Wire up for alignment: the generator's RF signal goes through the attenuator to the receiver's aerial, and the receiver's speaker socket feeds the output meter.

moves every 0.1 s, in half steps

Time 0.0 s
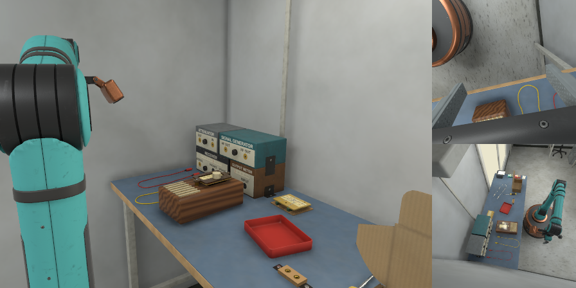C514 R389549483500600500446500584110

R499498497
E502509
E506532
E513565
E520600
E525626
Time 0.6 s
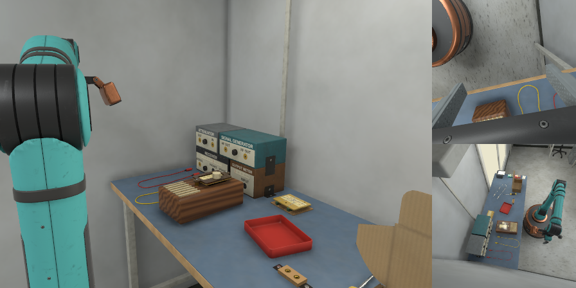C514 R389549483500600500446500584110

E528640
E528638
E525622
E519592
E511556
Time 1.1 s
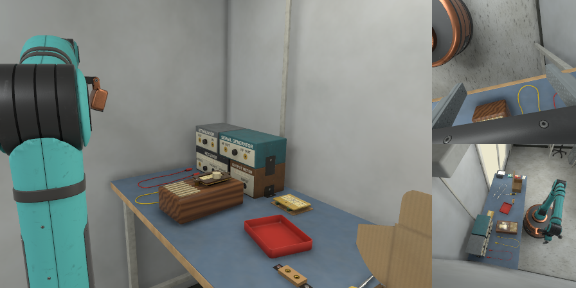C514 R389549483500600500446500584110

hold
hold
hold
hold
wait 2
B501501500
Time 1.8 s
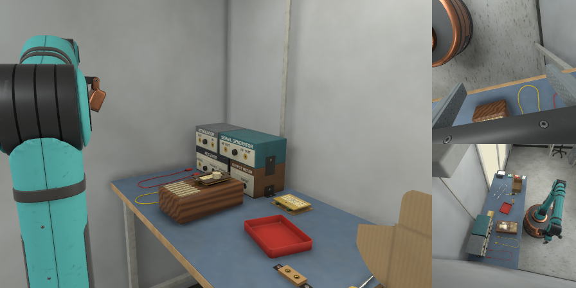C514 R389549483500600500446500584110

B504508500
B511519500
B519532501
B526543501
B529551501
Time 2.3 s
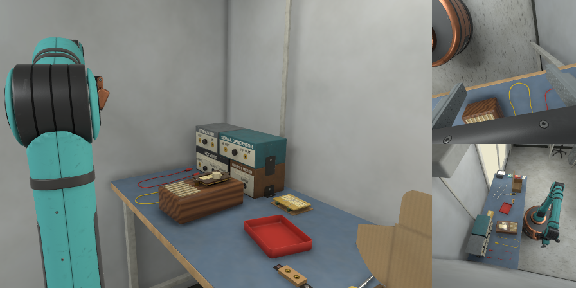C514 R388549496500600500446500584110

B531554501
B531553501
B529549501
B524541501
B518530501
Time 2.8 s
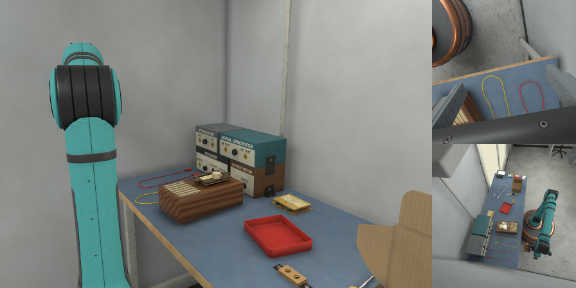C514 R386549527500600500446500584110

B510517500
hold
hold
hold
hold
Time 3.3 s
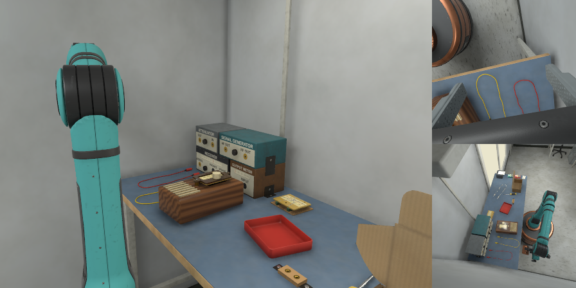C514 R386548531500600500446500584110

hold
hold
hold
R508504505501482498460
R518510516502464497460
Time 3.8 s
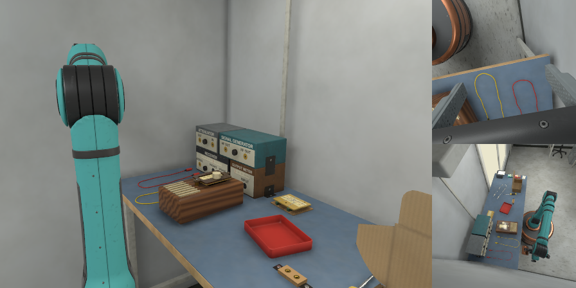C514 R387549532500600500441500581097

R531518529503442495460
R537522537503428492460
R542524540504418490460
R544524542504414489500
R544524541502414489500
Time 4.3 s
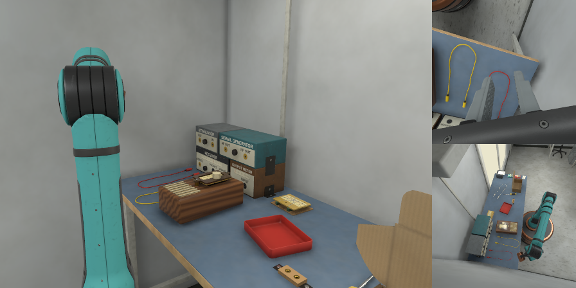C514 R395554541505600504407503538029

R545526543501414488500
R548528543500414487500
R548528546500414488500
R551528547499414486500
R553528550499414486500
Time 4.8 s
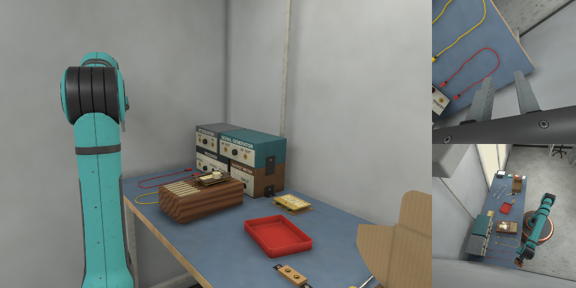C514 R406561551511599508404512475029

R555530552497414483500
R557532555496414482500
R560536558494414479500
R564538562496416478500
R569540566494416476500
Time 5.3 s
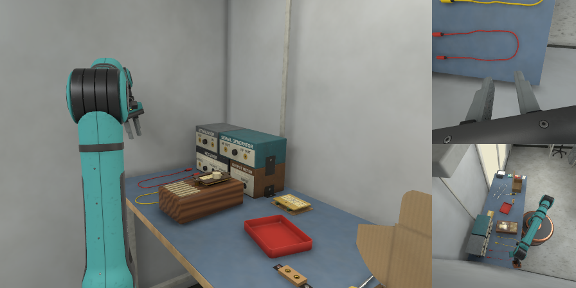C514 R419569564518597514441522423029

R572542570493416474500
R576544574491416472500
R579546575491418471500
R583548580488420470500
R589550585488420468500
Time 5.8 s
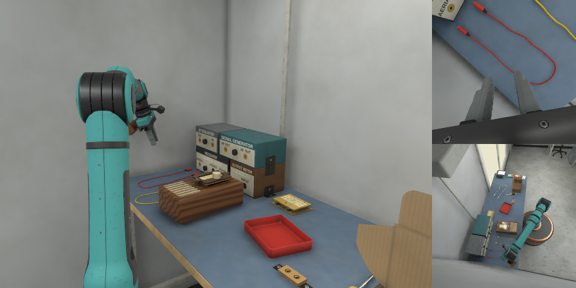C514 R436579581527594520501521402029

R595554593488424465500
R601558598489428465500
R604560601491438465500
R604562601494448467500
R594564594498460471500
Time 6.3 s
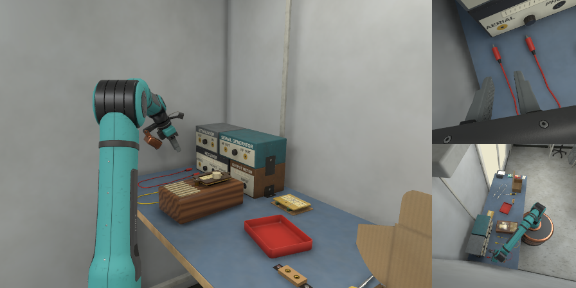C514 R457593603538588529550506414029

R580566579500468475500
R554562553499480483500
R531552529500488490500
R512534511
R505520504501498498500
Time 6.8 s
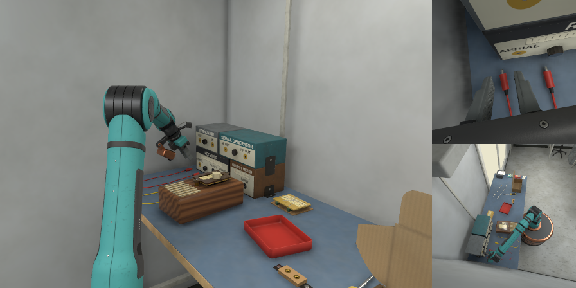C514 R467605612543584533561500421029

hold
R501500498
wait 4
R498494496
R499492494
hold
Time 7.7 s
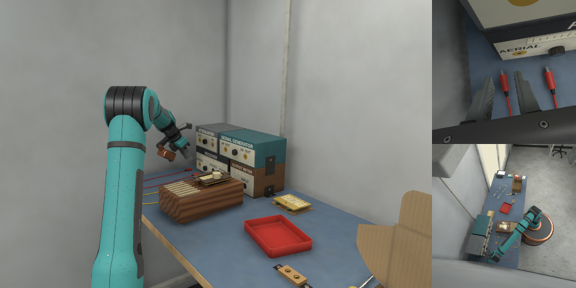C514 R467606612543584533561500421029

hold
hold
R493522502
R491544505500498500500
R489558507
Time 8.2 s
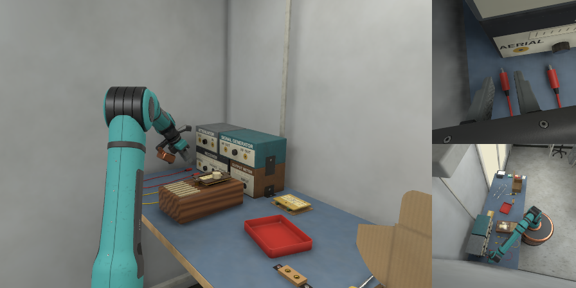C514 R466610613543584533562500421029

R495552504
R496542499
R498534499
R498524499
R500514497
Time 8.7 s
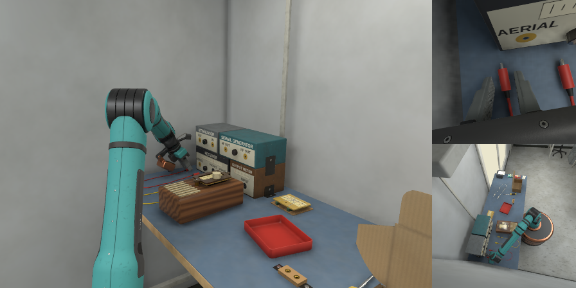C514 R466619613543584533562500421029

R500504497
hold
hold
R498496499501500498471
hold
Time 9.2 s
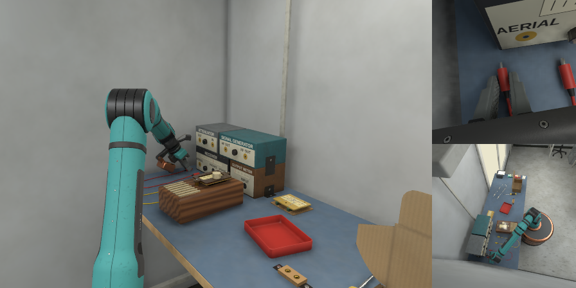C514 R466620613543584534562500422012

hold
R500496497
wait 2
R500474497
R497448495
R488420486
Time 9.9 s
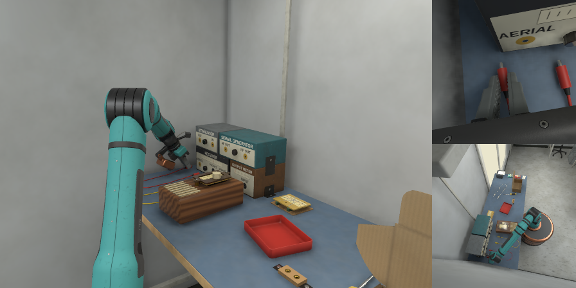C514 R465615613543584534562500422012

R477414471500502500500
R464436446500508500500
R458468424500512500500
R480506434500512500500
R510530463500510500500
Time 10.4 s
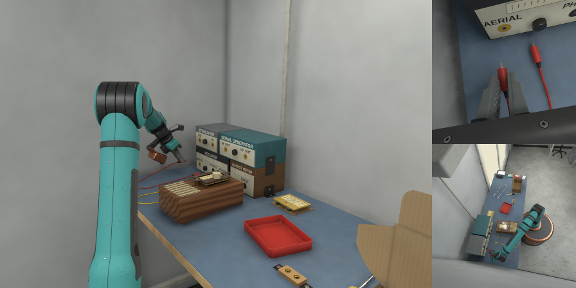C514 R460607602545583532557500418012

R532538496
R537534513
R534518518
R531506518
R526498515
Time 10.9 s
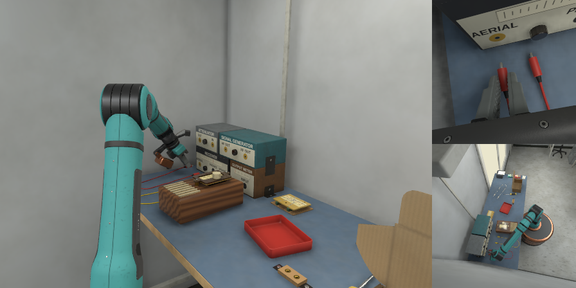C514 R467613605546584530556500417012

R519494511
R513496506
R508496503
R504498501
hold
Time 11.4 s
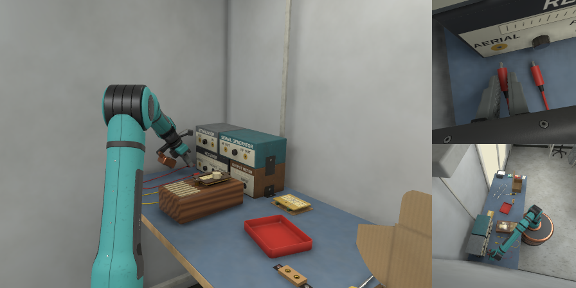C514 R469612606546584530556500417012

hold
hold
R512496503
R523496508499500502500
R527498511
R521498509
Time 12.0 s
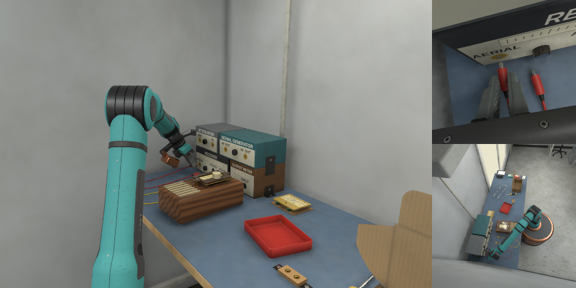C514 R473613608545584530556500417012

R512496508
R510494507
R513496506
R513496506
R514496507
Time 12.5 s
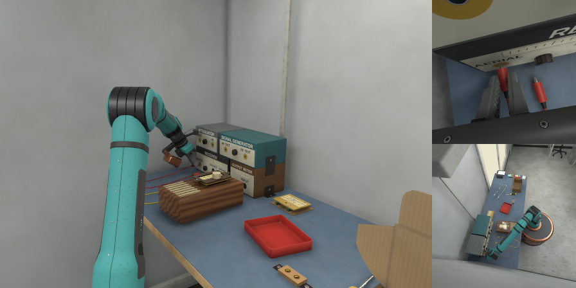C514 R475613610545585529556500417012

R515496510
R518498512
R520498513
hold
hold
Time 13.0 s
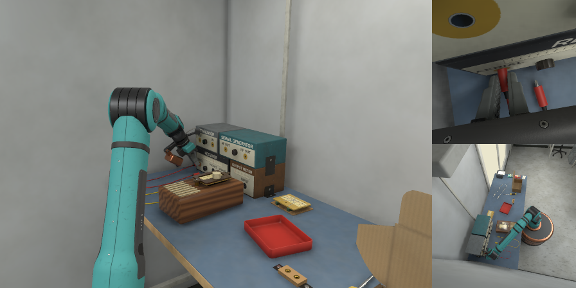C514 R476612610544585528556499417012

R507498504
R500498500
R498498499
R498498496
hold
hold
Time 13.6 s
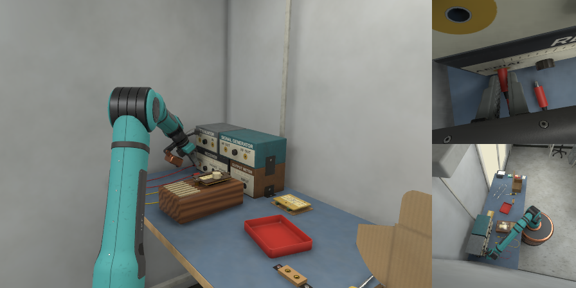C514 R476612610545584530556500417012

R499498497501500498516
hold
hold
hold
R498492496
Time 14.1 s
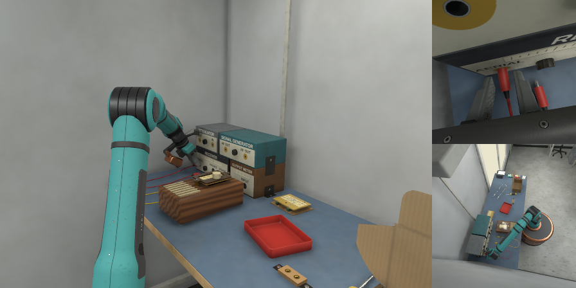C514 R476613610545584530556500417028

R486478488
R474460478
R470444458500498500500
R477438444500494500500
R503456432500490500500
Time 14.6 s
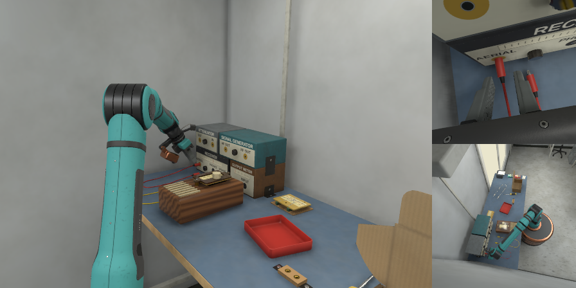C514 R472605605545584531557500418028

R525478432500486500500
R529508449
R518524473
R505526491
R500518497
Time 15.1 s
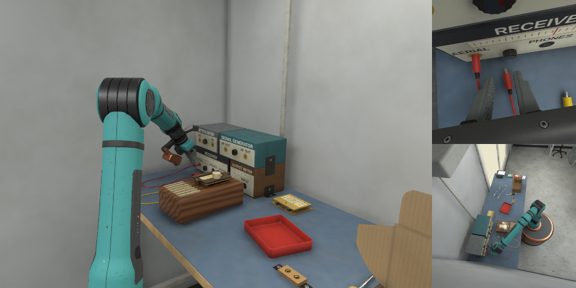C514 R476606596543584533562500421028

R500506497
hold
hold
hold
R501514498
R501532498
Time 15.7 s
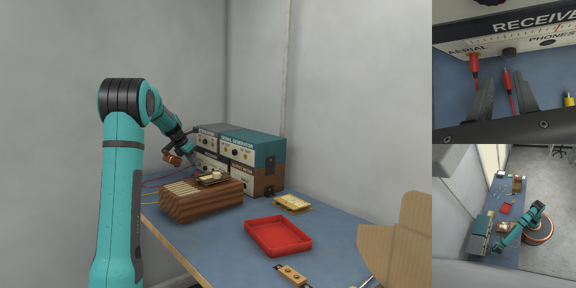C514 R476608596543584533562500421028

R501546498
R500548497
R500540497
R500532497
R500524497
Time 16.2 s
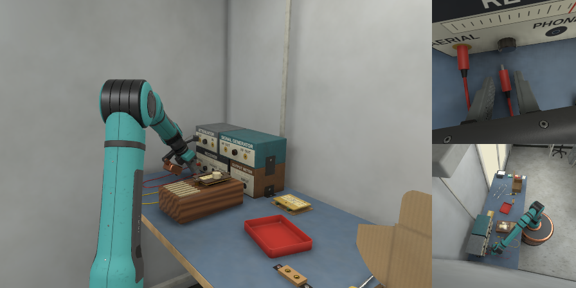C514 R476617596543584533562500421028

R500514497
R498506499
hold
hold
R500496497500500500472
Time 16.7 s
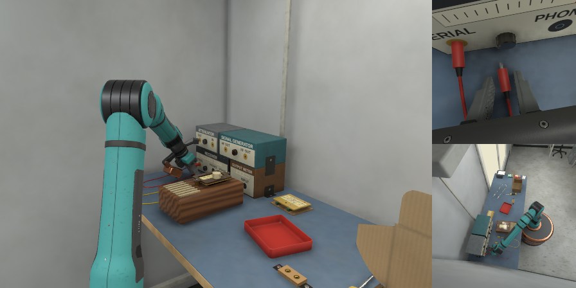C514 R476620596543584533562500421028

hold
hold
hold
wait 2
R498472499
R497444498
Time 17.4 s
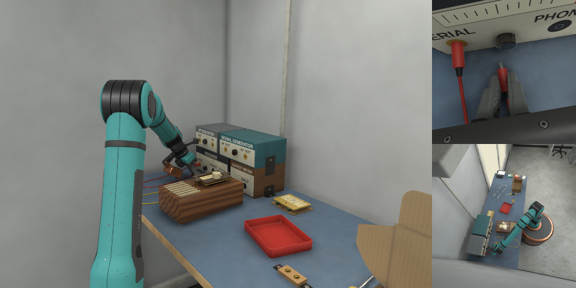C514 R476619596543584533562500421012

R489412494
R477396490
R457386487500502500500
R438384485500504500500
R431380497500508500500
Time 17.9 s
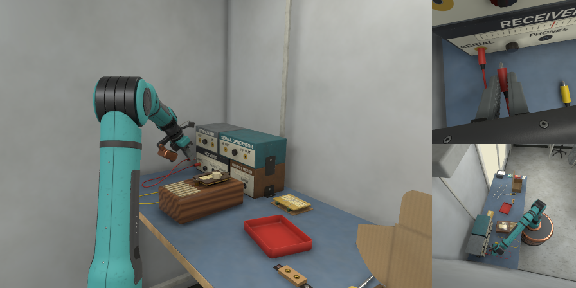C514 R470599594543584533561500421012

R436382514500510500500
R463406530500510500500
R487438538500508500500
R515476535
R528502529
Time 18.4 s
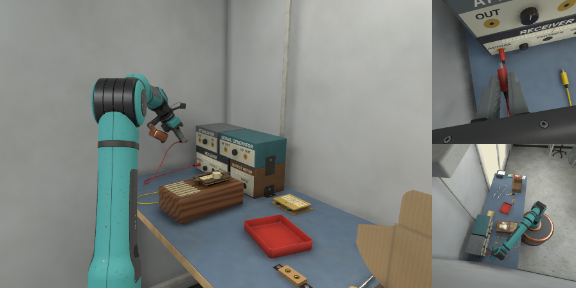C514 R463581600545584530556500417012

R535512523
R533506520
R526500515
R519496511
R514496507
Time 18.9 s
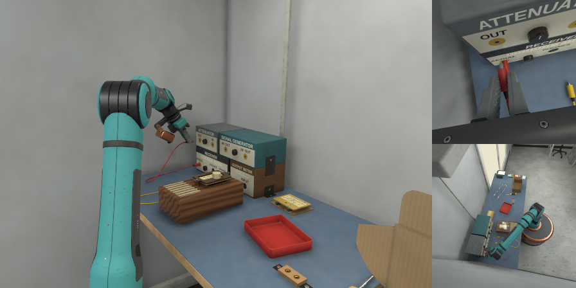C514 R469583605545584530556500417012

R509496504
hold
hold
hold
R512496503
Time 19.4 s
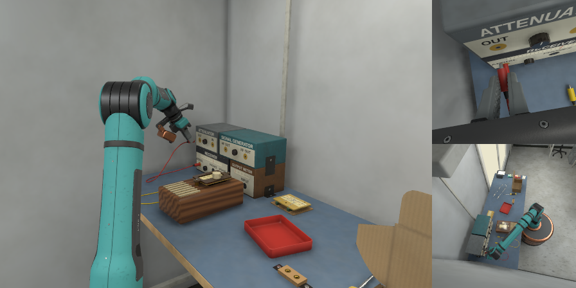C514 R470583606545584530556500417012

R524496511
R527496513
R519496511
R512496508
R511496505
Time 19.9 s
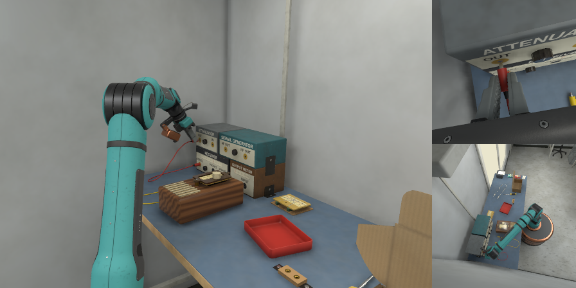C514 R475583608545584530556500417012

R513498506
R513498506
R514498507
R516498508
R519498511
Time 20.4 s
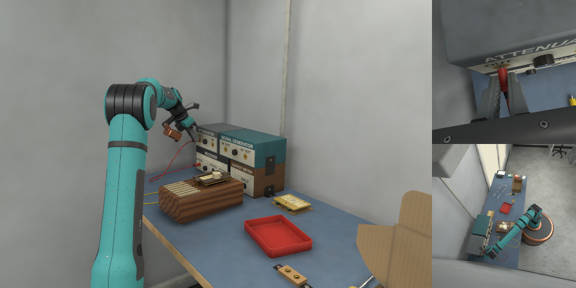C514 R476583609544585529556499417012

R521498512
R517498511
hold
R508498506505500496500
R502498501
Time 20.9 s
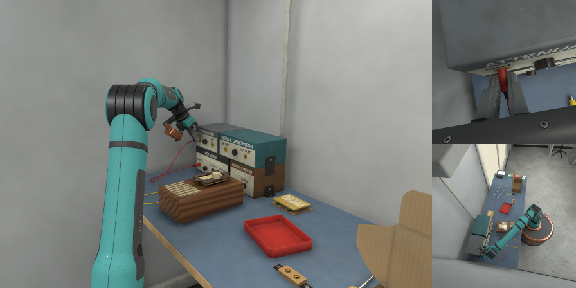C514 R477583610544585528556499417012

R500498500
R499498497
hold
hold
R501498498501500498516
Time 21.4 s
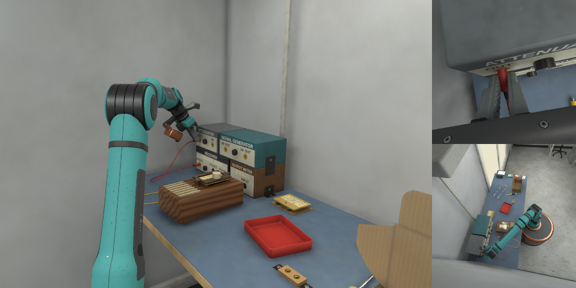C514 R477583610545584530556500417016

hold
hold
hold
R497492493
R482476483502502501500
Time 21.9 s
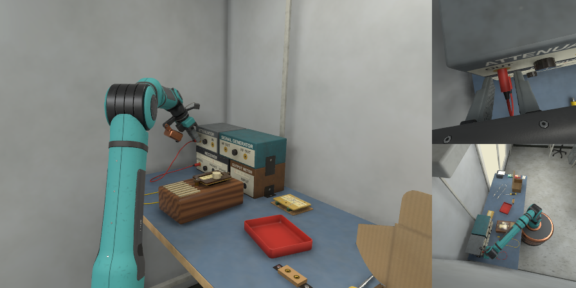C514 R477583610545584530556500417028

R467458466502504504500
R458450441505518511500
R463456418507532519500
R476474402511548528500
R490492394511556534500
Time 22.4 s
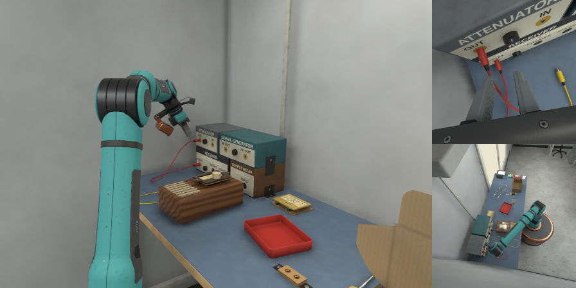C514 R470575595541588526537510408028

R500502390512562536500
R503508389510564537500
R503508385508564537500
R503508383505566535500
R503506382503566534500
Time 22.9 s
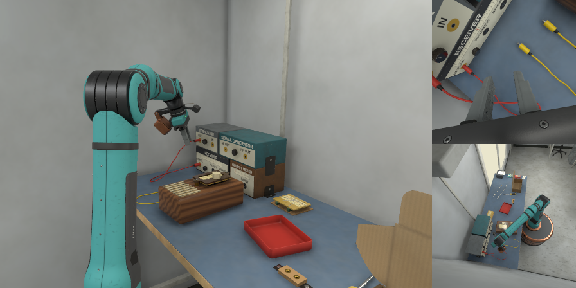C514 R470577571526595516486520403028

R504506381501568532540
R505506383500568531540
R505506383497568530540
R503506385495568528540
R504512387492568526526
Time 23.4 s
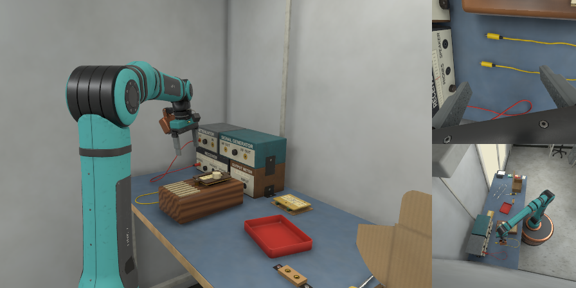C514 R472579547509599507437511423100

R503532399491562522500
R502554417491550517500
R502562448493532510500
R501556473
R500538490499506502500
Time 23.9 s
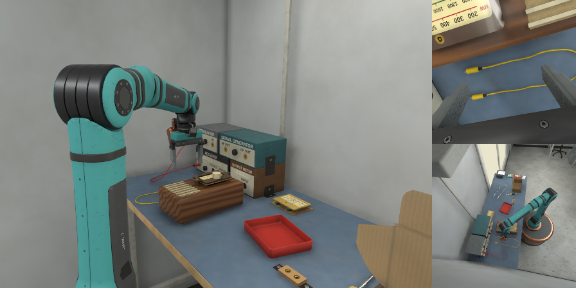C514 R472590533500600500417500444100

R499522494
hold
R499502497
hold
hold
hold
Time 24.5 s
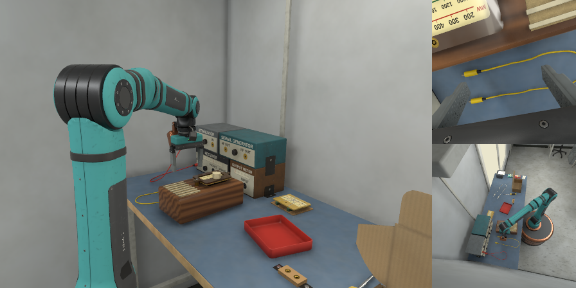C514 R472593533500600500417500445100

R499522497
R499548497
R498570496
R498574496
R499566494
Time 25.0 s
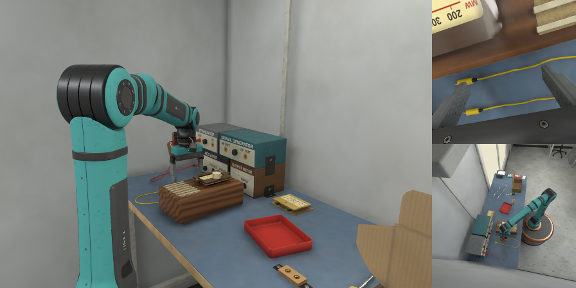C514 R472604533500600500417500445100

R503554492500500500500
R507532486
R512514479
R515500474
R517498471
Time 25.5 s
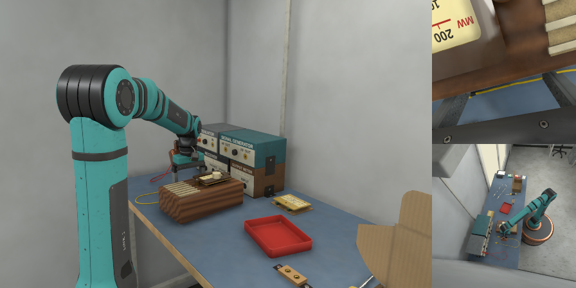C514 R474610530500600500417500445100

R520498466
R527498456
R532498447
R533498443
R534498444
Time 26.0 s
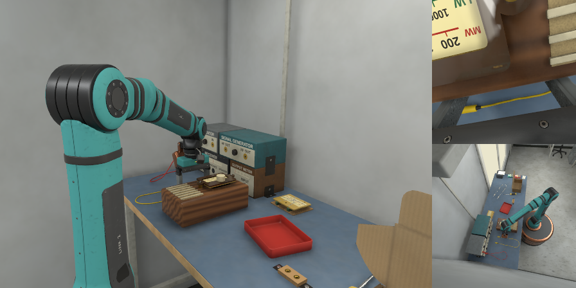C514 R479610522500600500418500443100

R534498443
R534498443
R533498445
R534498446
R534498446
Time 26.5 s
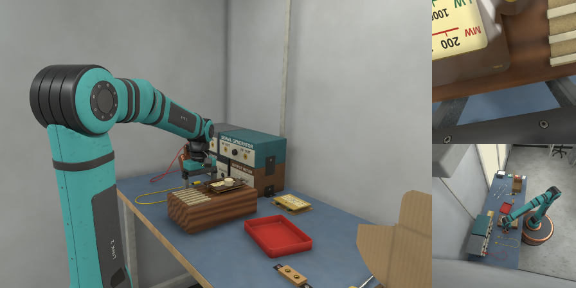C514 R486610512500600500417500444100

R534498446
R530498448
R521498461
hold
hold
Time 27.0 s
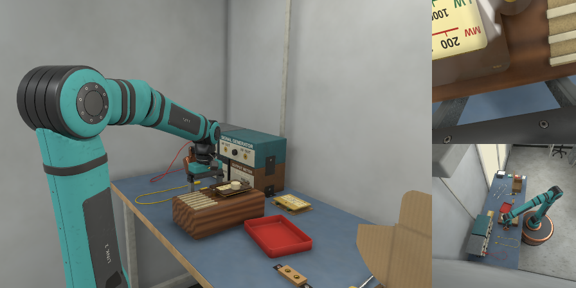C514 R490610505500600500417500444100

R503498492
hold
R502494494500502500460
R494480506500502500460
R486460517500502500460
R483436522500500500460
R490422515500502500476
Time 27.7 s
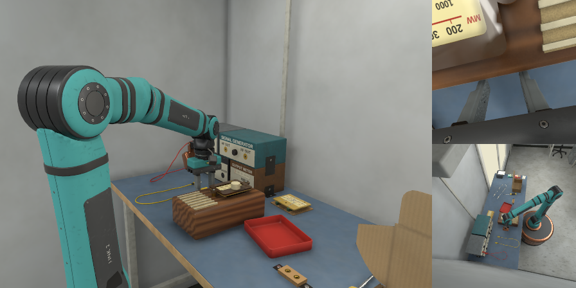C514 R489605507500600500417500445031

R504418501502510501500
R521422487503522502500
R548432469507544504500
R574442454509566505500
R594450440512584506500
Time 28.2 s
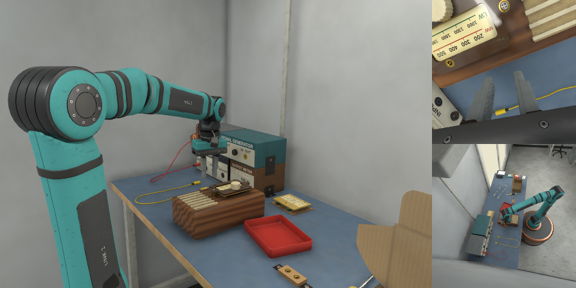C514 R495589505498600503407500464028

R601452434512590509500
R605456433512594511500
R605460432511594513500
R604468434511594516500
R604472434509594517500
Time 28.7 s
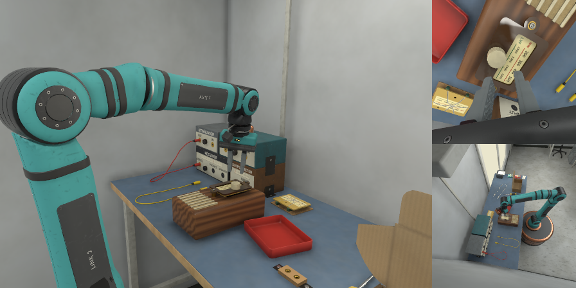C514 R517581491495599515405490531028

R605478434508594518500
R605484433508592521500
R606490432509592523500
R608492431507592526500
R610498430507592529500
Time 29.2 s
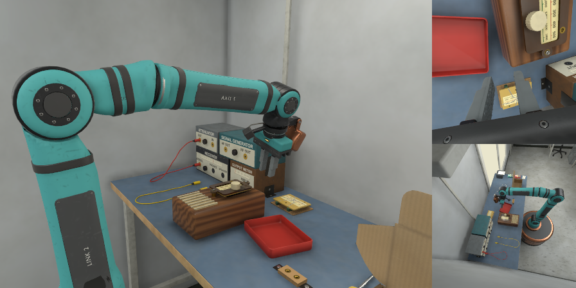C514 R540577477492596526450474582028

R611504429505590531500
R612512430506588533500
R613518430504588534500
R612526429504588539500
R613534429502586540500
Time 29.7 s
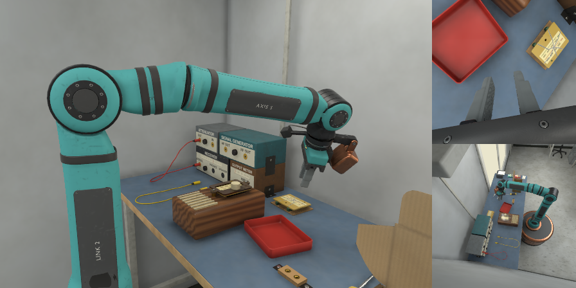C514 R564580462489592537519466592028

R610546429502586542500
R607554433501584544500
R603560435502584545500
R599566438499582546500
R592572442499578544500
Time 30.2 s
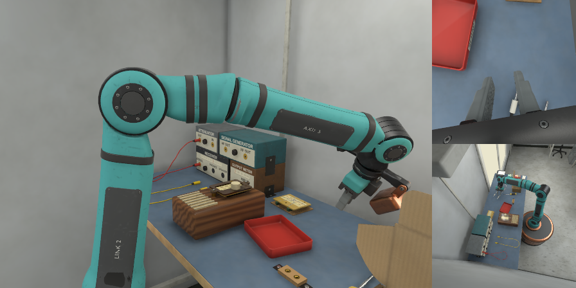C514 R588592447485587547578482560028

R579574449500568540500
R555568465500550528500
R531556481500528515500
R512538491500514506500
R503522497
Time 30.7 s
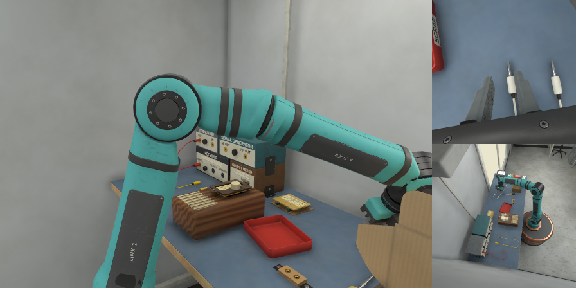C514 R600606440485584552596500529028

R501510498
hold
hold
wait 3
R497498503
R496498505
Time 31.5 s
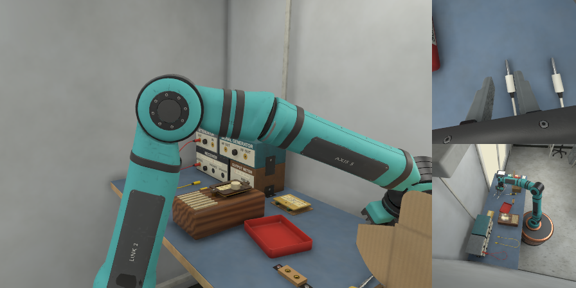C514 R600607440485584552596500528028

hold
hold
hold
R501514496500504500500
R505532491500506500500
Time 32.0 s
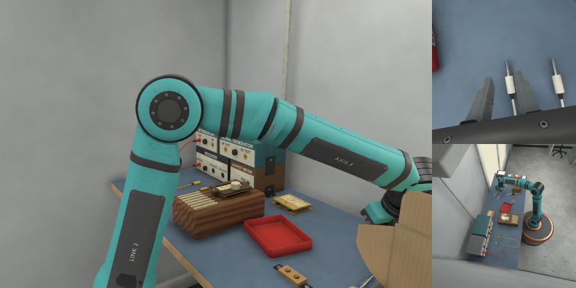C514 R600608440486584553596500527028

R507546491
R504548493500504500500
R501542498
R498534499
R498524500
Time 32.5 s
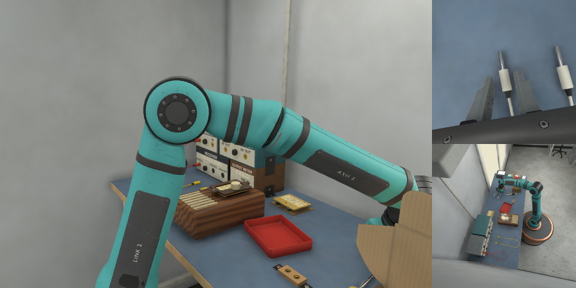C514 R601618439487584553597500525028

R498514500
hold
hold
hold
R498498501498500500472
hold
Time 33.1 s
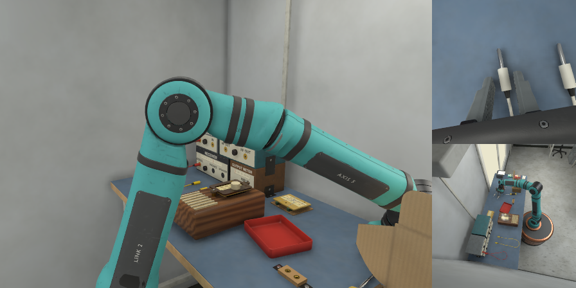C514 R601620439487584553597500525018

hold
R498498500500500500500
hold
hold
hold
R498468501
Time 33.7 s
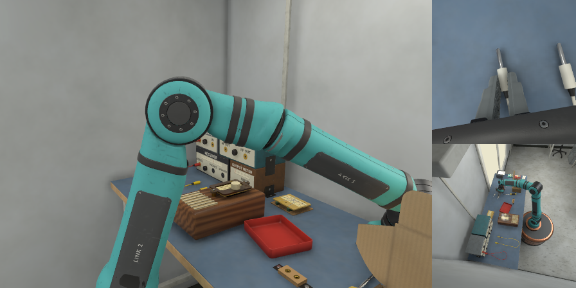C514 R601620439487584553597500525012

R500436500501496496500
R502400500499482487500
R505382497499466479500
R511372497498442464500
R518368496498424453500
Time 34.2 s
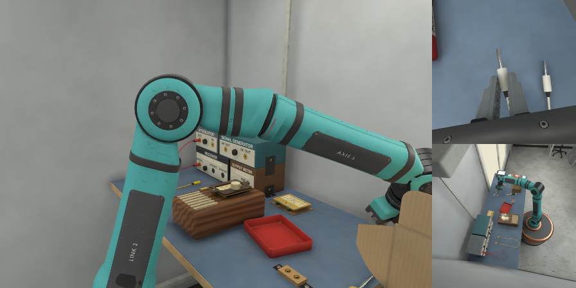C514 R602601438487586550591490541012

R522368495496410446500
R523368493495406443500
R525368492494404445500
R525366495493402446500
R519368500492400447500
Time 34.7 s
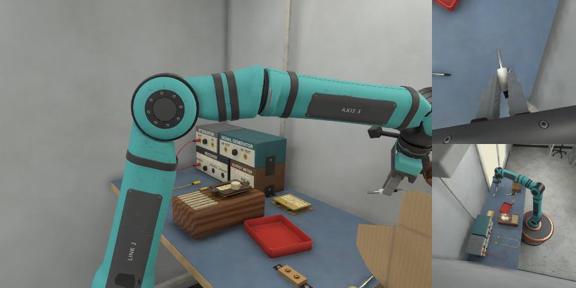C514 R608573437493592539534466588012

R512374508490400450500
R499386518489398453500
R488400528488398456500
R475416540489396460500
R462430552488394462500
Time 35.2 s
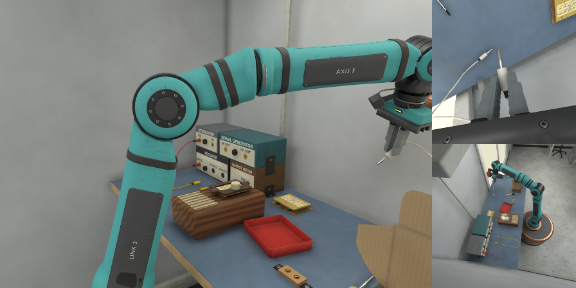C514 R608549441500596528453476585012

R448446567488394464500
R435460581489394466500
R418476594492394467500
R406490605492396469500
R397508610492400471500
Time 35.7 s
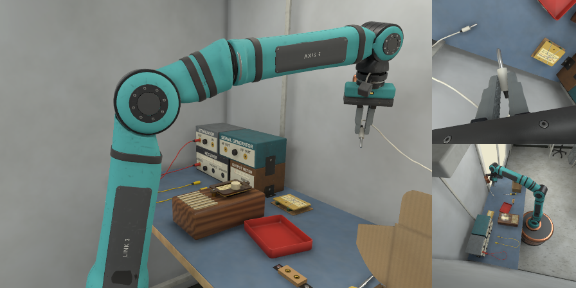C514 R594542458506597522403500525012

R392520610493404471500
R388532606493408471500
R387540599491410470500
R387548595491414470500
R387556591491418470500
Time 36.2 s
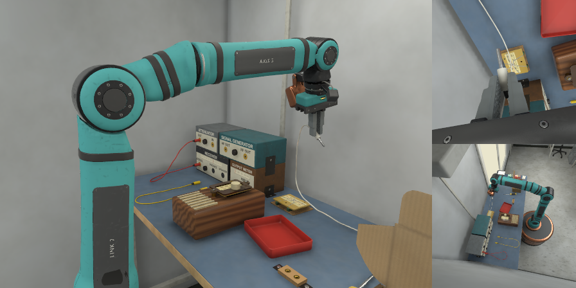C514 R571549481513597521412521457012

R388562587491422469500
R389568582490426469500
R390574577489428470500
R391578573488432468500
R390582569487434467500
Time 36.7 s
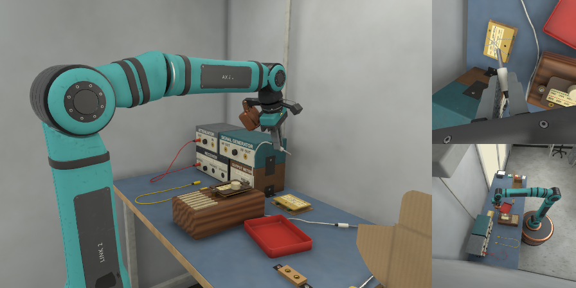C514 R548564499524594523456532416012

R391584567487436466500
R390586564485436467500
R392588563483436467500
R392588562479436467500
R394588563477436465500
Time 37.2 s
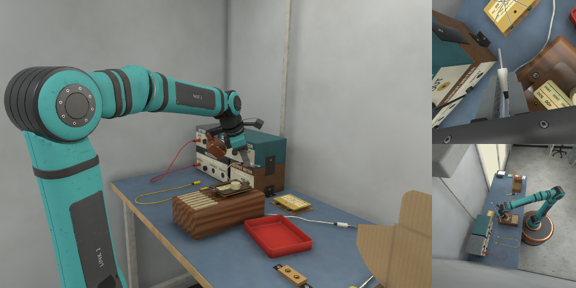C514 R524583513536590526508525403012

R397590564477434466500
R408590564478436467500
R438588559481446473500
R469584552487460479500
R501574541492478489500
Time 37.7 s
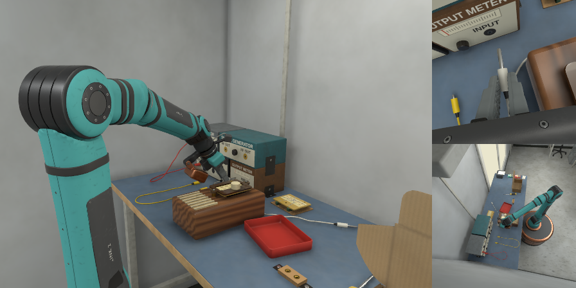C514 R508602527545585529551503414012

R518560532496490495500
R527540524498496499500
R528524519
R524510514
R521506509
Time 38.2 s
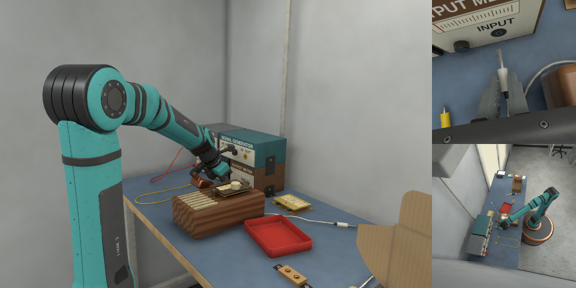C514 R513612533545584530556500417012

R513502506
R508502503
hold
R501498498
hold
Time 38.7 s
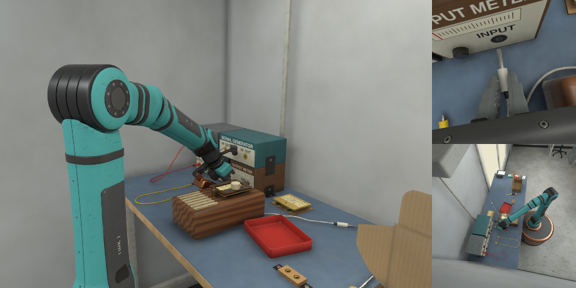C514 R515612534545584530555500417012

hold
hold
hold
R501498496
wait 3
R507496500500498500500
R513496499
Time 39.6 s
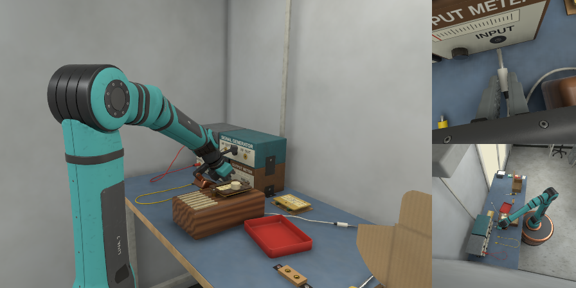C514 R515612534545584530556500417012

R514496500
R512498501500498500500
R508498503
R506498502
R508496503
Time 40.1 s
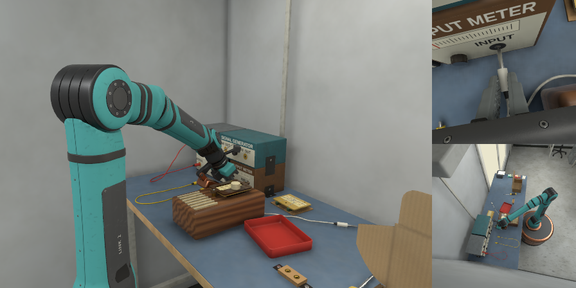C514 R518613535544584530557500418012

R511496505
R516496509
R518498512
R521498512
R523498513
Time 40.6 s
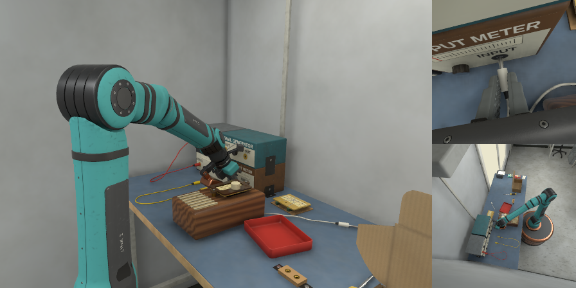C514 R521612537544585530557500418012

R526498515
R528498516
R528498516
R528500516
hold
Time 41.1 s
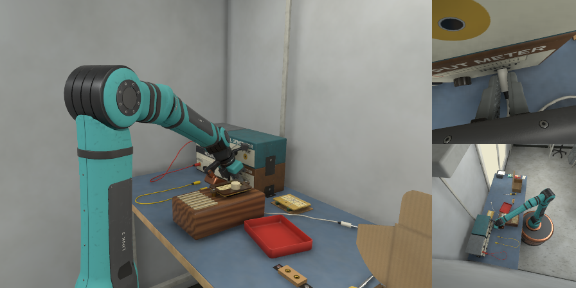C514 R524612539543585529557500418012

hold
R509498504
R502498501
R499498497
R499498497
R499498497
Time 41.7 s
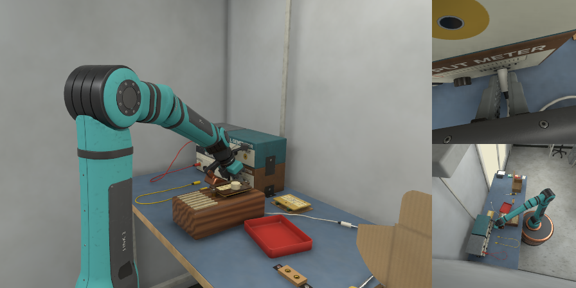C514 R524612539544585530556500417012

hold
hold
R499498497501500498516
hold
R499498497
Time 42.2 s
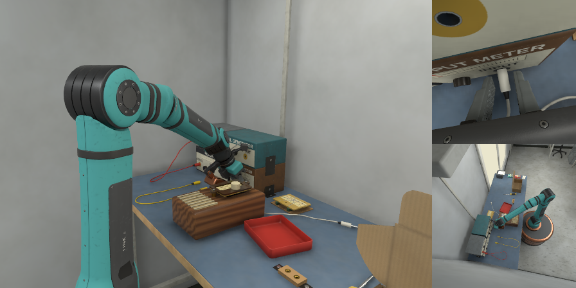C514 R524613539544585530556500417028

hold
R491486492
R475466480
R460436470502502501500
R451410462503508502500
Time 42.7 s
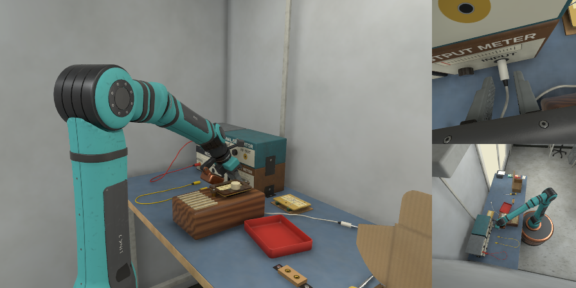C514 R520606536544584530556500417028

R455388460505514503500
R460370459508520506500
R471356456509526508500
R482350452508532510500
R506358442508538511500
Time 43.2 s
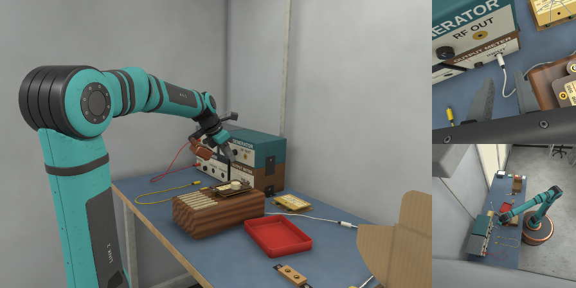C514 R513578527545585527540508409028

R537374427507546512500
R572400413504552512500
R599428404501556511500
R618454403498558508500
R630476404497556504500
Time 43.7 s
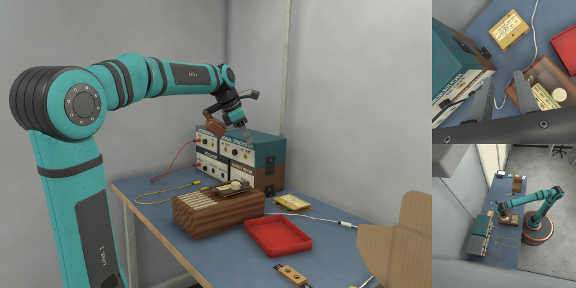C514 R531560508545588511502512401028

R634492406496554502500
R638506409494552500500
R638518414494550499500
R640532418493546495500
R638546426492542494500
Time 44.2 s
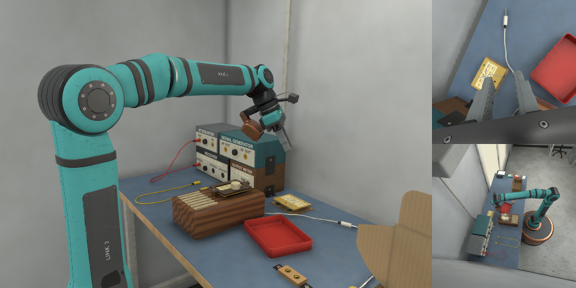C514 R560563490546589492466509406028

R634562433491536492500
R629580445491530493500
R619596456489522494500
R611610468489516497500
R605618476489510497500
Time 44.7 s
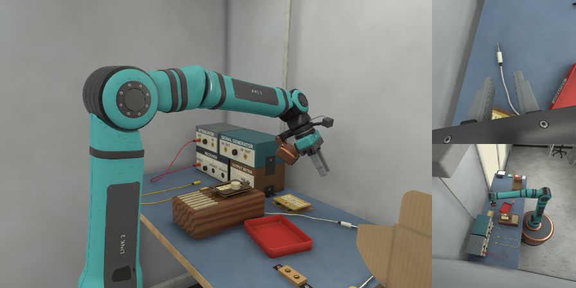C514 R586581480545586477449504414028

R597620480491506496500
R584618484491504496500
R561604488493504497500
R536584494494502499500
R517556496
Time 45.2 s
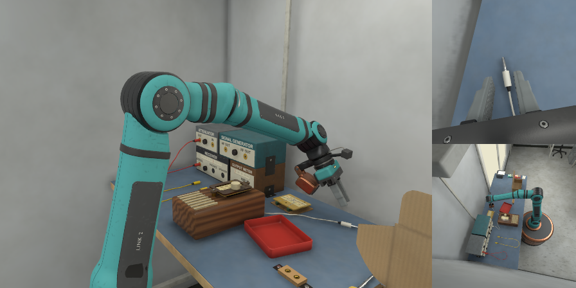C514 R601604477546584470446500416028

R506532498
R502518499
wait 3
R499498498
hold
R501508497
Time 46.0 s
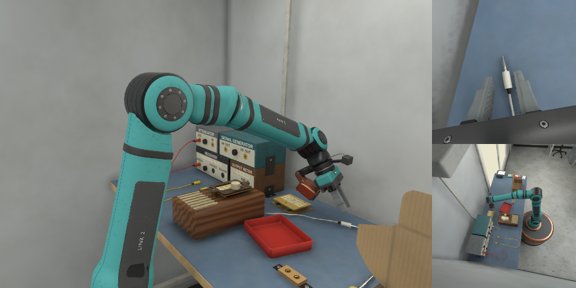C514 R602607477546584470446500416028

R501524497500502500500
R502540496500504500500
R502548496
R501546497
R499540498
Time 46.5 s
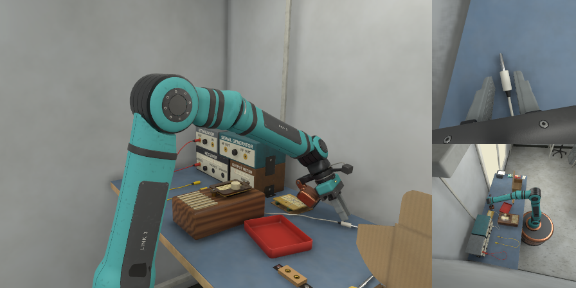C514 R602615477545584470445500417028

R499530498
R499520498
R499510498
hold
hold
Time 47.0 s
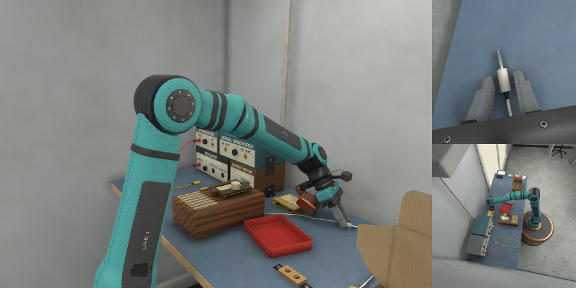C514 R602620477545584470445500417028

R497498499502500499472
hold
hold
hold
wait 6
R498468501
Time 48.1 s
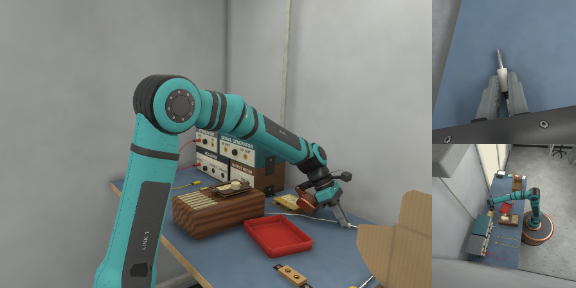C514 R602620477546584470445500417012

R497436502
R488400503501496504500
R476382504502492511500
R461368509506486520500
R445360514511480524500
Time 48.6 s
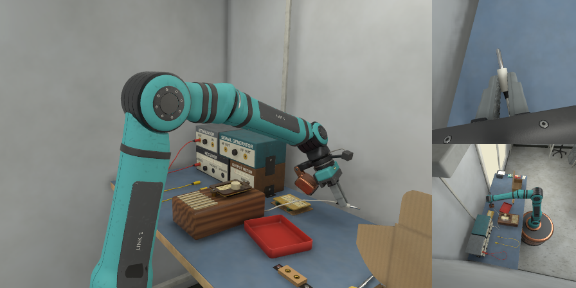C514 R599601478542587473448499415012

R427362523512474528500
R412370531514470529500
R397390544511468526500
R382410555510468522500
R371432566507468517500
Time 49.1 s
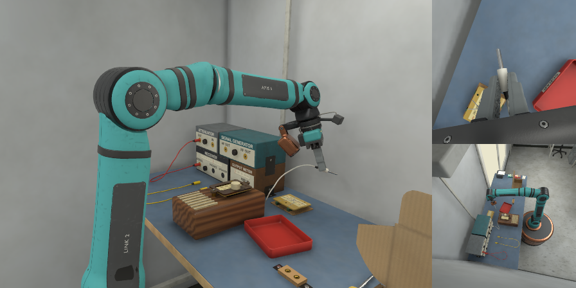C514 R580575485529595488468498405012

R364448573506468513500
R362464577505468509500
R361474580503468505500
R360482581503470504500
R360488582503470504500
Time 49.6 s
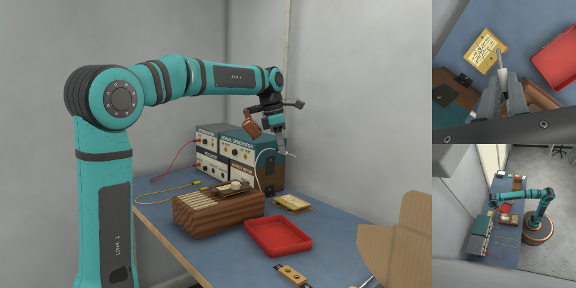C514 R551567502525597497491499400012

R361498583502470502500
R362506585502470500500
R364514586504468496500
R368524586504468494500
R372538589507468493500
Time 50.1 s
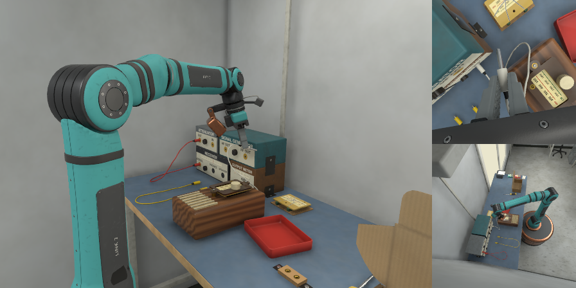C514 R522568520526596504514501401012

R378552590507468491500
R386568589507468487500
R395582586508468483500
R407598584510470480500
R417608582511470479500
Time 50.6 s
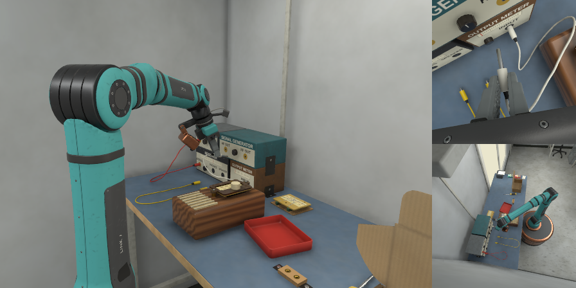C514 R499582539534593516536502407012

R426614579511470478500
R433614578508472477500
R456606572508476479500
R481596567507482483500
R511574553503488490500
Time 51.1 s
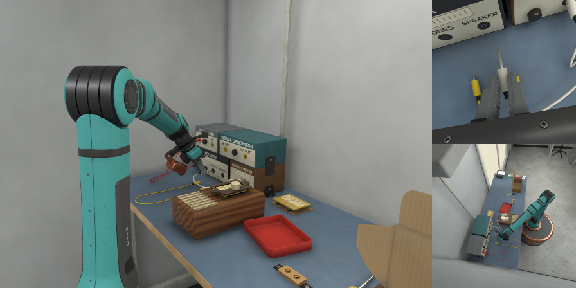C514 R487606556544585528553500415012

R528554541
R535530530501496498500
R533512522
R526502515
R519496511
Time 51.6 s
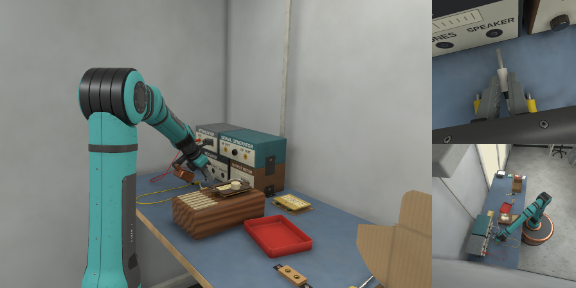C514 R493613563545584530556500417012

R513496506
R508496506
hold
hold
R499498497
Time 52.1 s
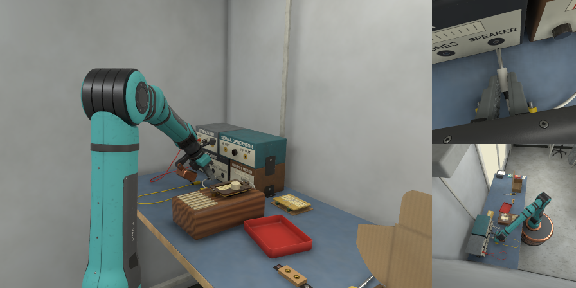C514 R495613565545584530556500417012

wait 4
R499496497
hold
hold
R503496499
R503494502
R507494504
R510494507
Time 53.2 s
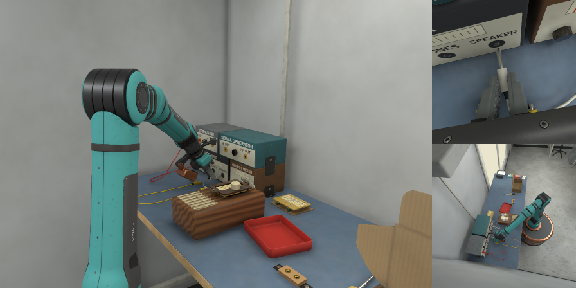C514 R496613565545584530556500417012

R513496506
R514498507
R516498508
R518498510
R521498512
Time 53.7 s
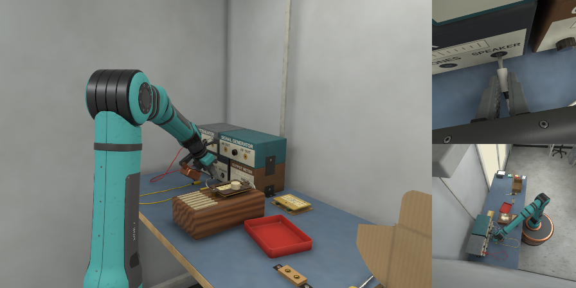C514 R499613568545584530556500417012

R523496513
R524496514
R526498515
R524498514
R523498513
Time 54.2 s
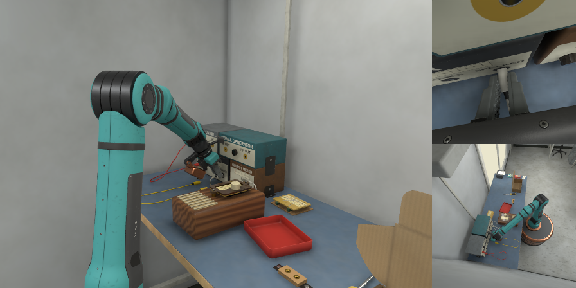C514 R503613570545584530556500417012

R516498508
hold
R508498503
R503498499
R499498497
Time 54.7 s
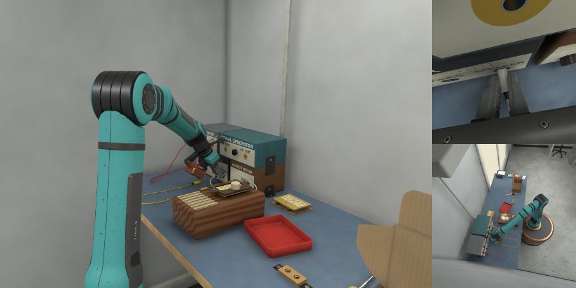C514 R503613570544585529556500417012

R498498496
hold
hold
R501496496501502498516
hold
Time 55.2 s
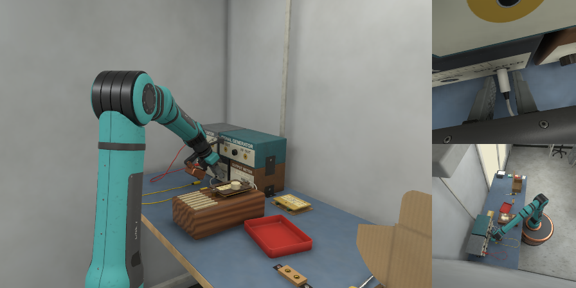C514 R504613570545584530556500417028

R499496497
R499496497500500500500
R495494497
R480478487
R459458475
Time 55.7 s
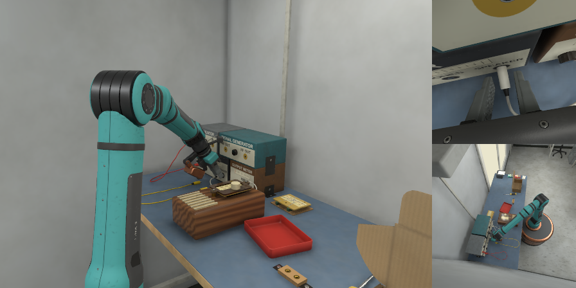C514 R502611569545584530556500417028

R431444463500498500500
R406444464500494500500
R391456487500490500500
R389474516500486500500
R420502527500488500500
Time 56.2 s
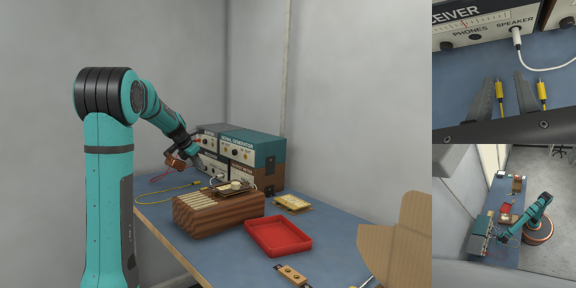C514 R481602567544584533561500420028

R457526518
R485530503
R496522499
hold
R500502497
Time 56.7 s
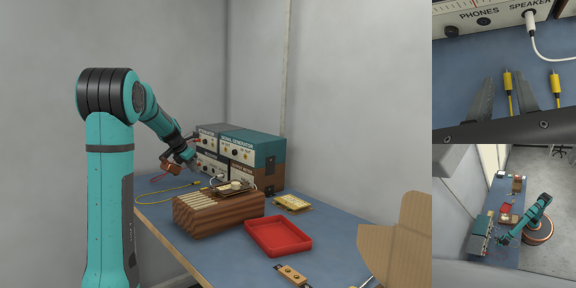C514 R478607568543584534562500422028

hold
R500498497
hold
R500500497
R500514497500508500500
R500530497500514500500
R501544498500516500500
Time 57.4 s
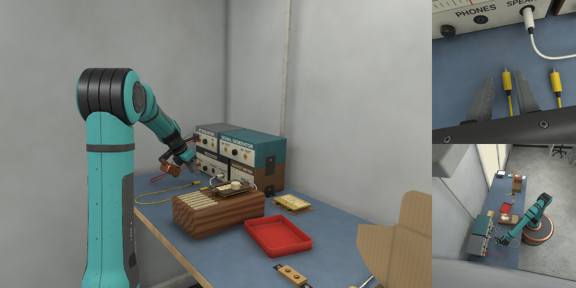C514 R478610568544584532559500419028

R501548498500512500500
R501542496
R499534497
R499522497
R499514497
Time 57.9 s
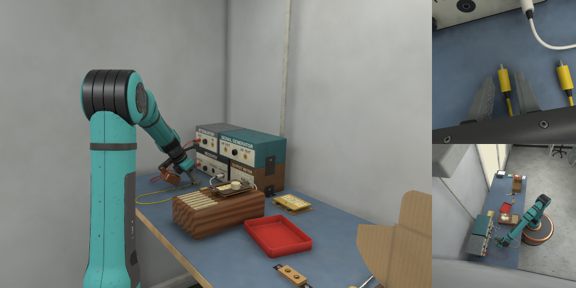C514 R478619568546584530555500416028

R499506497
hold
hold
R498498499500500500472
hold
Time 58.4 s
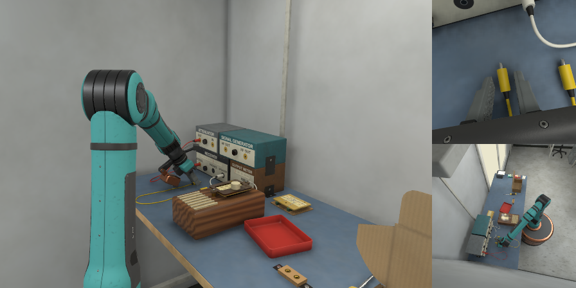C514 R478620568546584530555500416024

hold
hold
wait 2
R499472497
R499446497
R498416499
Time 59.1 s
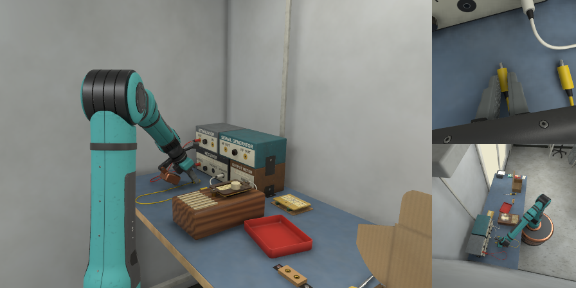C514 R478617568546584529555499416012

R496398502
R491382511
R485372516
R480368523
R481374526500498500500
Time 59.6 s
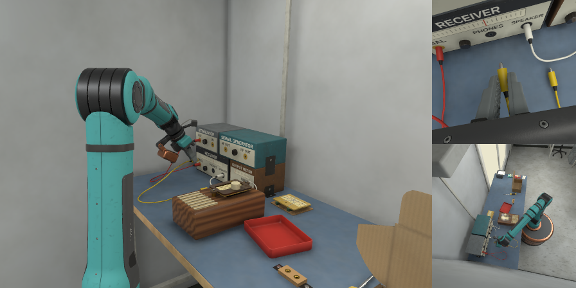C514 R476593571545584529555499416012

R501406532
R522446536
R536486536
R539508531
R535512523
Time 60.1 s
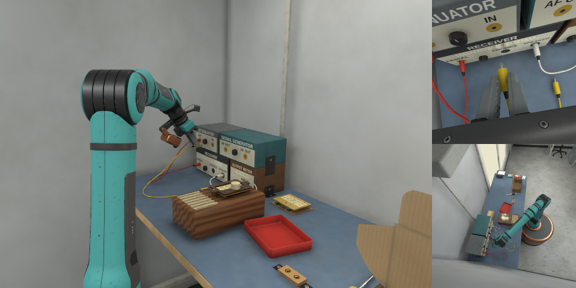C514 R479582579545584529556499417012

R533506519
R526500515
R518496512
R513496506
R508496503
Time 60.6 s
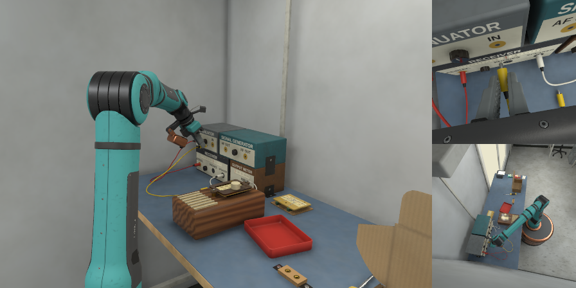C514 R485583582545584530556499417012

R504498501
hold
hold
hold
R511496505
R524496511
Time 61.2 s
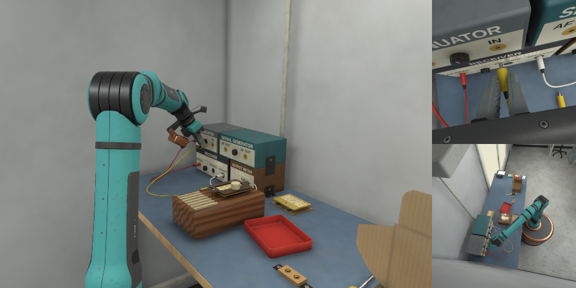C514 R486583583545584530556499417012

R527498513502500501500
R519498511
R513494506
R511494505501500498500
R511496505
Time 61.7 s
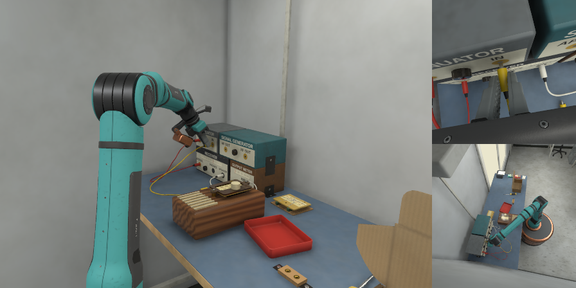C514 R490583586545584530556500417012

R513498506
R514498507
R518498509
R519498511
R521498512
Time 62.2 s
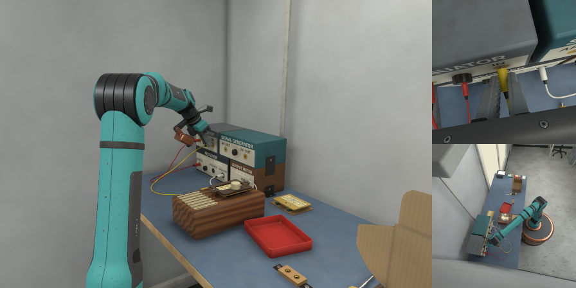C514 R492583587544585529556500417012

hold
hold
R507498504
R502498501
R498498499
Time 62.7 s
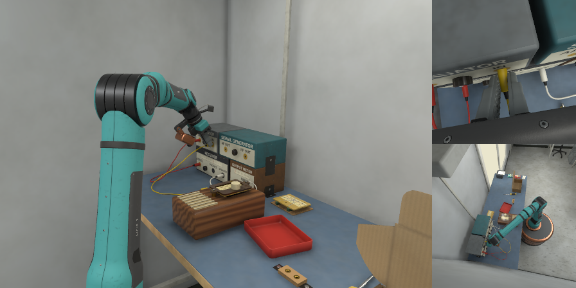C514 R492583587544585529556500417012

R499498497
R499498497
hold
hold
R501498498500500500516
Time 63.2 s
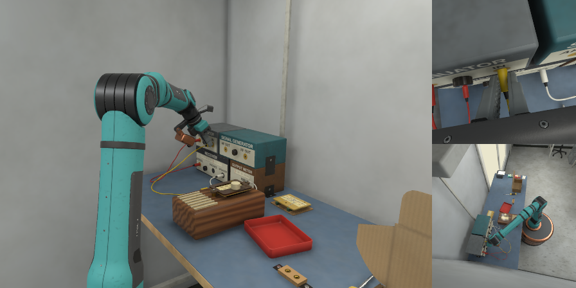C514 R492583587545584530556500417012

hold
hold
hold
R488486489
R472466477
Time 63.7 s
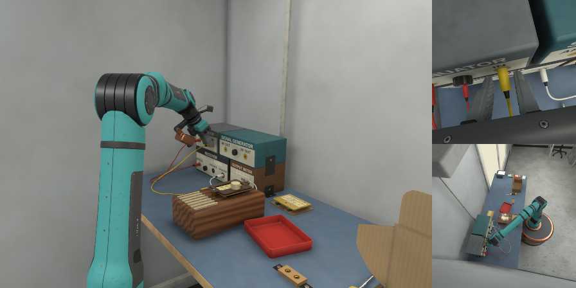C514 R491582587545584530556500417028

R449454458
R427454437
R435480413
R472518387
R511556375500502500500
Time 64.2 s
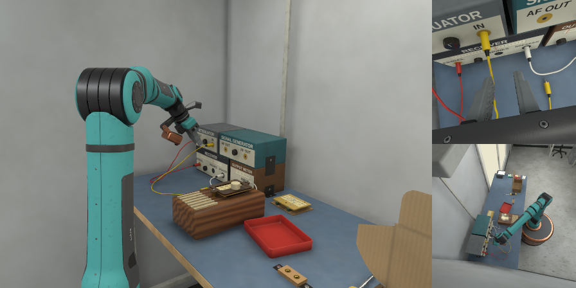C514 R481579570545584530556500417028

R536582375
R533600392500502500500
R523614415
R510608442
R501586465
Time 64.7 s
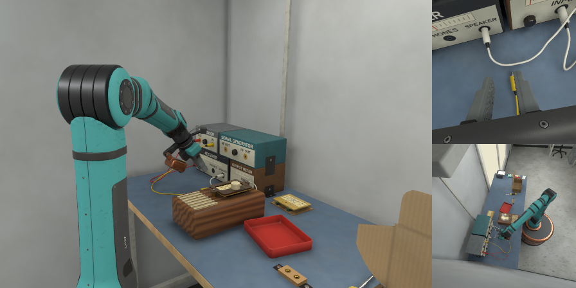C514 R487601551546584530555500416028

R500556481
R499534490
R501516496
R499506497
hold
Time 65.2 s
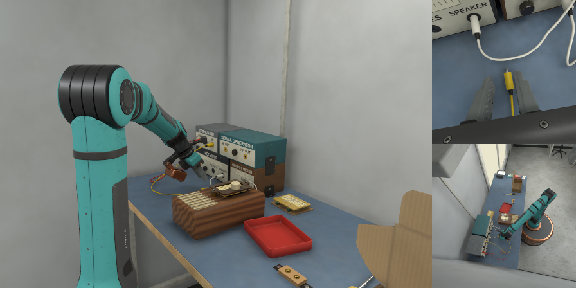C514 R487607550545584530555500416028

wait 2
R501514496500502500500
R503530495500504500500
R503544495
R502546497
R500542496
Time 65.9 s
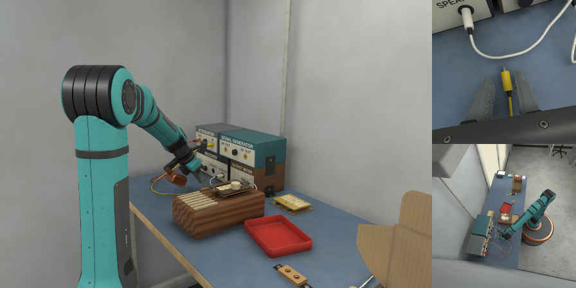C514 R487614549546584529553500415028

R500536496
R499524497
R499514497
R499506497
hold
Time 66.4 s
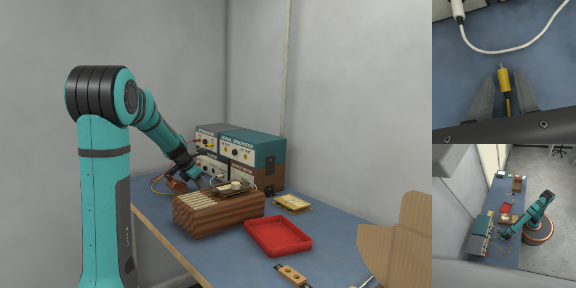C514 R487620549546584529553500415028

hold
R498496499501500498472
hold
hold
hold
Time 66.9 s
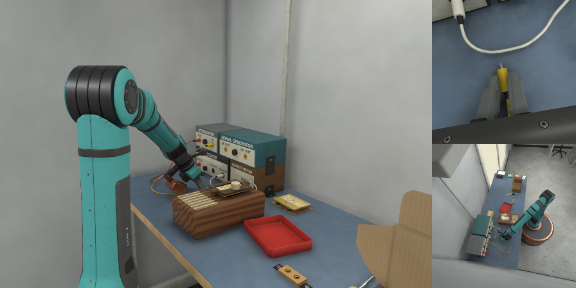C514 R487620549547584529553500415012

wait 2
R500468496
R502438494
R509402486
R519386474
R535378451500498500500
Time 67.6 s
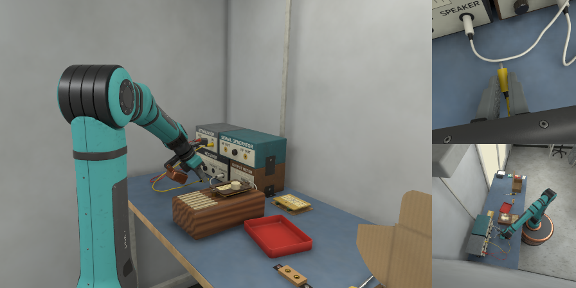C514 R488607548546584529553500415012

R552380429
R564384415500498500500
R569390416500498500500
R574414434500498500500
R576444457501498498500
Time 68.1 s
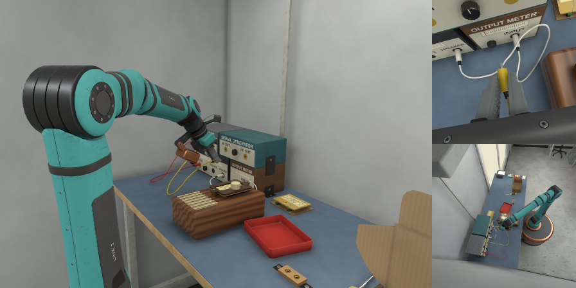C514 R501583532545584530555500417012

R571482487
R559506508
R547514520
R537510520
R526500515
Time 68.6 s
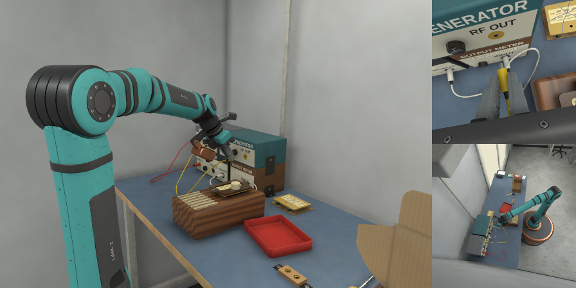C514 R514582533546584531555500417012

R518498512
R512496508
R508498506
R504496501
hold
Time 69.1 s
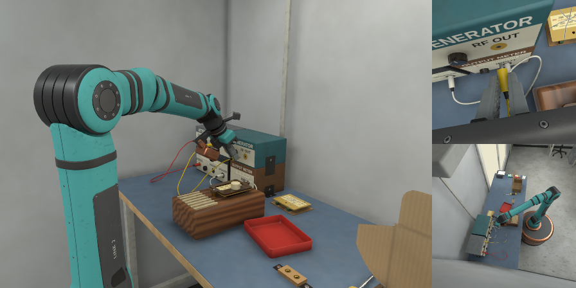C514 R517582535546583531556500417012

hold
hold
R511498505
R524498511499500502500
R527500513
R522500510
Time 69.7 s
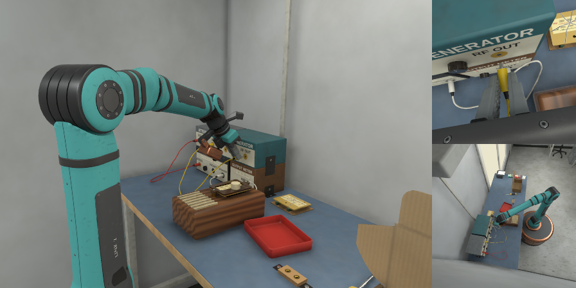C514 R520583537545584530555500417012

R514496507
R511496505
R511496505
R513498506
R514498507
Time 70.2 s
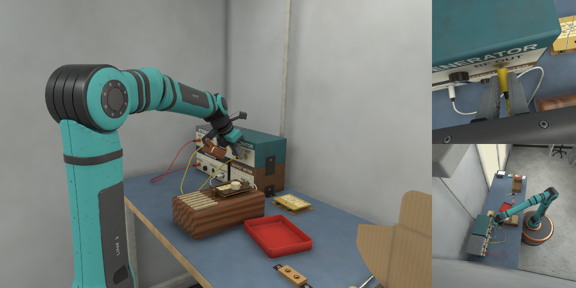C514 R523582538545584530556500417012

R516498508
R518500509
R518500509
R514498507
hold
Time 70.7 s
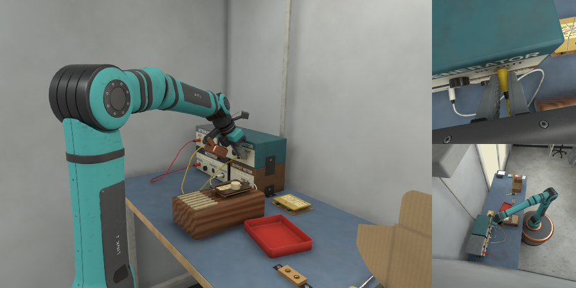C514 R524583539544585529556500417012

R508498503
R503498499
R499498497
R498498496
hold
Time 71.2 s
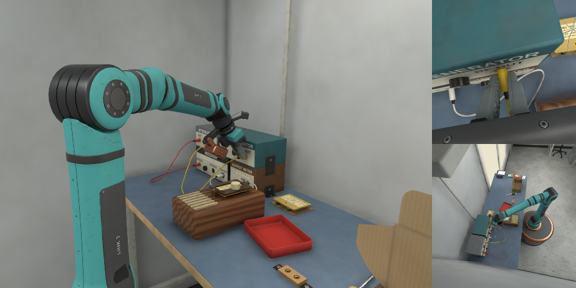C514 R524583539544584530556500417012

hold
R499498497499500497516
hold
hold
hold
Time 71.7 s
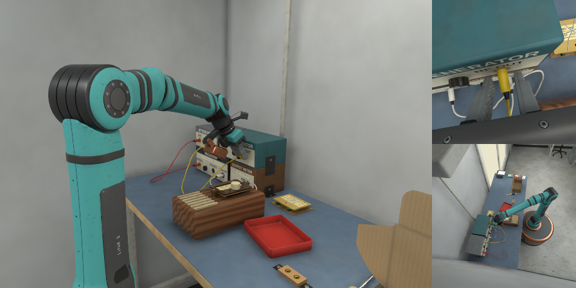C514 R524583539545584530556499417028

R491486489502500501500
R474466478502502501500
R461452454506510509500
R456450432511524519500
R468466413515538531500
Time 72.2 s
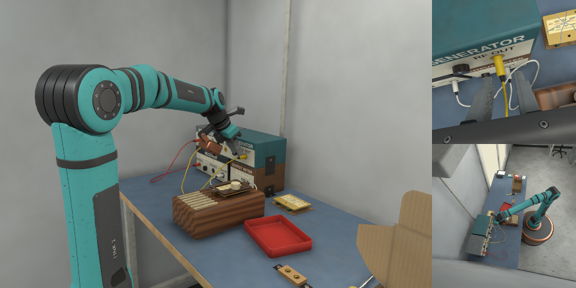C514 R519577533543585530551504414028

R482486405518548541500
R492500402519552546500
R497506397520554550500
R499506395517554552500
R501508392513554552500
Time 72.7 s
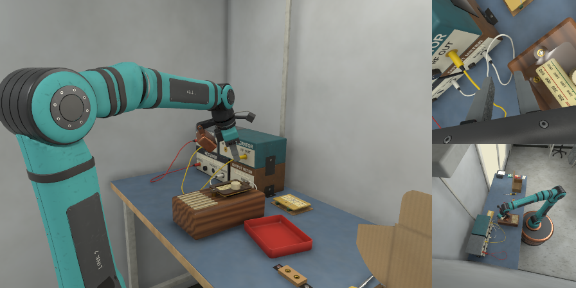C514 R517576512525592530510528405028

R502508392510554553500
R502508392506554554500
R503506391504554554540
R502506395499554553540
R502506396496556552540
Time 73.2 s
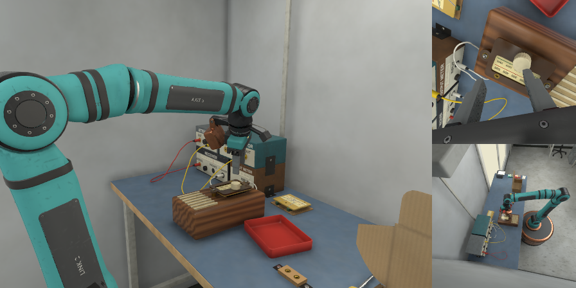C514 R518578489498595530460527412062

R501506399492558550538
R501520405489554545500
R499542417489548540500
R500560439489536530500
R500564463493522518500
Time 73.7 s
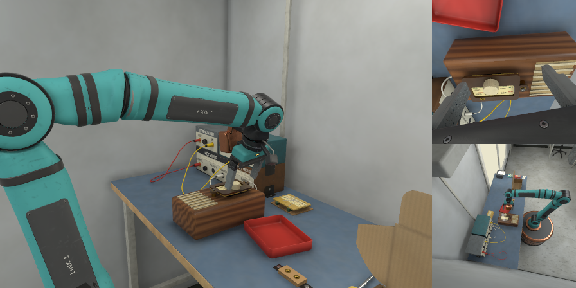C514 R518584470479593530425504434100

R499550483496510507500
R498532493
R498518496
hold
hold
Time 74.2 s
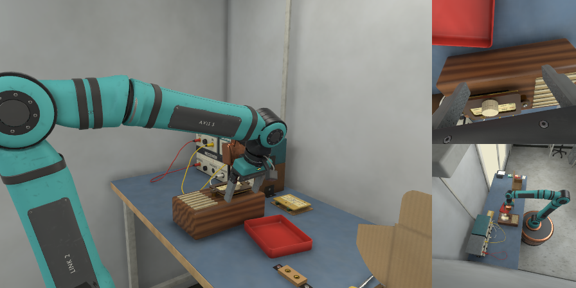C514 R518592468477593529422500437100

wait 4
R497498500
hold
hold
hold
R497524500
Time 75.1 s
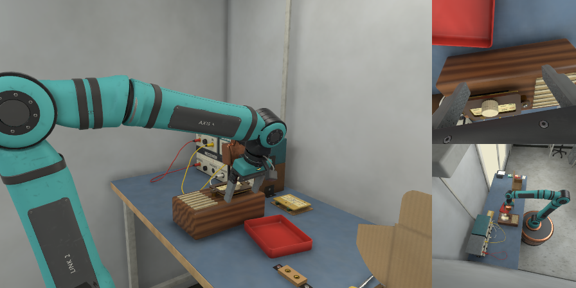C514 R518592468477593529422500437100

R497550500
R497572500
R497574500
R493558505500502500500
R491538511
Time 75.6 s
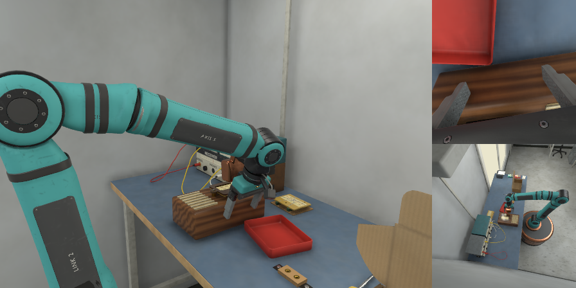C514 R517606469477593529422500438100

R485518516
R482506519500500500500
R477500525
R469498537
R462498546
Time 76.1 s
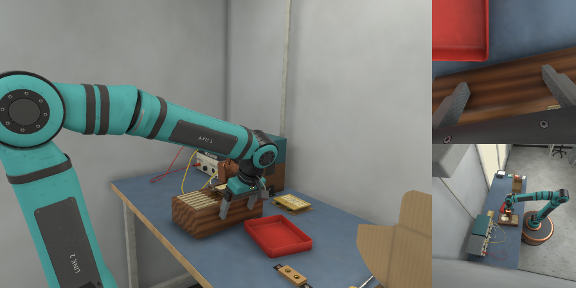C514 R514607473478593529420500439100

R458498548
R454500553
R453500554
R454500555
R455498554
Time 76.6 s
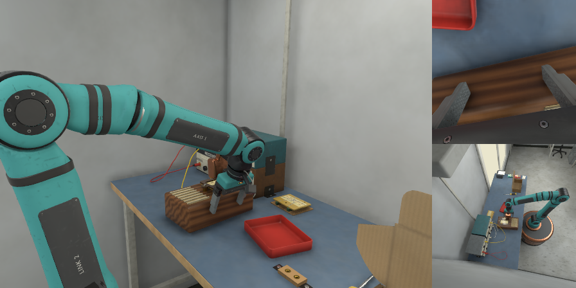C514 R506607482478593528421500438100

R455498554
R454498553
R455500554
R458500551
R467500538
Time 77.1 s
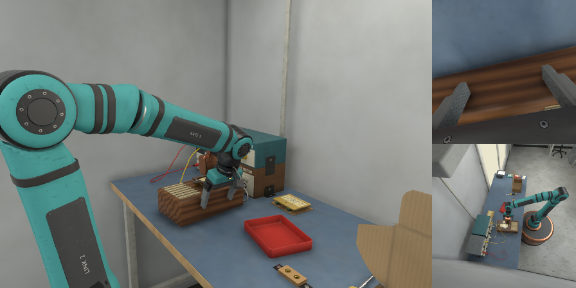C514 R499607492478594528421500438100

hold
R487498513
hold
hold
R502484494
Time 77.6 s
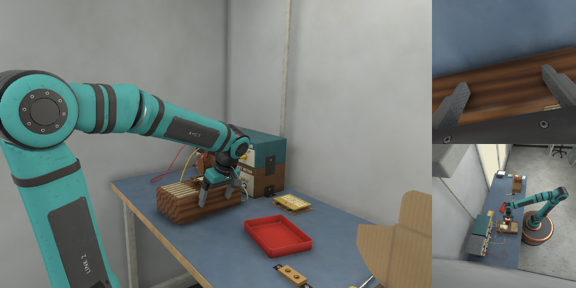C514 R498607493478593528421500438100

R511466483
R512434479
R506408479
R488386480
R472376475
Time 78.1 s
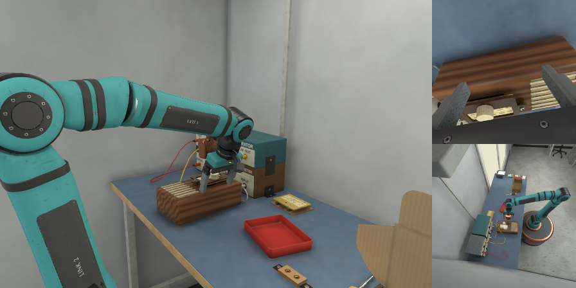C514 R498591489477593529422500438100

R458374469
R451376466
R451384466
R451394469
R460414473
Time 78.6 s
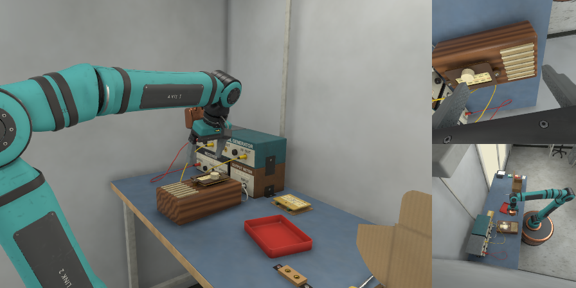C514 R489566482477593529422500438100

R469434481
R482462488
hold
hold
hold
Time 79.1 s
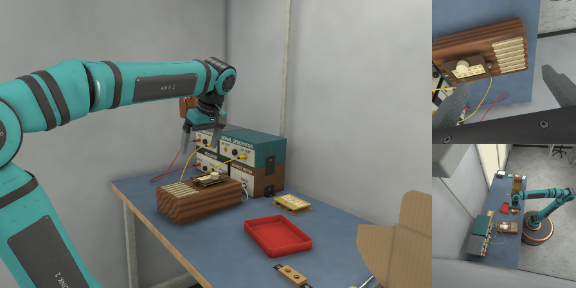C514 R486560480477593529422500438100

hold
hold
hold
hold
hold
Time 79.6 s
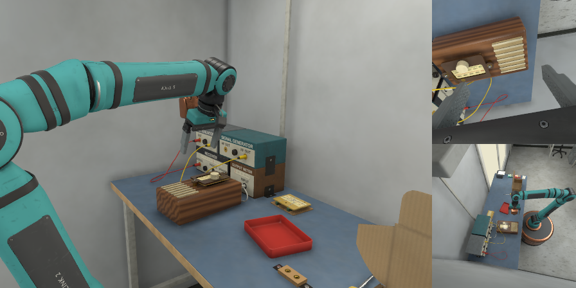C514 R486560480477593529422500438100

done
